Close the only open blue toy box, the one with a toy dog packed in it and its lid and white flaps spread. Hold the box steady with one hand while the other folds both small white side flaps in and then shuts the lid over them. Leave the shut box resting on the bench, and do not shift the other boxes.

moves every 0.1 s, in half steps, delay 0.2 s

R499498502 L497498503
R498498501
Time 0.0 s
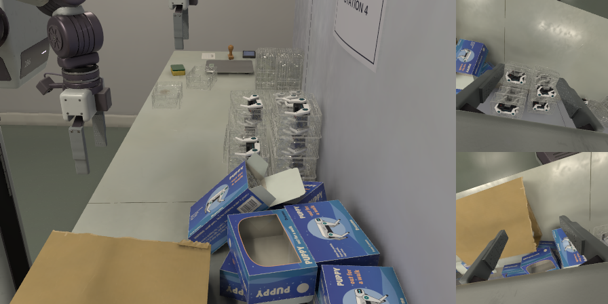C527 R435604449500600500504500600104e382506430 L469576567500600500504500600104e429497614

R501496498499500496500
R508496491500502492500
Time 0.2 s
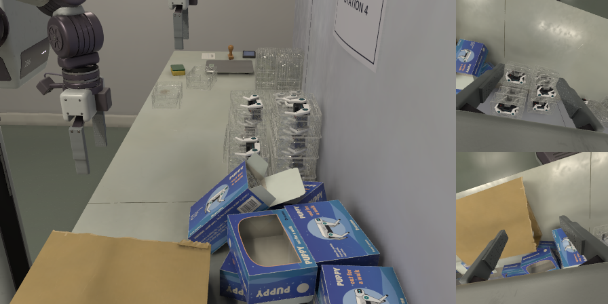C527 R435604449500600500504500600104e382506430 L468576567500600500504500600104e429497614

R516494483498504486500
R523492473499506482500
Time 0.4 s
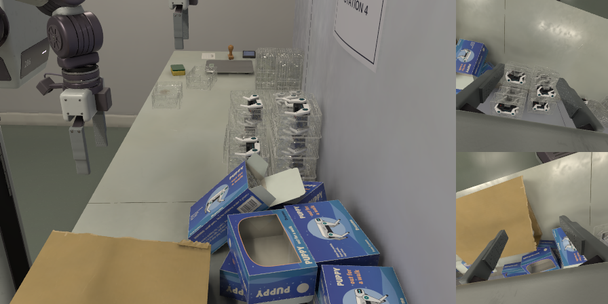C527 R435604448501600500504500600104e381507429 L469576567500600500504500600104e429497614

R532488466497508476500
R538486460496510472500
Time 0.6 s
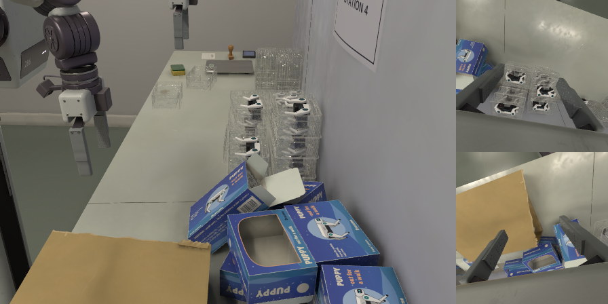C527 R437603446507600499506500600104e379508428 L469576567500600500504500600104e429497614

R543484453495510468500
R547482445495512462500
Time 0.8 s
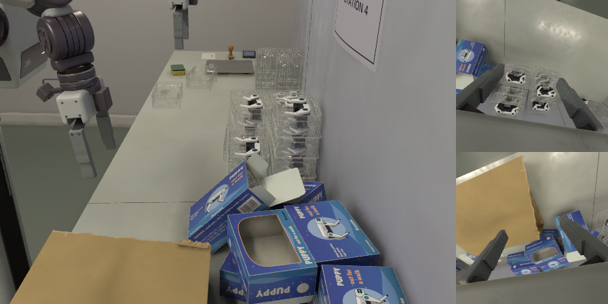C527 R441602442516599498509500600104e376510426 L468576567500600500504500600104e429497614

R551478438494516458500
R552476433494518458500
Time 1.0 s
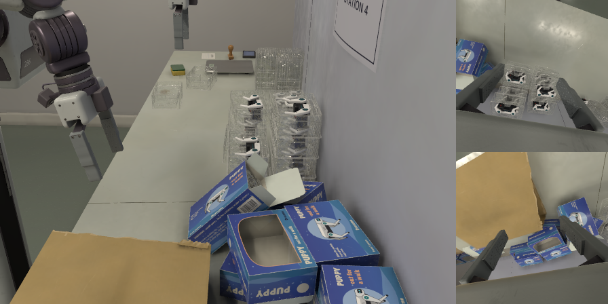C527 R446601436527596496513501599104e372513423 L469576567500600500504500600104e429497614

R555474430494520456500
R555476430491522455500 L499500502
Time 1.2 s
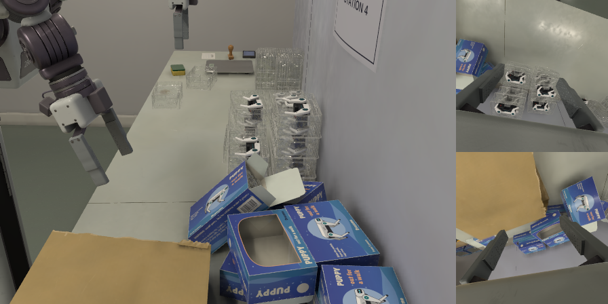C527 R451599430540591492519500598104e366519419 L468576567500600500504500600104e429497614

R556476432491524455500
R556476434491528455500
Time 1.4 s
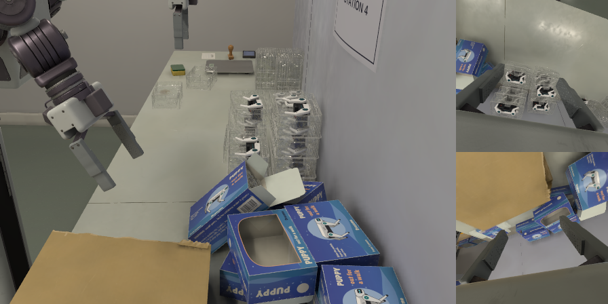C527 R457596422553584487526498597104e362527416 L468576567500600500504500600104e429497614

R556476440492530457500e501612489
R559476450492530457500e520622496
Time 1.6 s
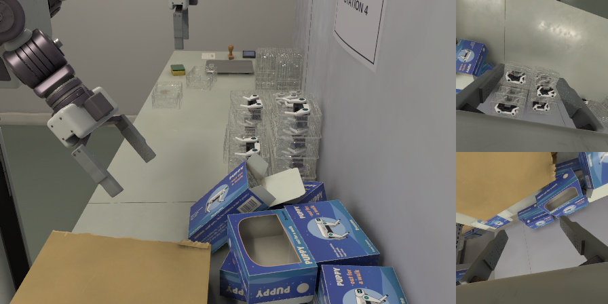C527 R463594415564574480533496594104e359537413 L469576567500600500504500600104e429497614

R560478464493530460500e537624504
R566474483493530462500e559618517
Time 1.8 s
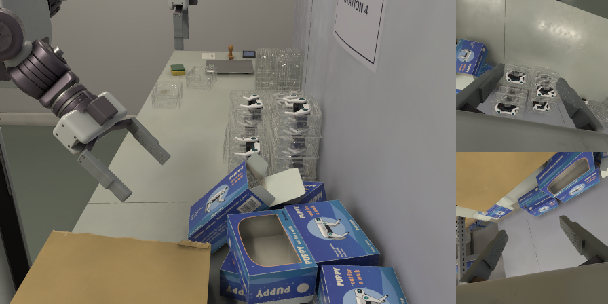C527 R469592409572563471543493590104e359548412 L469576567500600500504500600104e429497614

R571470501495530466500e581612529
R574460520496530470500
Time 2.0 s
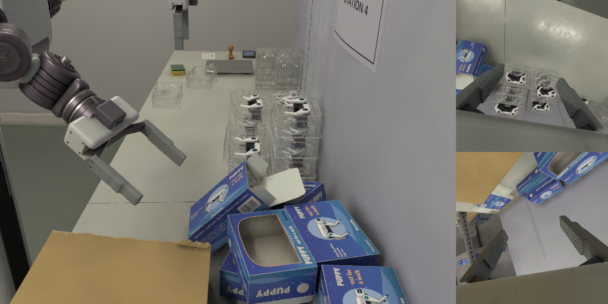C527 R476590405576552462550489586104e362560412 L469576567500600500504500600104e429498614

R578448540492526473500
R579436557492522479500e622566565
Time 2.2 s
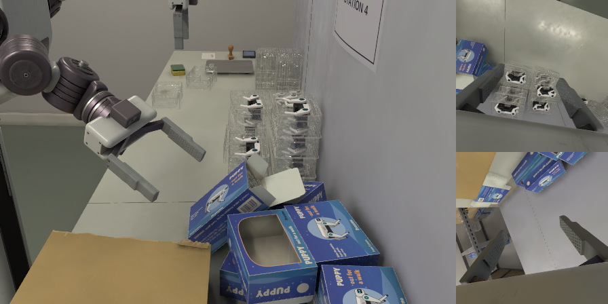C527 R484587405577543453558484580104e370571414 L469576567500600500504500600104e429498614

R572430565490518488500e623554575
R563430569491514496500e617536583
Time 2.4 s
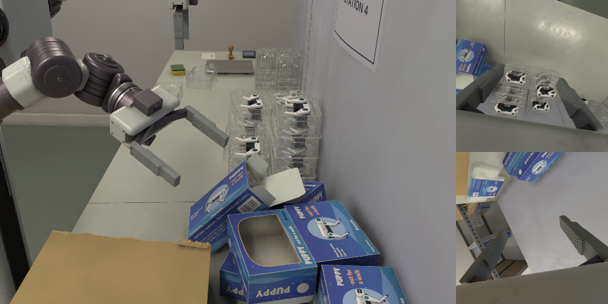C527 R492582409576535445563481575104e381580419 L469576567500600500504500600104e429498614

R554444564492510509500e605526584
R541464555495504518500e587518579
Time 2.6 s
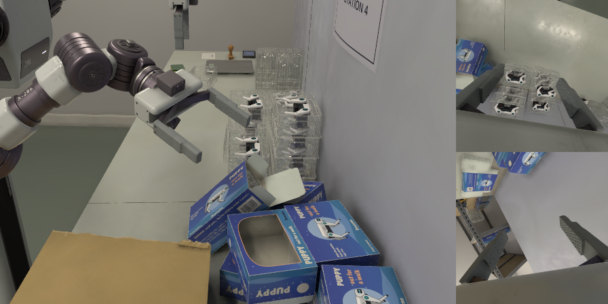C527 R500575415574531440567481572104e395586427 L469576567500600500504500600104e429497614

R532488545497496526500e568512572
R524506541500492529500e554510566
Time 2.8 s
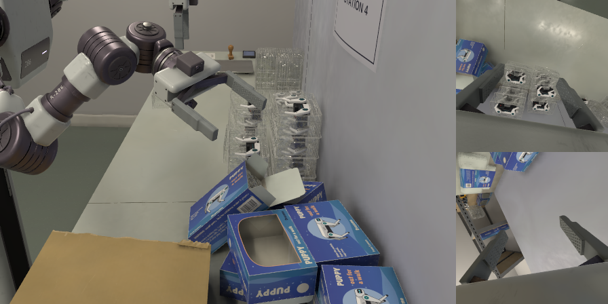C527 R506570421570534437570486570104e406589436 L469576567500600500504500600104e429497614

R519518538502488530500e547508562
R518530541505484534500e540508561
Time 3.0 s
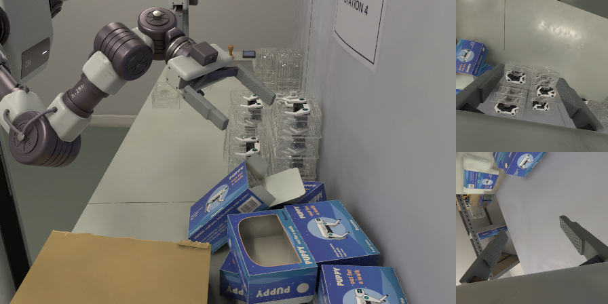C527 R509570426568541439569493572104e414592445 L469576567500600500504500600104e429497614

R516536543505480534500e536506560
R514544550507476533500e532508560
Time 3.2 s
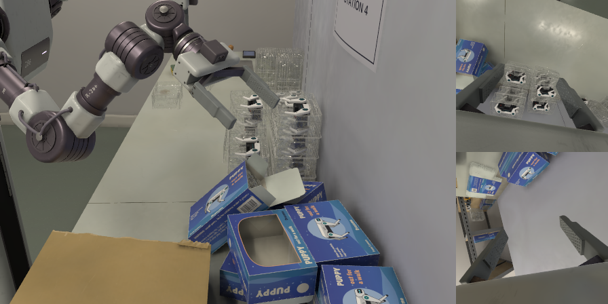C527 R512573429565549443566499575104e419593452 L469576567500600500504500600104e429497614

R511546553509474531500e529508558
R510548557508472529500e527504557
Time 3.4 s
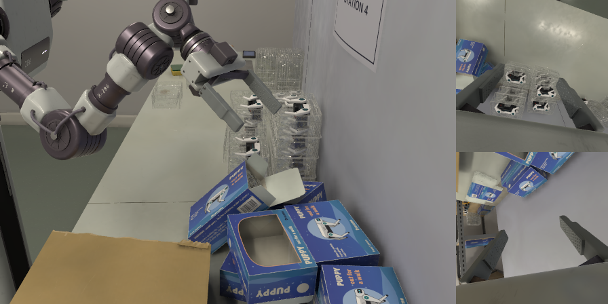C527 R514577434563559449560505580104e423594458 L469576567500600500504500600104e429497614

R507546562508470529500e524502556
R506542565509470524500e521500550
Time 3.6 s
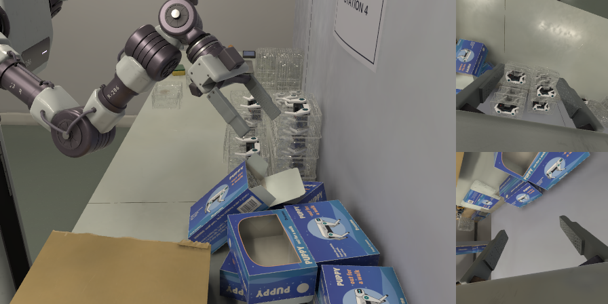C527 R515582439560567458551508586104e426595464 L469576567500600500504500600104e429497614

R504542565510468522500e518500549
R502538564510470520500e515498546
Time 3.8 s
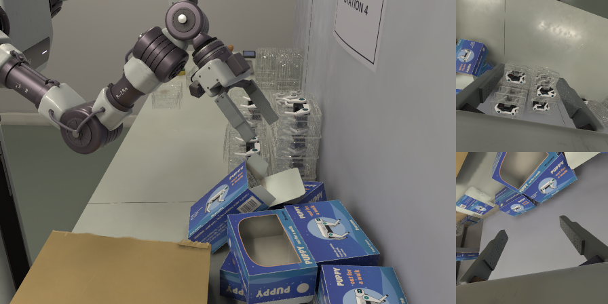C527 R516587445558575467540510591104e429595470 L469576567500600500504500600104e429497614

R500534565511470518500e514496542
R501530560510472514500
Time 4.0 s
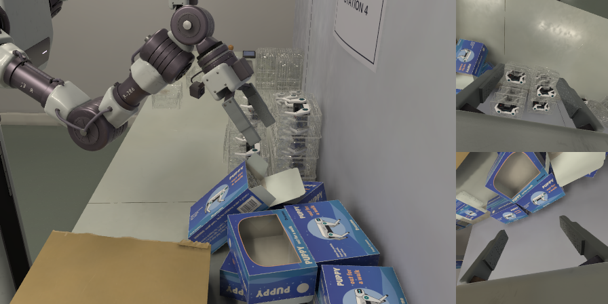C527 R517592452555580476529509595104e430596476 L469576567500600500504500600104e429497614

R499526554508476512500
R497522549507478510500
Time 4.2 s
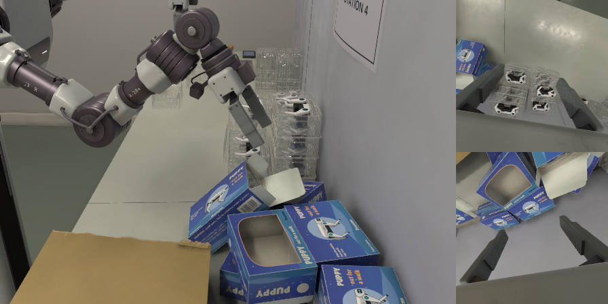C527 R517595458552584485518506598104e432596480 L469576567500600500504500600104e429497614

R497514540506482507500
R497512532505484505500
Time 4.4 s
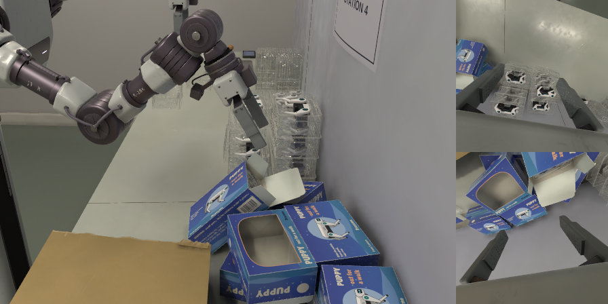C527 R518598464550586492509504599104e433596484 L469576567500600500504500600104e429497614

R496508524503488503500
R496504516503494503500
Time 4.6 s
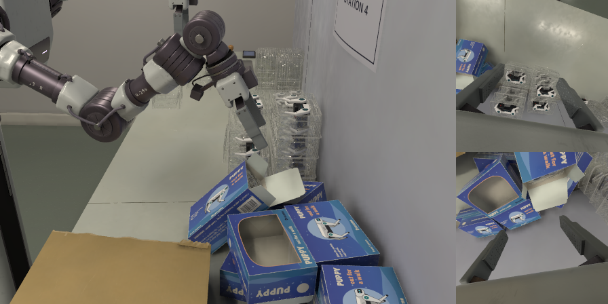C527 R517600467548588497503502600104e433596487 L469576567500600500504500600104e429497614

hold
R497498503
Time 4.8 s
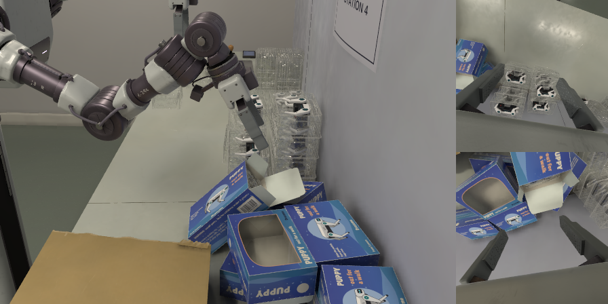C527 R517601470547588500499501600104e434596489 L469576567500600500504500600104e429497614

hold
hold
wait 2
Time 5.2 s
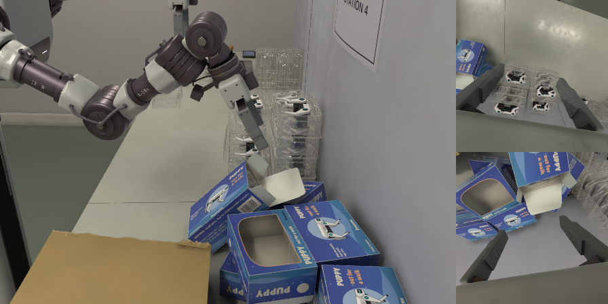C527 R517601470546589500499500600104e434595489 L469576567500600500504500600104e429497614

R497496503
R495494504
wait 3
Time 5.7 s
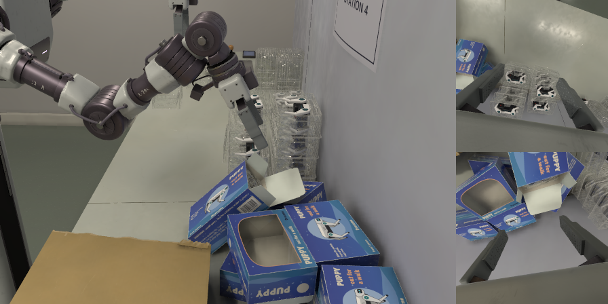C527 R517601470546589500499500600104e434595490 L469576567500600500504500600104e429497614

R498498501500500500460 L501514481497512490460e501502496
R498498501499500498460 L505528459496524480460
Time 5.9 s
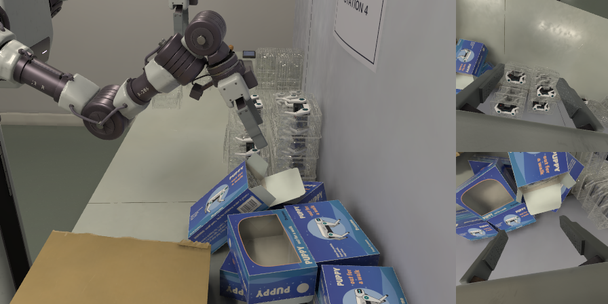C527 R517601470546589500499500600104e434595490 L469576567500600500504500600104e429497614

R496498501499500498460 L506534448497530474460
R496498501500498500460 L506534446495530474460
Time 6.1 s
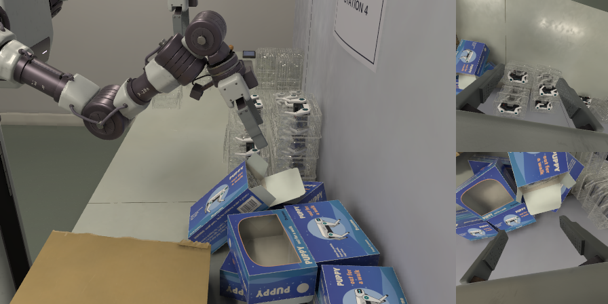C527 R517601470546589500499500600101e434595490 L469578564504600499510501600100e429497614

R496498501500498500460 L506532446495532474460
R499498502500500500460 L506532448495532474466
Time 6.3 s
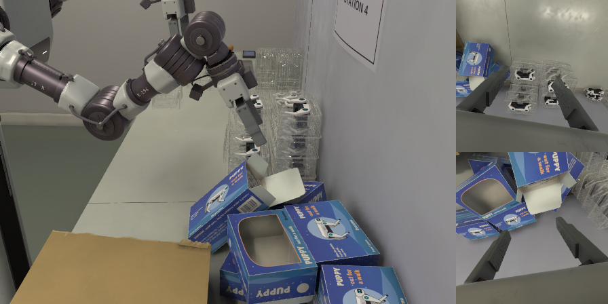C527 R517601470547588500499500600085e434596490 L470582559513599497520500598083e430498613

R499498502500500500460 L506532448495530474500
R497498503500500500460 L506532446495530474500e513516482
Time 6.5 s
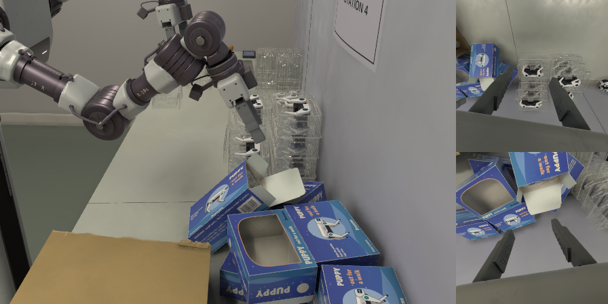C527 R517601470547588501498500600067e434596490 L471585553521598494531499595066e431500612

R496498501500500500460 L506532446495530474500
R496498501500500500460 L506530446495530474500
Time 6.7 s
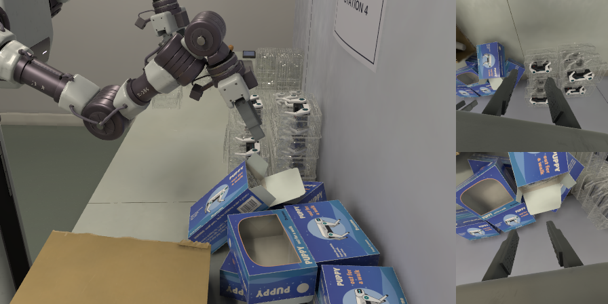C527 R517601470547588501498500600049e434596490 L472589548529595489541498591048e432501611

R498496501499500498464 L506530446495530474500
L504530447495530474500
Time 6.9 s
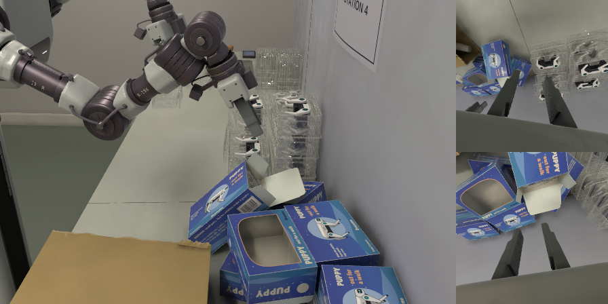C527 R517601470547588501498500600031e434596490 L473593542536592484551495586045e433503609

R497498503 L504530447495530474500
L504530447495530474500e519532480
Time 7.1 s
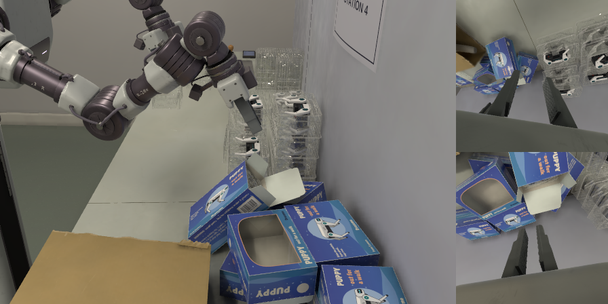C527 R517601470547588501498500600013e434596490 L474596536542588479559491580045e435505606

R497498503 L504530447495532474500
Re500498492 L501528446495532474500
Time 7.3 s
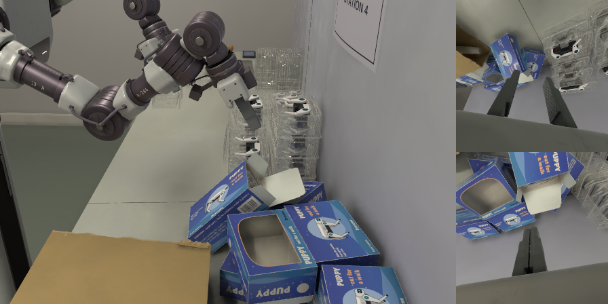C527 R517601470547588501498500600000e434596490 L474599530547584472566487574045e437508604

L502530448495530474500
L501530446495530474500
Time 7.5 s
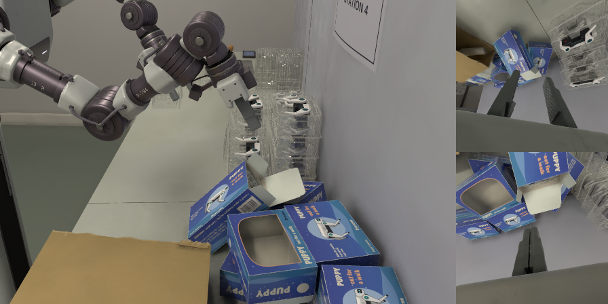C527 R517601470547588501498500600000e434596490 L475602525551579466573482566045e439511601

L501530446495530474500
L502528448495530474500e521556492
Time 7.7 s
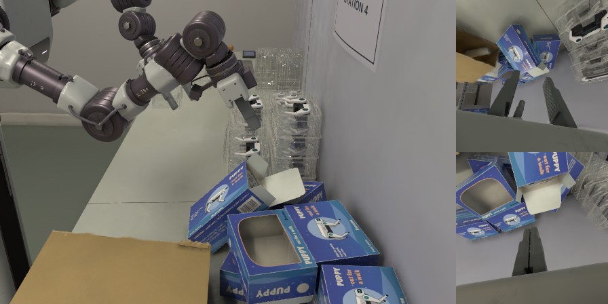C527 R517601470547588501498500600000e433596489 L475606519553574459578476558045e441516599

L501528446495530474500e519558495
L499528446495530474500e518560497
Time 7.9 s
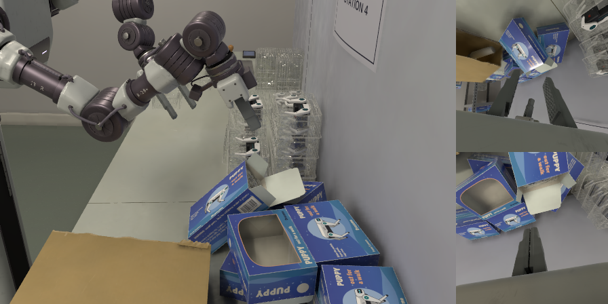C527 R517601470547588501498500600000e433596489 L475609513555568452581470550045e443521598

L499528446494532473500e518568497
R497496503 L500528448494532473500e515562500
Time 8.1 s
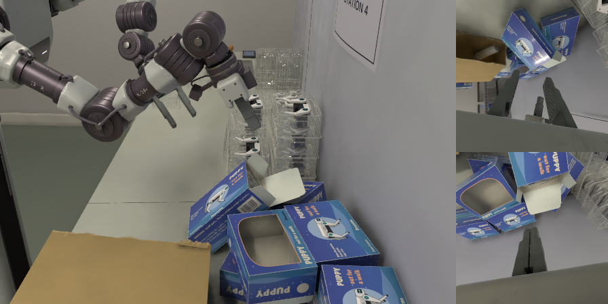C527 R517601470547588501498500600000e433596489 L476612507555563445583463542045e445526597

L500528448495530474500e513570502
L498526449495530474500e513584509
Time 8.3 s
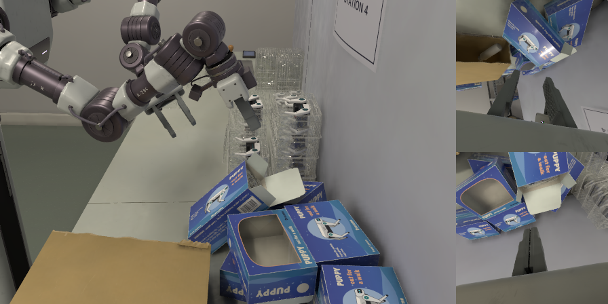C527 R517601470547588501498500600000e433596489 L476615501554556438584456533045e447533596

R497498503 L499526452495532474500e511600518
Re501496498 L504526455495532474500e506598513
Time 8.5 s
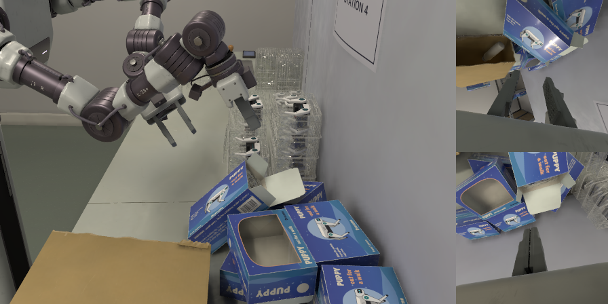C527 R517601471547588501498500600000e433596489 L476618495552551431582449525045e448539595

L510534454495528476500e499596498
L513542451494524479500e493590481
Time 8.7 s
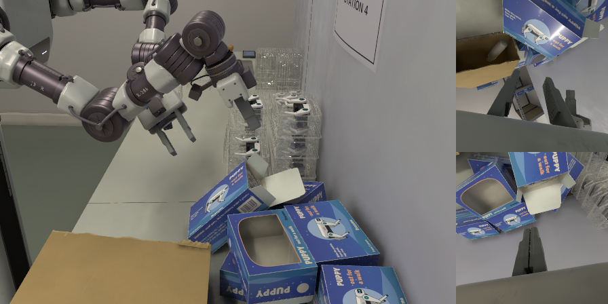C527 R517601470547588501498500600000e433596489 L476621490548545425580442516045e449548597

L519548449495524481500e487590477
L520546455496524480500e483586476
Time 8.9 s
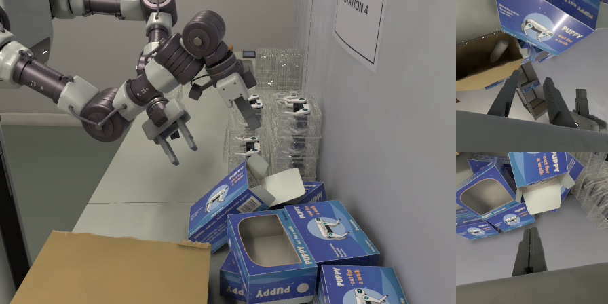C527 R517601471547588501498500600000e433597489 L477625485545541420576436510045e449558597

L516530475e487560483
L505510495498506494500
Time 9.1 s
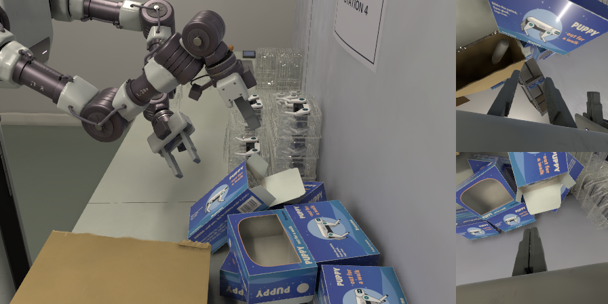C527 R517601471547588501498500600000e433596489 L479630480540537416573431505045e448566594

hold
hold
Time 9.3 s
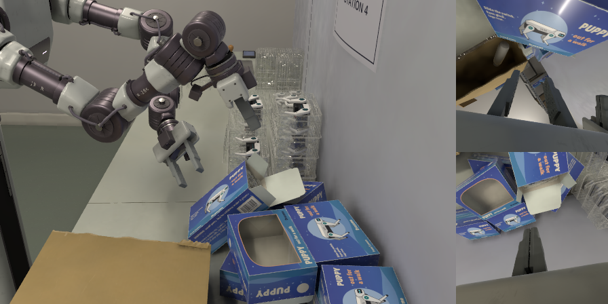C527 R517601470547588501498500600000e433596489 L481633477538535414570429502045e446573592

hold
hold
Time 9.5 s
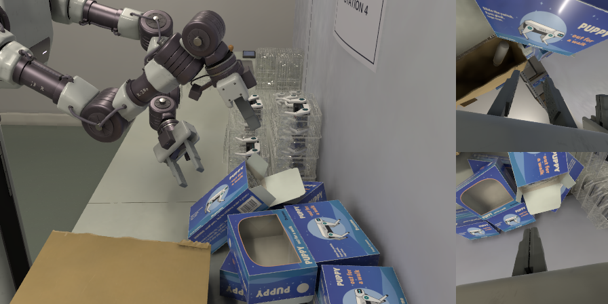C527 R517601471547588501498500600000e433596489 L481633477538534414570428502045e446573592

hold
L497496503
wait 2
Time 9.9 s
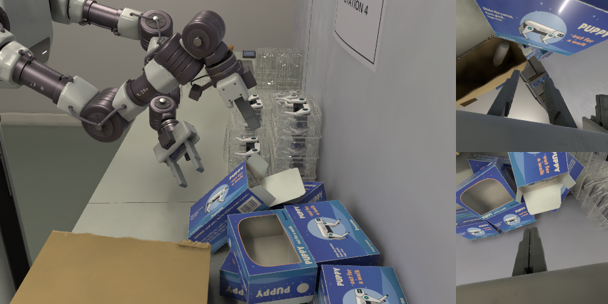C527 R517601471547588501498500600000e433596489 L481633477538534414570428502045e446574592

hold
hold
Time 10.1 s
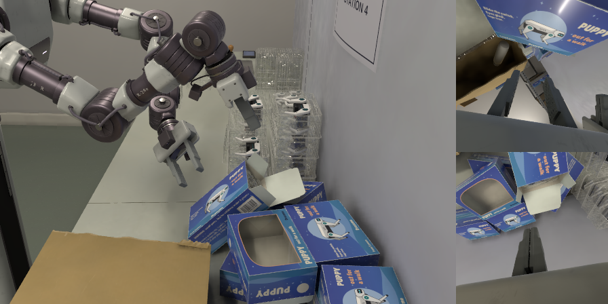C527 R517601471547588501498500600000e433596489 L480633478538534414570428502045e446573592

R499508502e501508502 L498508501e499514498
R497524503e501524502 L499524502e499530498
R497542503e500540500 L499540502e498546499
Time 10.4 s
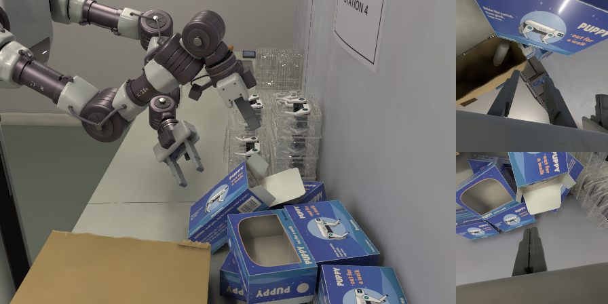C527 R517601471547588501498500600000e433596489 L481633478538534414570428502045e446573592

R499550502e498546499 L499550502e497554497
R498550501e498546501 L499550502e497554497
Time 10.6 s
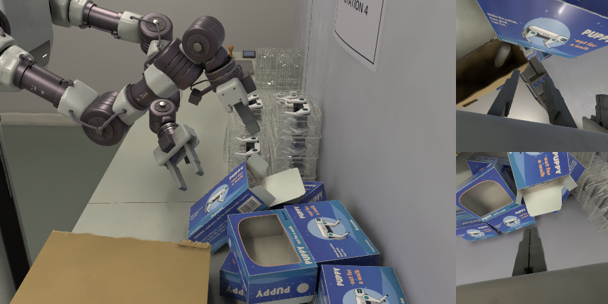C527 R516604471547588501498500600000e433599489 L480637478538534414570428502045e446576592

R498544501e500542500 L496544501e499548496
R497538503e502542499 L497540503e499546498
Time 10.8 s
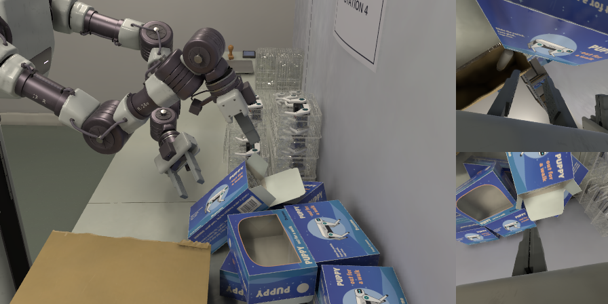C527 R517610471547588501498500600000e433604489 L481642478538534414570429502045e446581592

R497530503e506536498 L497532503e502538499
R499514502e506520498 L499516502e500522500
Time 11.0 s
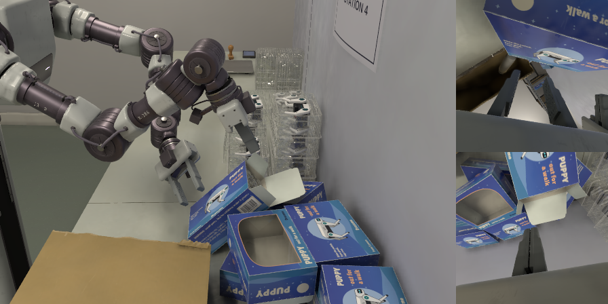C527 R517615471547588501498500600000e433609489 L480647477538534414570429502045e446586592

R499502502 Le500508500
hold
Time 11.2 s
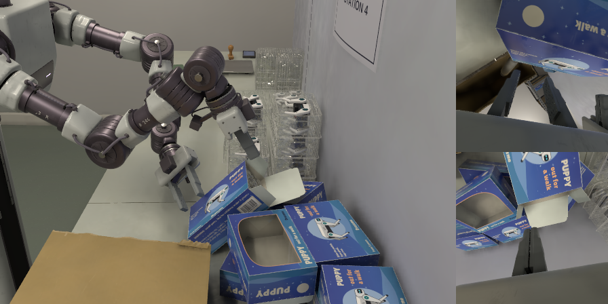C527 R517618471547588501498500600000e433613489 L481650478538534414570428502045e446590592

hold
hold
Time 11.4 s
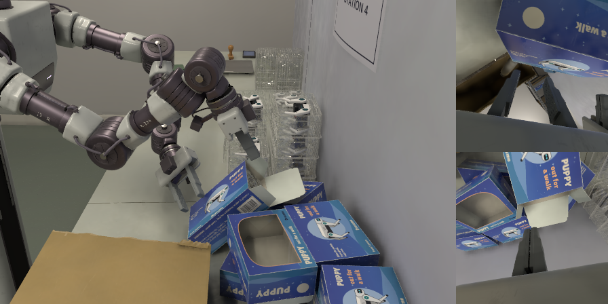C527 R517618471547588501498500600000e433614489 L481650477538534414570428502045e446591592

hold
L502506501
L505516503501502502500
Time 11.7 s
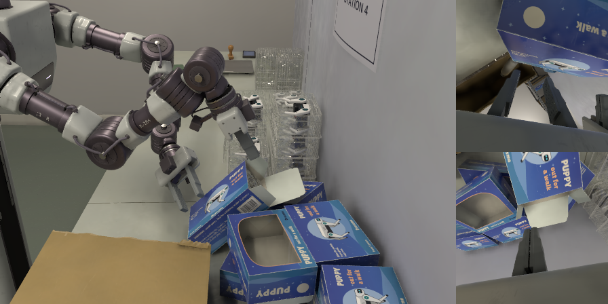C527 R517618471547588501498500600000e433614489 L480650478538534414570428502045e446591592

L505522505
L507522504501502502500
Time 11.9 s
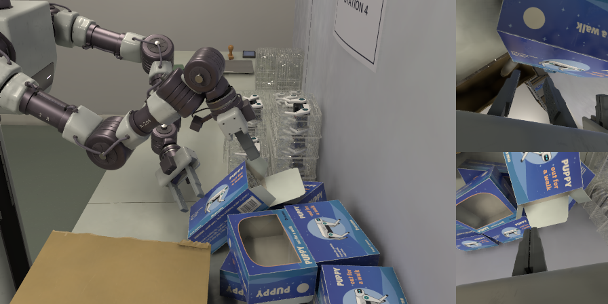C527 R517618471547588501498500600000e433614489 L481651477538534414570428502045e446591592

L505518503
L503512503
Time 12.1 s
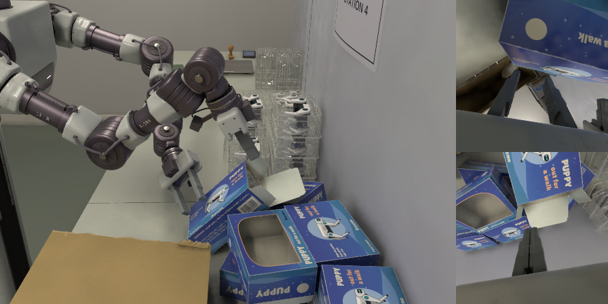C527 R517618471547588501498500600000e433614489 L482653478537535414571429501045e446593592

L499506502
L501504502
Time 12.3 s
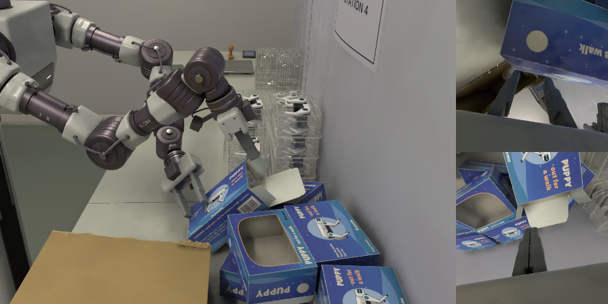C527 R517618471547588501498500600000e433614489 L483656478536535414571430501045e445595591

L501506502
L501508502
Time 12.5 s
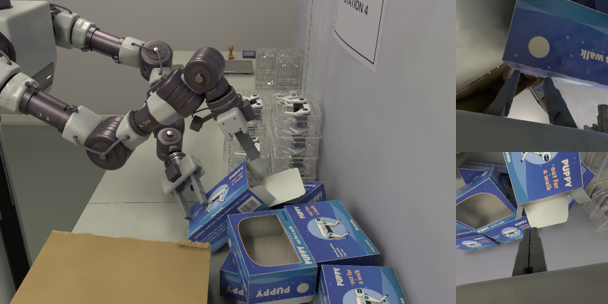C527 R517618471547588501498500600000e433614489 L483657478536535414571430501045e445596591

hold
hold
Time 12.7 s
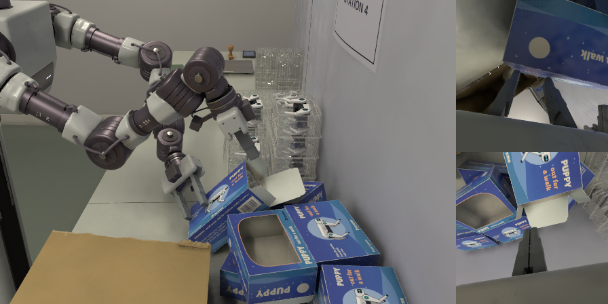C527 R517618471547588501498500600000e433614489 L483657478536535414571429501045e445596591

hold
hold
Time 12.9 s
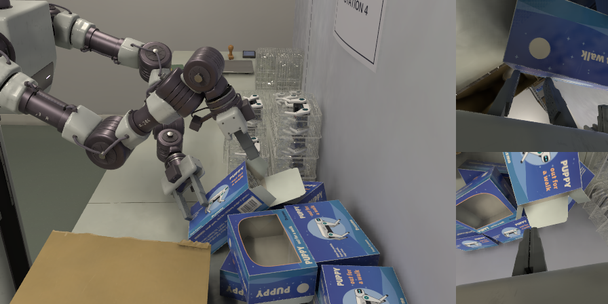C527 R516618471547588501498500600000e433614489 L483657478536535413571429501045e445596591

R504512470
R510528441
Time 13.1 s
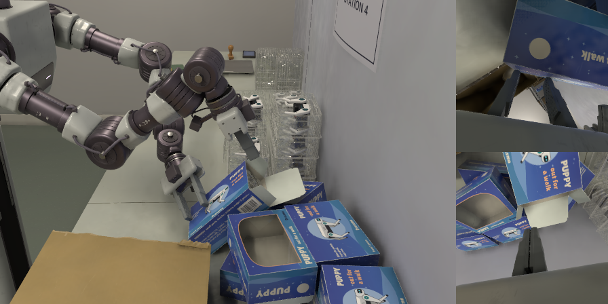C527 R517618471547588501498500600000e433614489 L483657478536535413571429501045e445596591

R515540427
R518544439 L501508504
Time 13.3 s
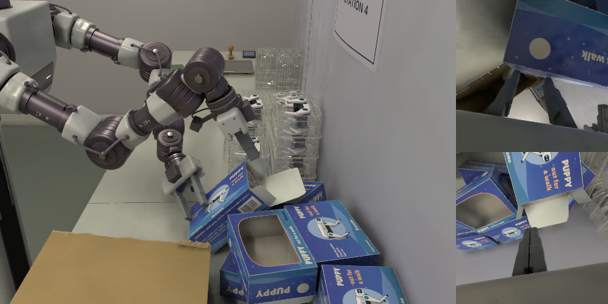C527 R517619469547588501498500600000e433614488 L483657478536534413571429501045e445597591

R527552463500500500500
R533558493 L501506504
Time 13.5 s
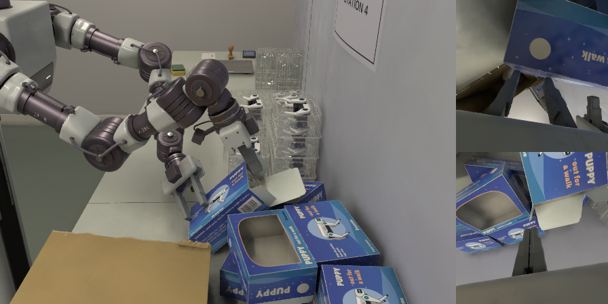C527 R518623461547588501498500600000e433613485 L483657478536535413571429501045e445597591

R528546519
R519526536 L501506504502498501500
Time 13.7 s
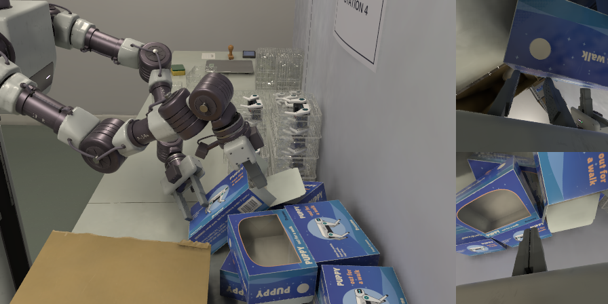C527 R521629456547588501498500600000e433613483 L483657478536534413571429501045e445597591

R507508546
R499502548
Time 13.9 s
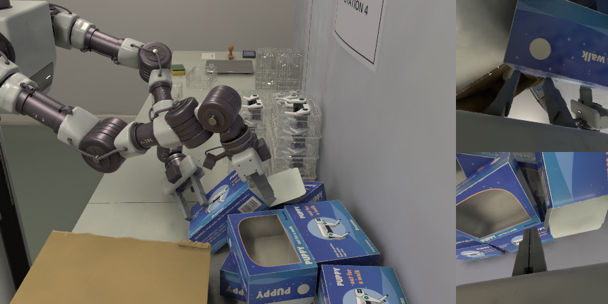C527 R524634457547589501498500600000e433613483 L483657477536534413571429501045e445597591

R494504543
R488508539
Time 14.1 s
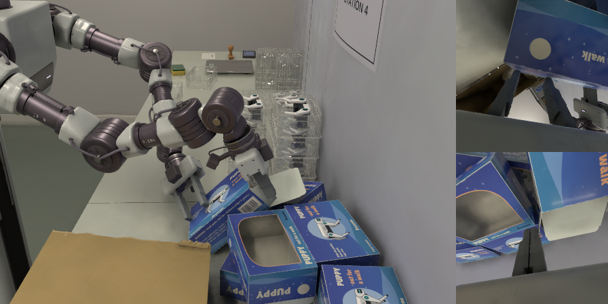C527 R525635461547588501498500600000e433614485 L483657477536535414571429501045e445597591

R483512530
R483514521
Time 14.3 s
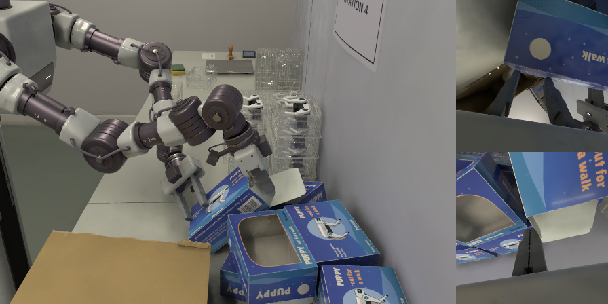C527 R525636466547588501498500600000e432616487 L483657477536535414571429501045e445597591

R484512511 L501508504
R491506511
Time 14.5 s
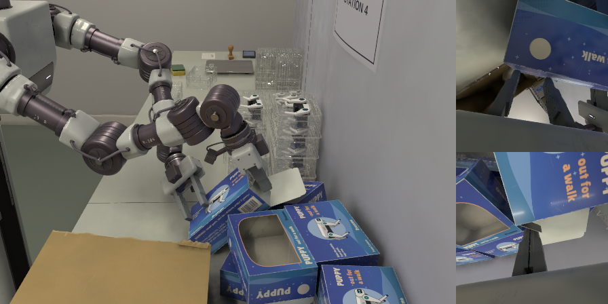C527 R524637469547588501498500600000e431618489 L483657477536535414571429501045e445597591

R509488523
R526470540
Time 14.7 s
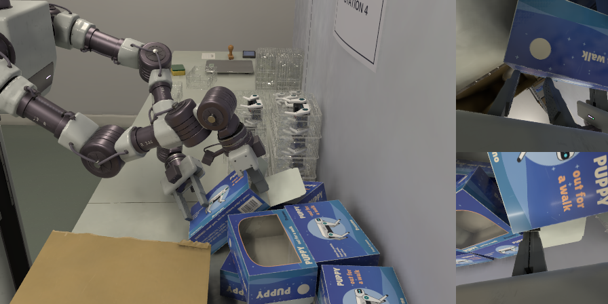C527 R522639470547588501498500600000e430620490 L483657477536535413571429501045e445597591

R530464568
R522470591
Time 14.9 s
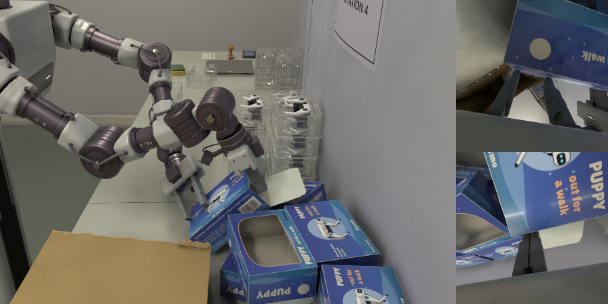C527 R523638472547588501498500600000e430620491 L483657477536535414571429501045e445597591

R514476602
R513480602
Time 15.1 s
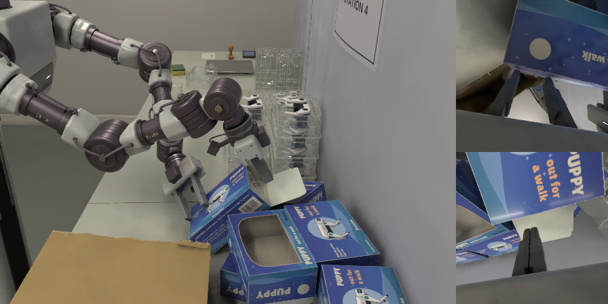C527 R526634478547588501498500600000e432616493 L483657477536535413571429501045e445597591

R506490600
R497500592
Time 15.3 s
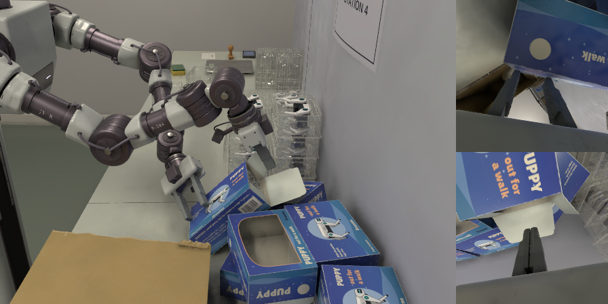C527 R528632489547588501498500600000e434615496 L483657477536535413571429501045e445597591

R482516559
R468530519
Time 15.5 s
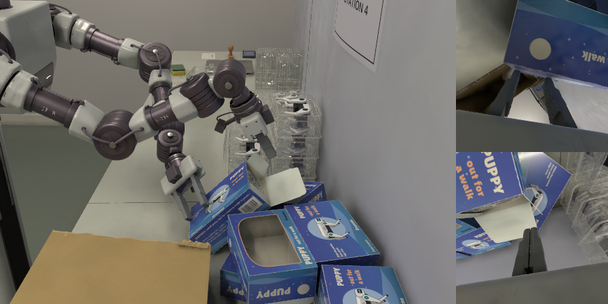C527 R529631499547588501498500600000e434614500 L483657477536535413571429501045e445597591

R475526484
R490510463
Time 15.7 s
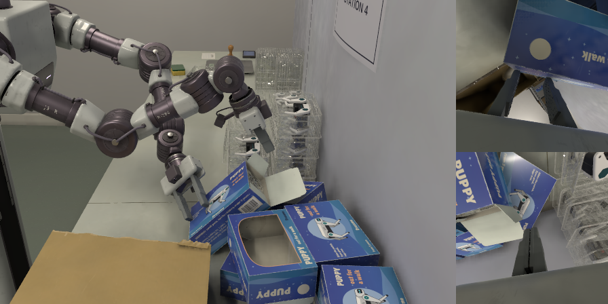C527 R528632506547588500498500600000e433615503 L483657477536534413571429501045e444597591

R498500457
R499502459
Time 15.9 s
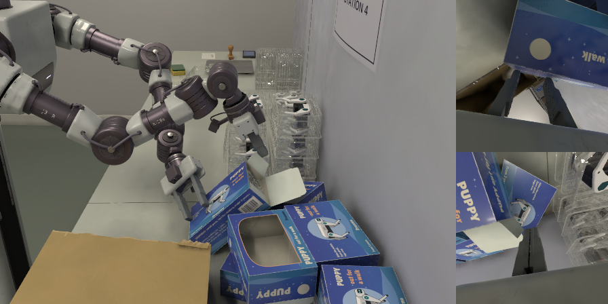C527 R525635506547588501498500600000e431620503 L483657477536534413571429501045e445597591

R494504464
R489508470
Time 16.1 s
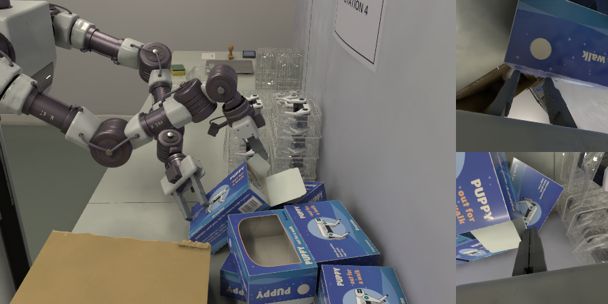C527 R525636501547588501498500600000e431620501 L483657477536535413571429501045e445597591

R485512477
R484514482
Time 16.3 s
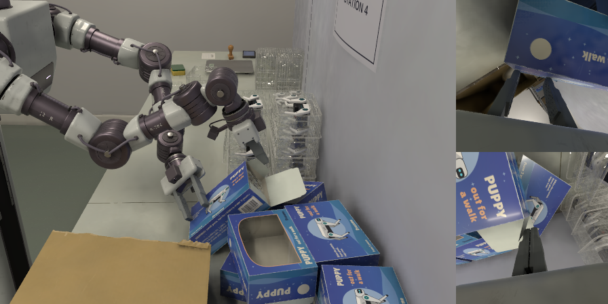C527 R524636497547588501498500600000e430620500 L483657477536535413571429501045e444597591

R487512489
R493506496
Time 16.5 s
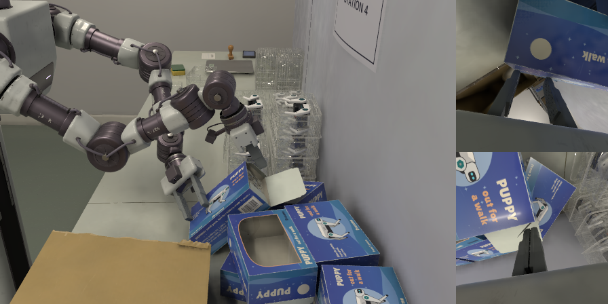C527 R523637494547588501498500600000e429622499 L483657477536535413571429501045e444597591

R507492502
R520478505498498501540
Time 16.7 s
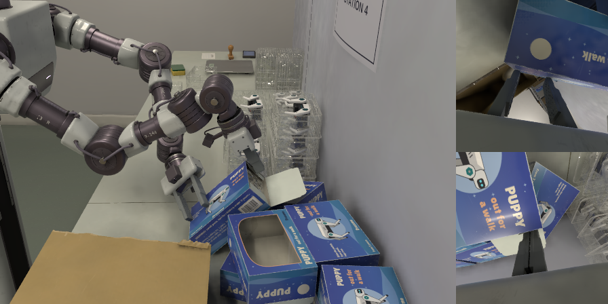C527 R522639493547588501498500600000e428623498 L483657477536535413571429501045e444597591

R527472507496494501540
R523480508494486502540
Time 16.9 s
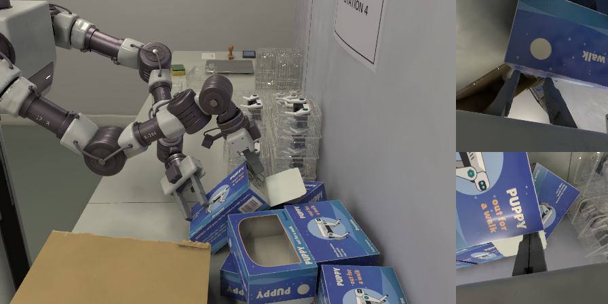C527 R522639493547588501498500600000e428623498 L483657477536535413571429501045e444597591

R517488508490476503540
R512492507487470504540
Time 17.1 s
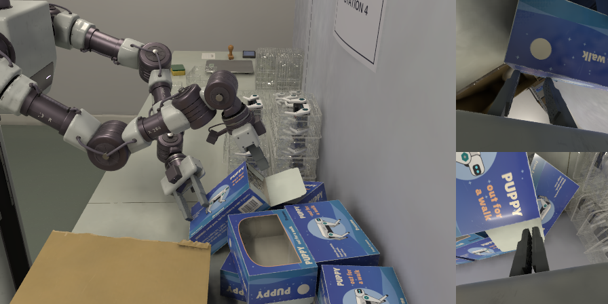C527 R525636493547588501496501600008e431619498 L483657477536535413571429501045e444597591

R512494507484468502540
R512496507484466502540
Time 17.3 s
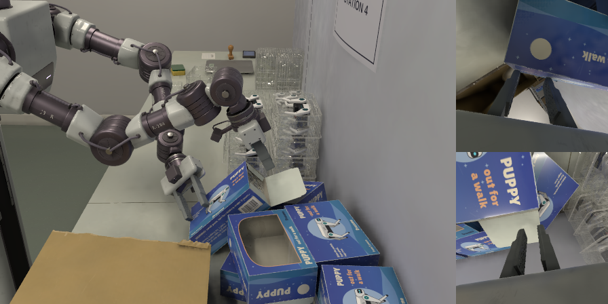C527 R527635494546589502488504599026e433616499 L483657477536535413571429501045e444597591

R510498507484466502540
R510496507484466502540
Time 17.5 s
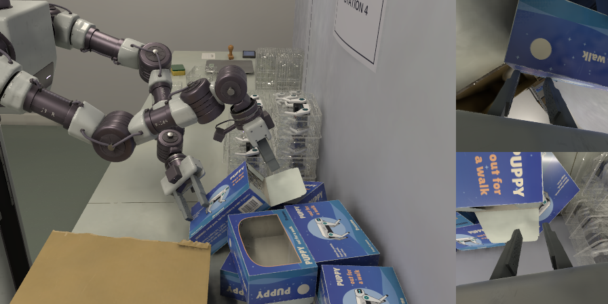C527 R529634495544590502477509597044e434614499 L483657477536535413571429501045e445597591

R510498506485466504540
R512496505485466504533
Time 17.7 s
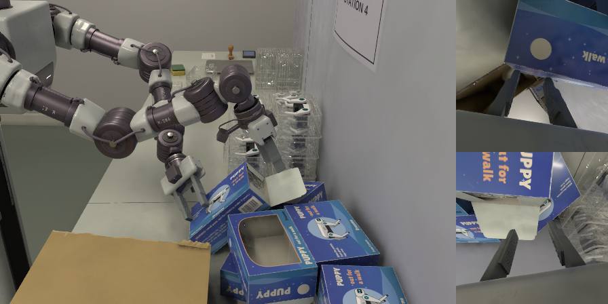C527 R530634495543590502465514593062e435611498 L483657477536535413571429501045e445597591

R512496505487468504500
R510496507486468502500
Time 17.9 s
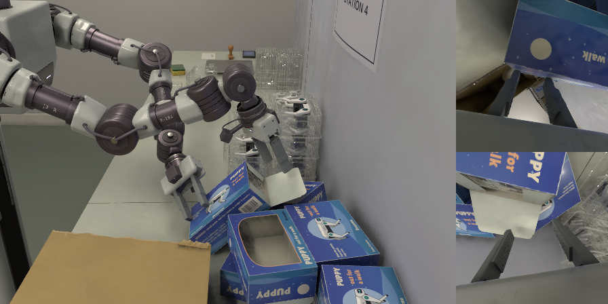C527 R531634496541591502454519587080e437609498 L483657477536535413571429501045e445597591

R510496507484466502500
R510498507485466504500
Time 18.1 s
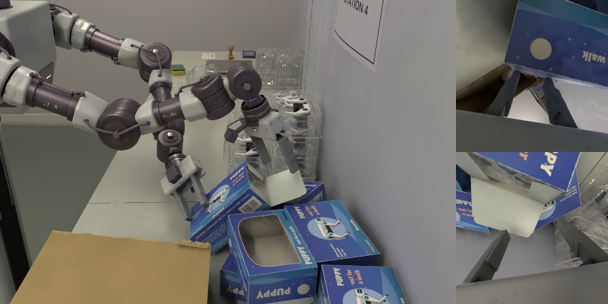C527 R533634496539592502444522579098e438605497 L483657477536535413571429501045e445597591

R512496505485468504500
R510496506486470502500
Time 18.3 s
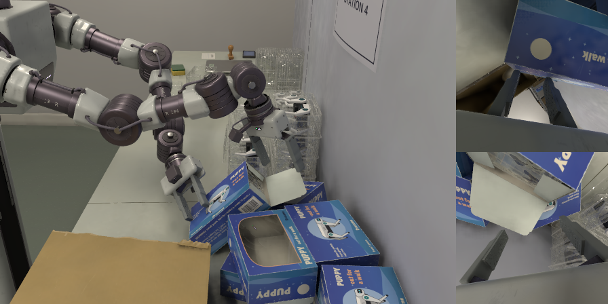C527 R534634497538592502434526571104e440602497 L483657477536535413571429501045e445597591

R503496503492480500500
R499498502
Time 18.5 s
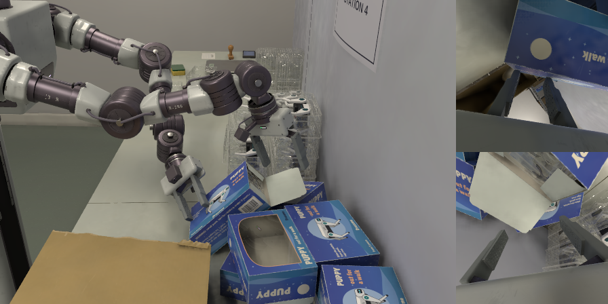C527 R536634497536593501426528561104e441597496 L483657477536535413571429501045e445597591

hold
hold
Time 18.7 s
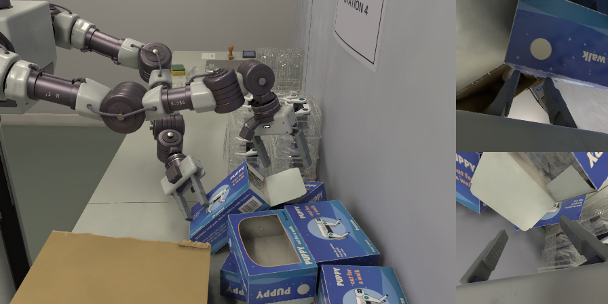C527 R536634498536593501421530553104e442595496 L483657477536535413571429501045e445597591

R502528501
R507554502
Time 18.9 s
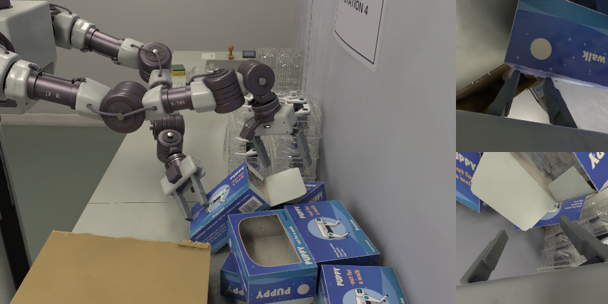C527 R537633498536593501421530553104e442594496 L483657477536535414571429501045e445597591

R498552501
R485526500
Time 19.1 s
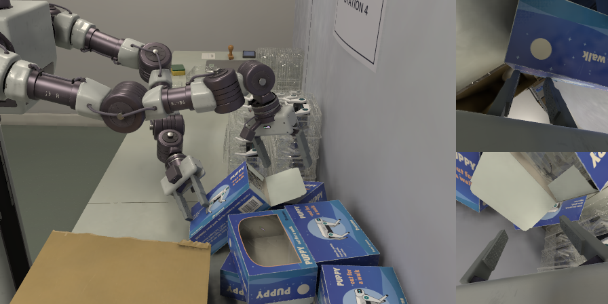C527 R537635498536593501421530553104e442594496 L483657477536535414571429501045e445597591

R476502503501504496500
R474484505504508491500
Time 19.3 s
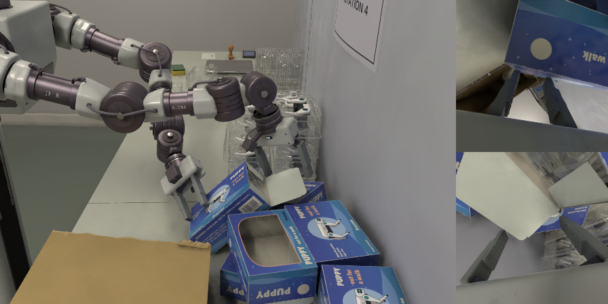C527 R538641498536593501421530553104e442595495 L483657477536535413571429501045e445597591

R476474509509516487500
R477468509513524486500
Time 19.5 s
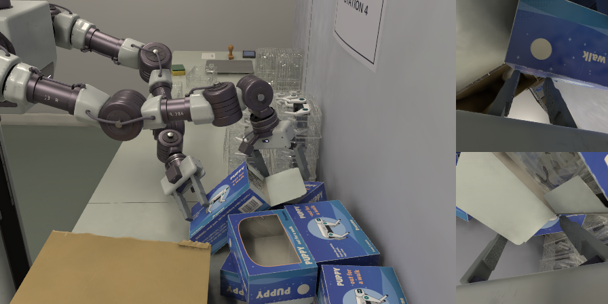C527 R536642498537593501422531554104e440601495 L483657477536535413571429501045e445597591

R476466509516530489500
R472468510517532493500
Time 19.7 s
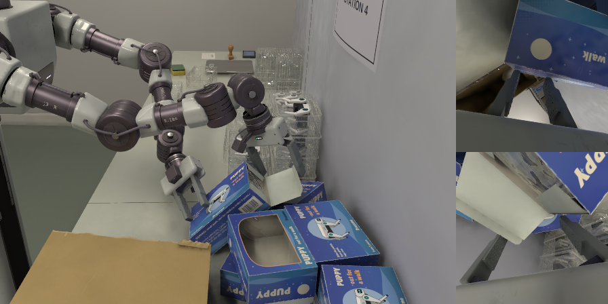C527 R533639498541591501426533558104e437608497 L483657477536535414571429501045e445597591

R467472509516532498500 L499508504
R462478507515532502500
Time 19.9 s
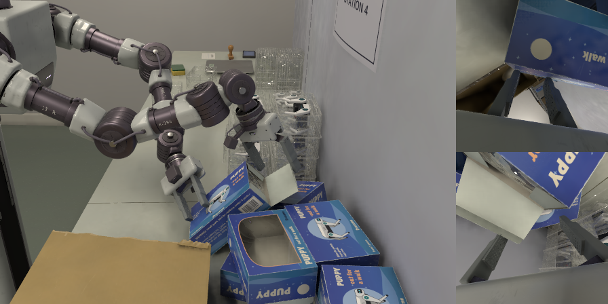C527 R531636499546589501434533567104e435612498 L483657477536535414571429501045e444597591

R454488505516532506500
R447496505517532510500
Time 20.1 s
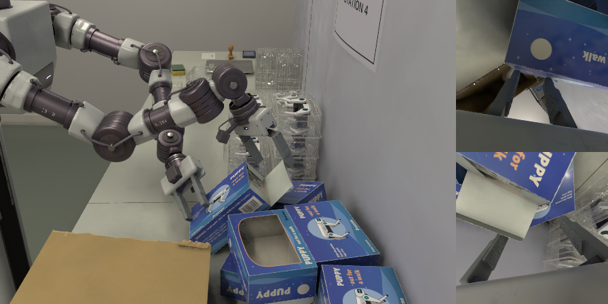C527 R528632500548588501443530576104e433615500 L483657477536534413571429502045e444597591

R453502503515528508500
R461512501512522505500
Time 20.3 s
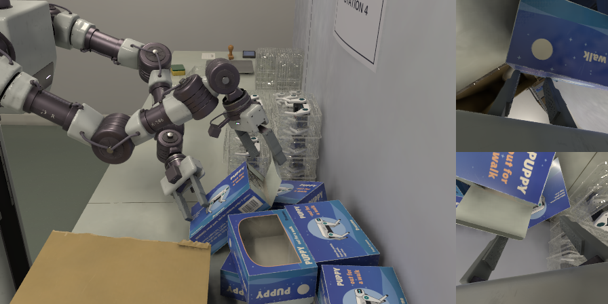C527 R524631500547588501452525584104e432618501 L483657478536535413571429502044e444597591

R467520501507512502500
R473520499 L501508504
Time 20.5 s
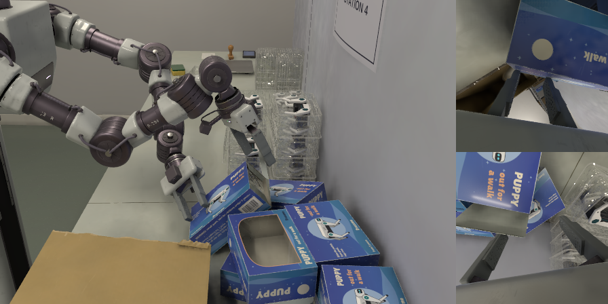C527 R519630501545589501460519590104e430620502 L483657478536535413571429501045e444597591

R482516501
R488512501
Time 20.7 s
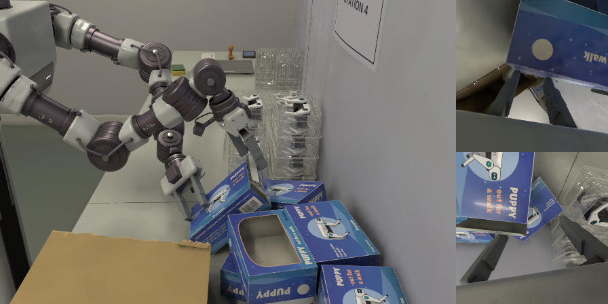C527 R515633500544590501465516592104e428624503 L483657478536535413571429501045e444597591

hold
R498502501
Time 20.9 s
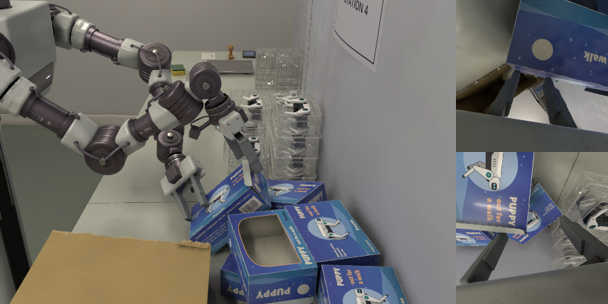C527 R513634500544590501465516592104e426626503 L483657478536535413571429501045e444597591

R511482501
R521458502
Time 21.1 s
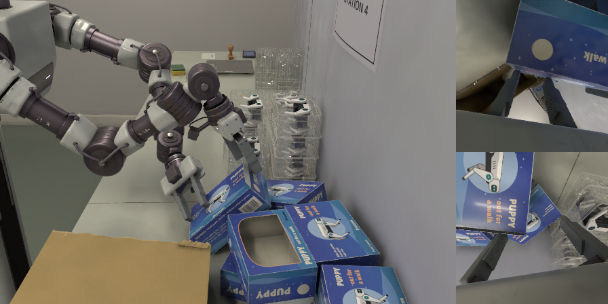C527 R513635500545589501465517592104e426626503 L483657478536534413571429502045e444597591

R515430502
R501422502
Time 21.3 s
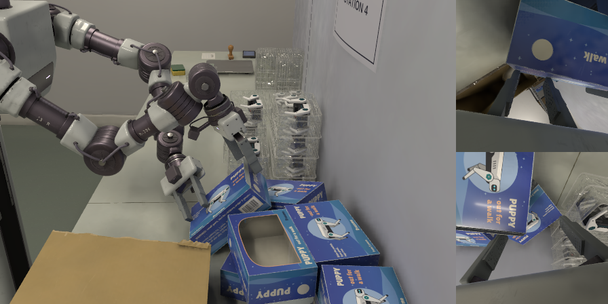C527 R514634500544590501465516592104e427625503 L483657478536534413571429502045e444597591

R494444502
R496476501
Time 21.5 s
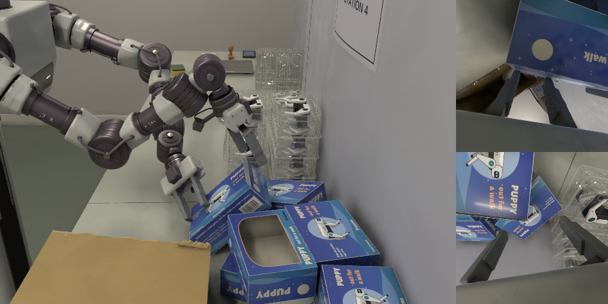C527 R516627500544590501465516592104e430620503 L483657477536534413571429502045e444597591

hold
hold
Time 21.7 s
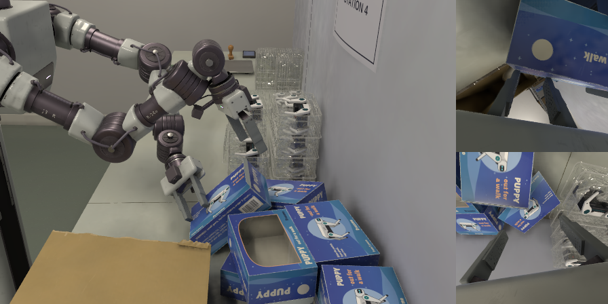C527 R515620501544590501465516592104e433617503 L483657478536534413571429502045e444597591

hold
hold
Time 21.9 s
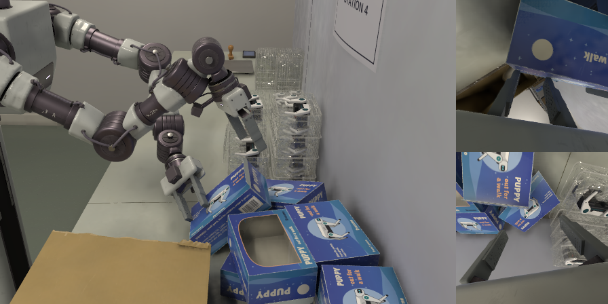C527 R515620501544590501465516592104e433616503 L483657477536535413571429501045e444597591

hold
R500500500
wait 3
R500484500501500496500 L497496503
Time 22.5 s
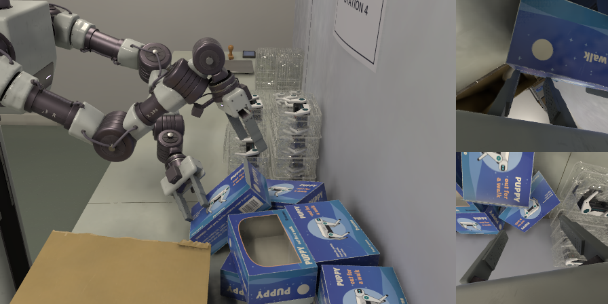C527 R515620500544590501465516592104e433616503 L483657477536535413571429501045e444597591

R501470498500500492500 L491484507502500501540
R501460496499500490500 L487470512500500500540
R499458496499500490500 L481460520500500500540
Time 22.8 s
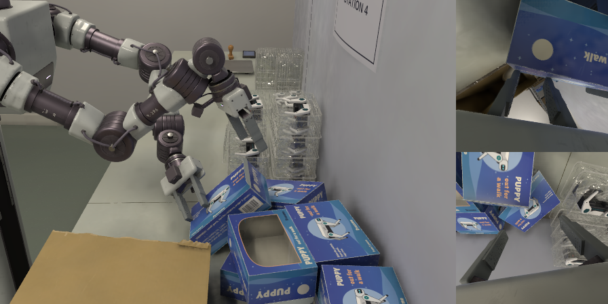C527 R515620500545589501465516592104e433616503 L483657478536535414571429501045e445597591

R497458497501500489500 L476456532500500500540
R499458496501500489500 L472456541500500500540e512462542
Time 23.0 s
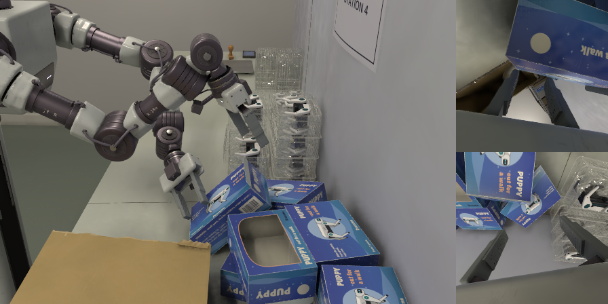C527 R516616500548588501466518592104e433616503 L482655479536535414571430501053e446594593

R501460496500500492500 L471458546500500500534e511460545
R501464496500500492500 L471456544e508462543
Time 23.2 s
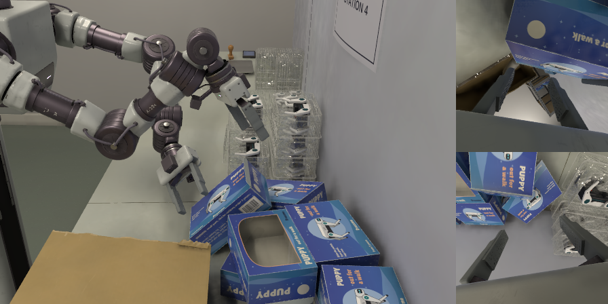C527 R516612499551586501466519592104e434615503 L480650481536535414571430501070e447591597

R499478496500502494500 L471456544e505464548
R498488501 L474458541e503470541
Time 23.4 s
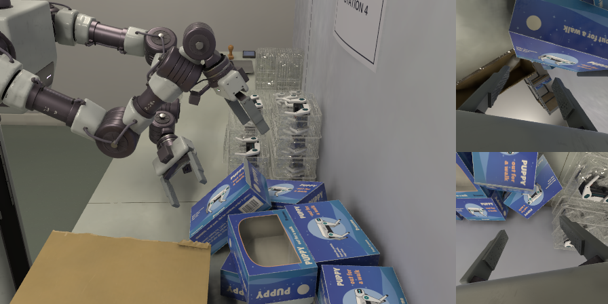C527 R516608499554584502467520592104e434613503 L477646486537536414571430501088e448586602

L482474526
hold
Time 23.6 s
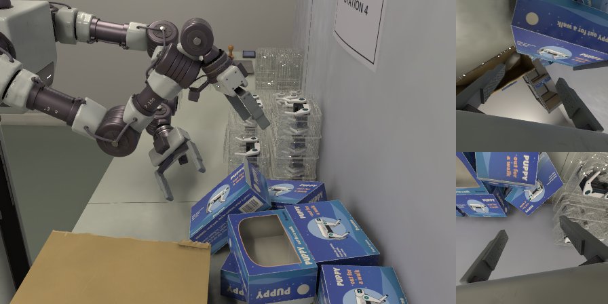C527 R516605498556583501468520592104e435613503 L474642491537536414571430501104e449582607

hold
R498500499
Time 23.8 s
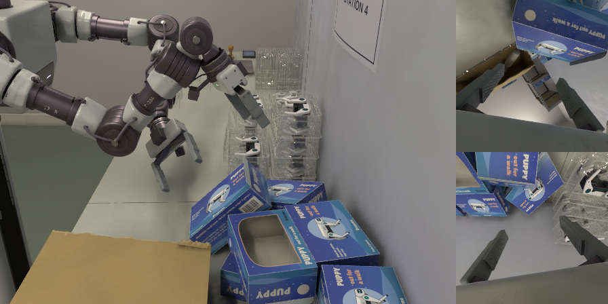C527 R516604498556583501468520593104e435613503 L472639494537535414571430501104e449580610

hold
hold
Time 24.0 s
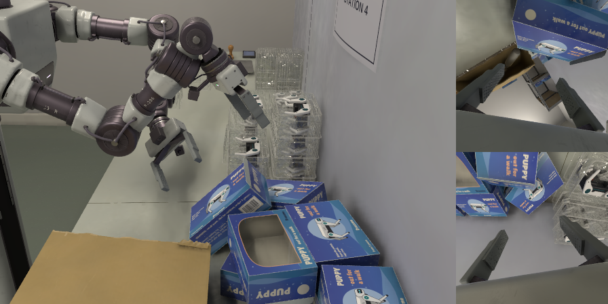C527 R516605498556583501468520593104e435613503 L472639494536536414571430501104e449580610

hold
R496496501
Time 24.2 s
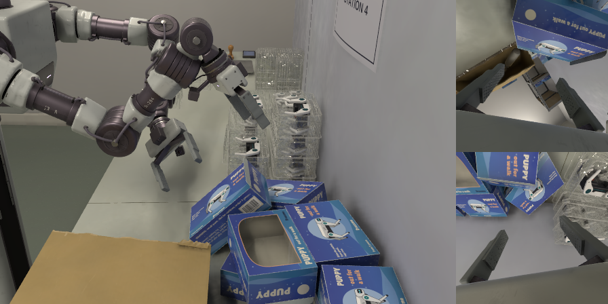C527 R516605498556583501468520593104e435613503 L472639494536536414571430501104e449580610

hold
hold
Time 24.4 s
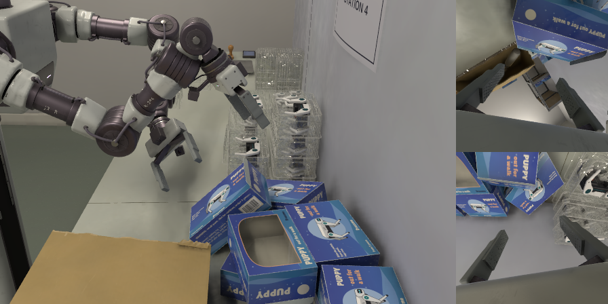C527 R516605498556583501468520593104e435613503 L472639494536536414571430501104e449580610

hold
hold
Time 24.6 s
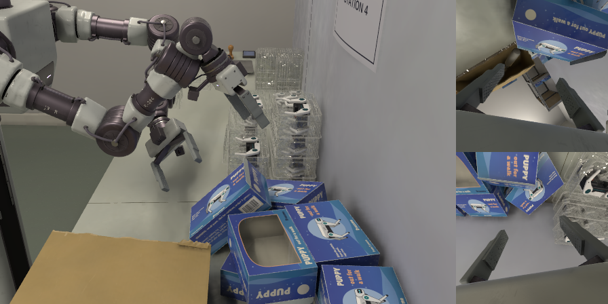C527 R516605498556583501468520593104e435613503 L472639494536536414571430501104e449580610

hold
hold
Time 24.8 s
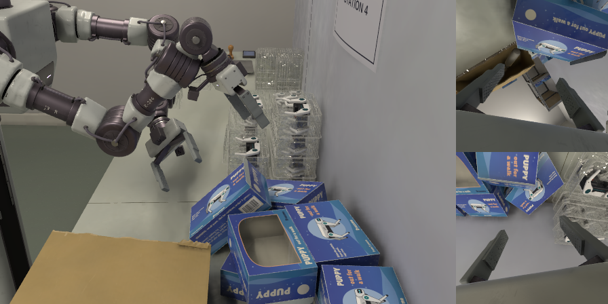C527 R516605498556583501468520593104e435613503 L472639494536536414571430501104e449580610

done
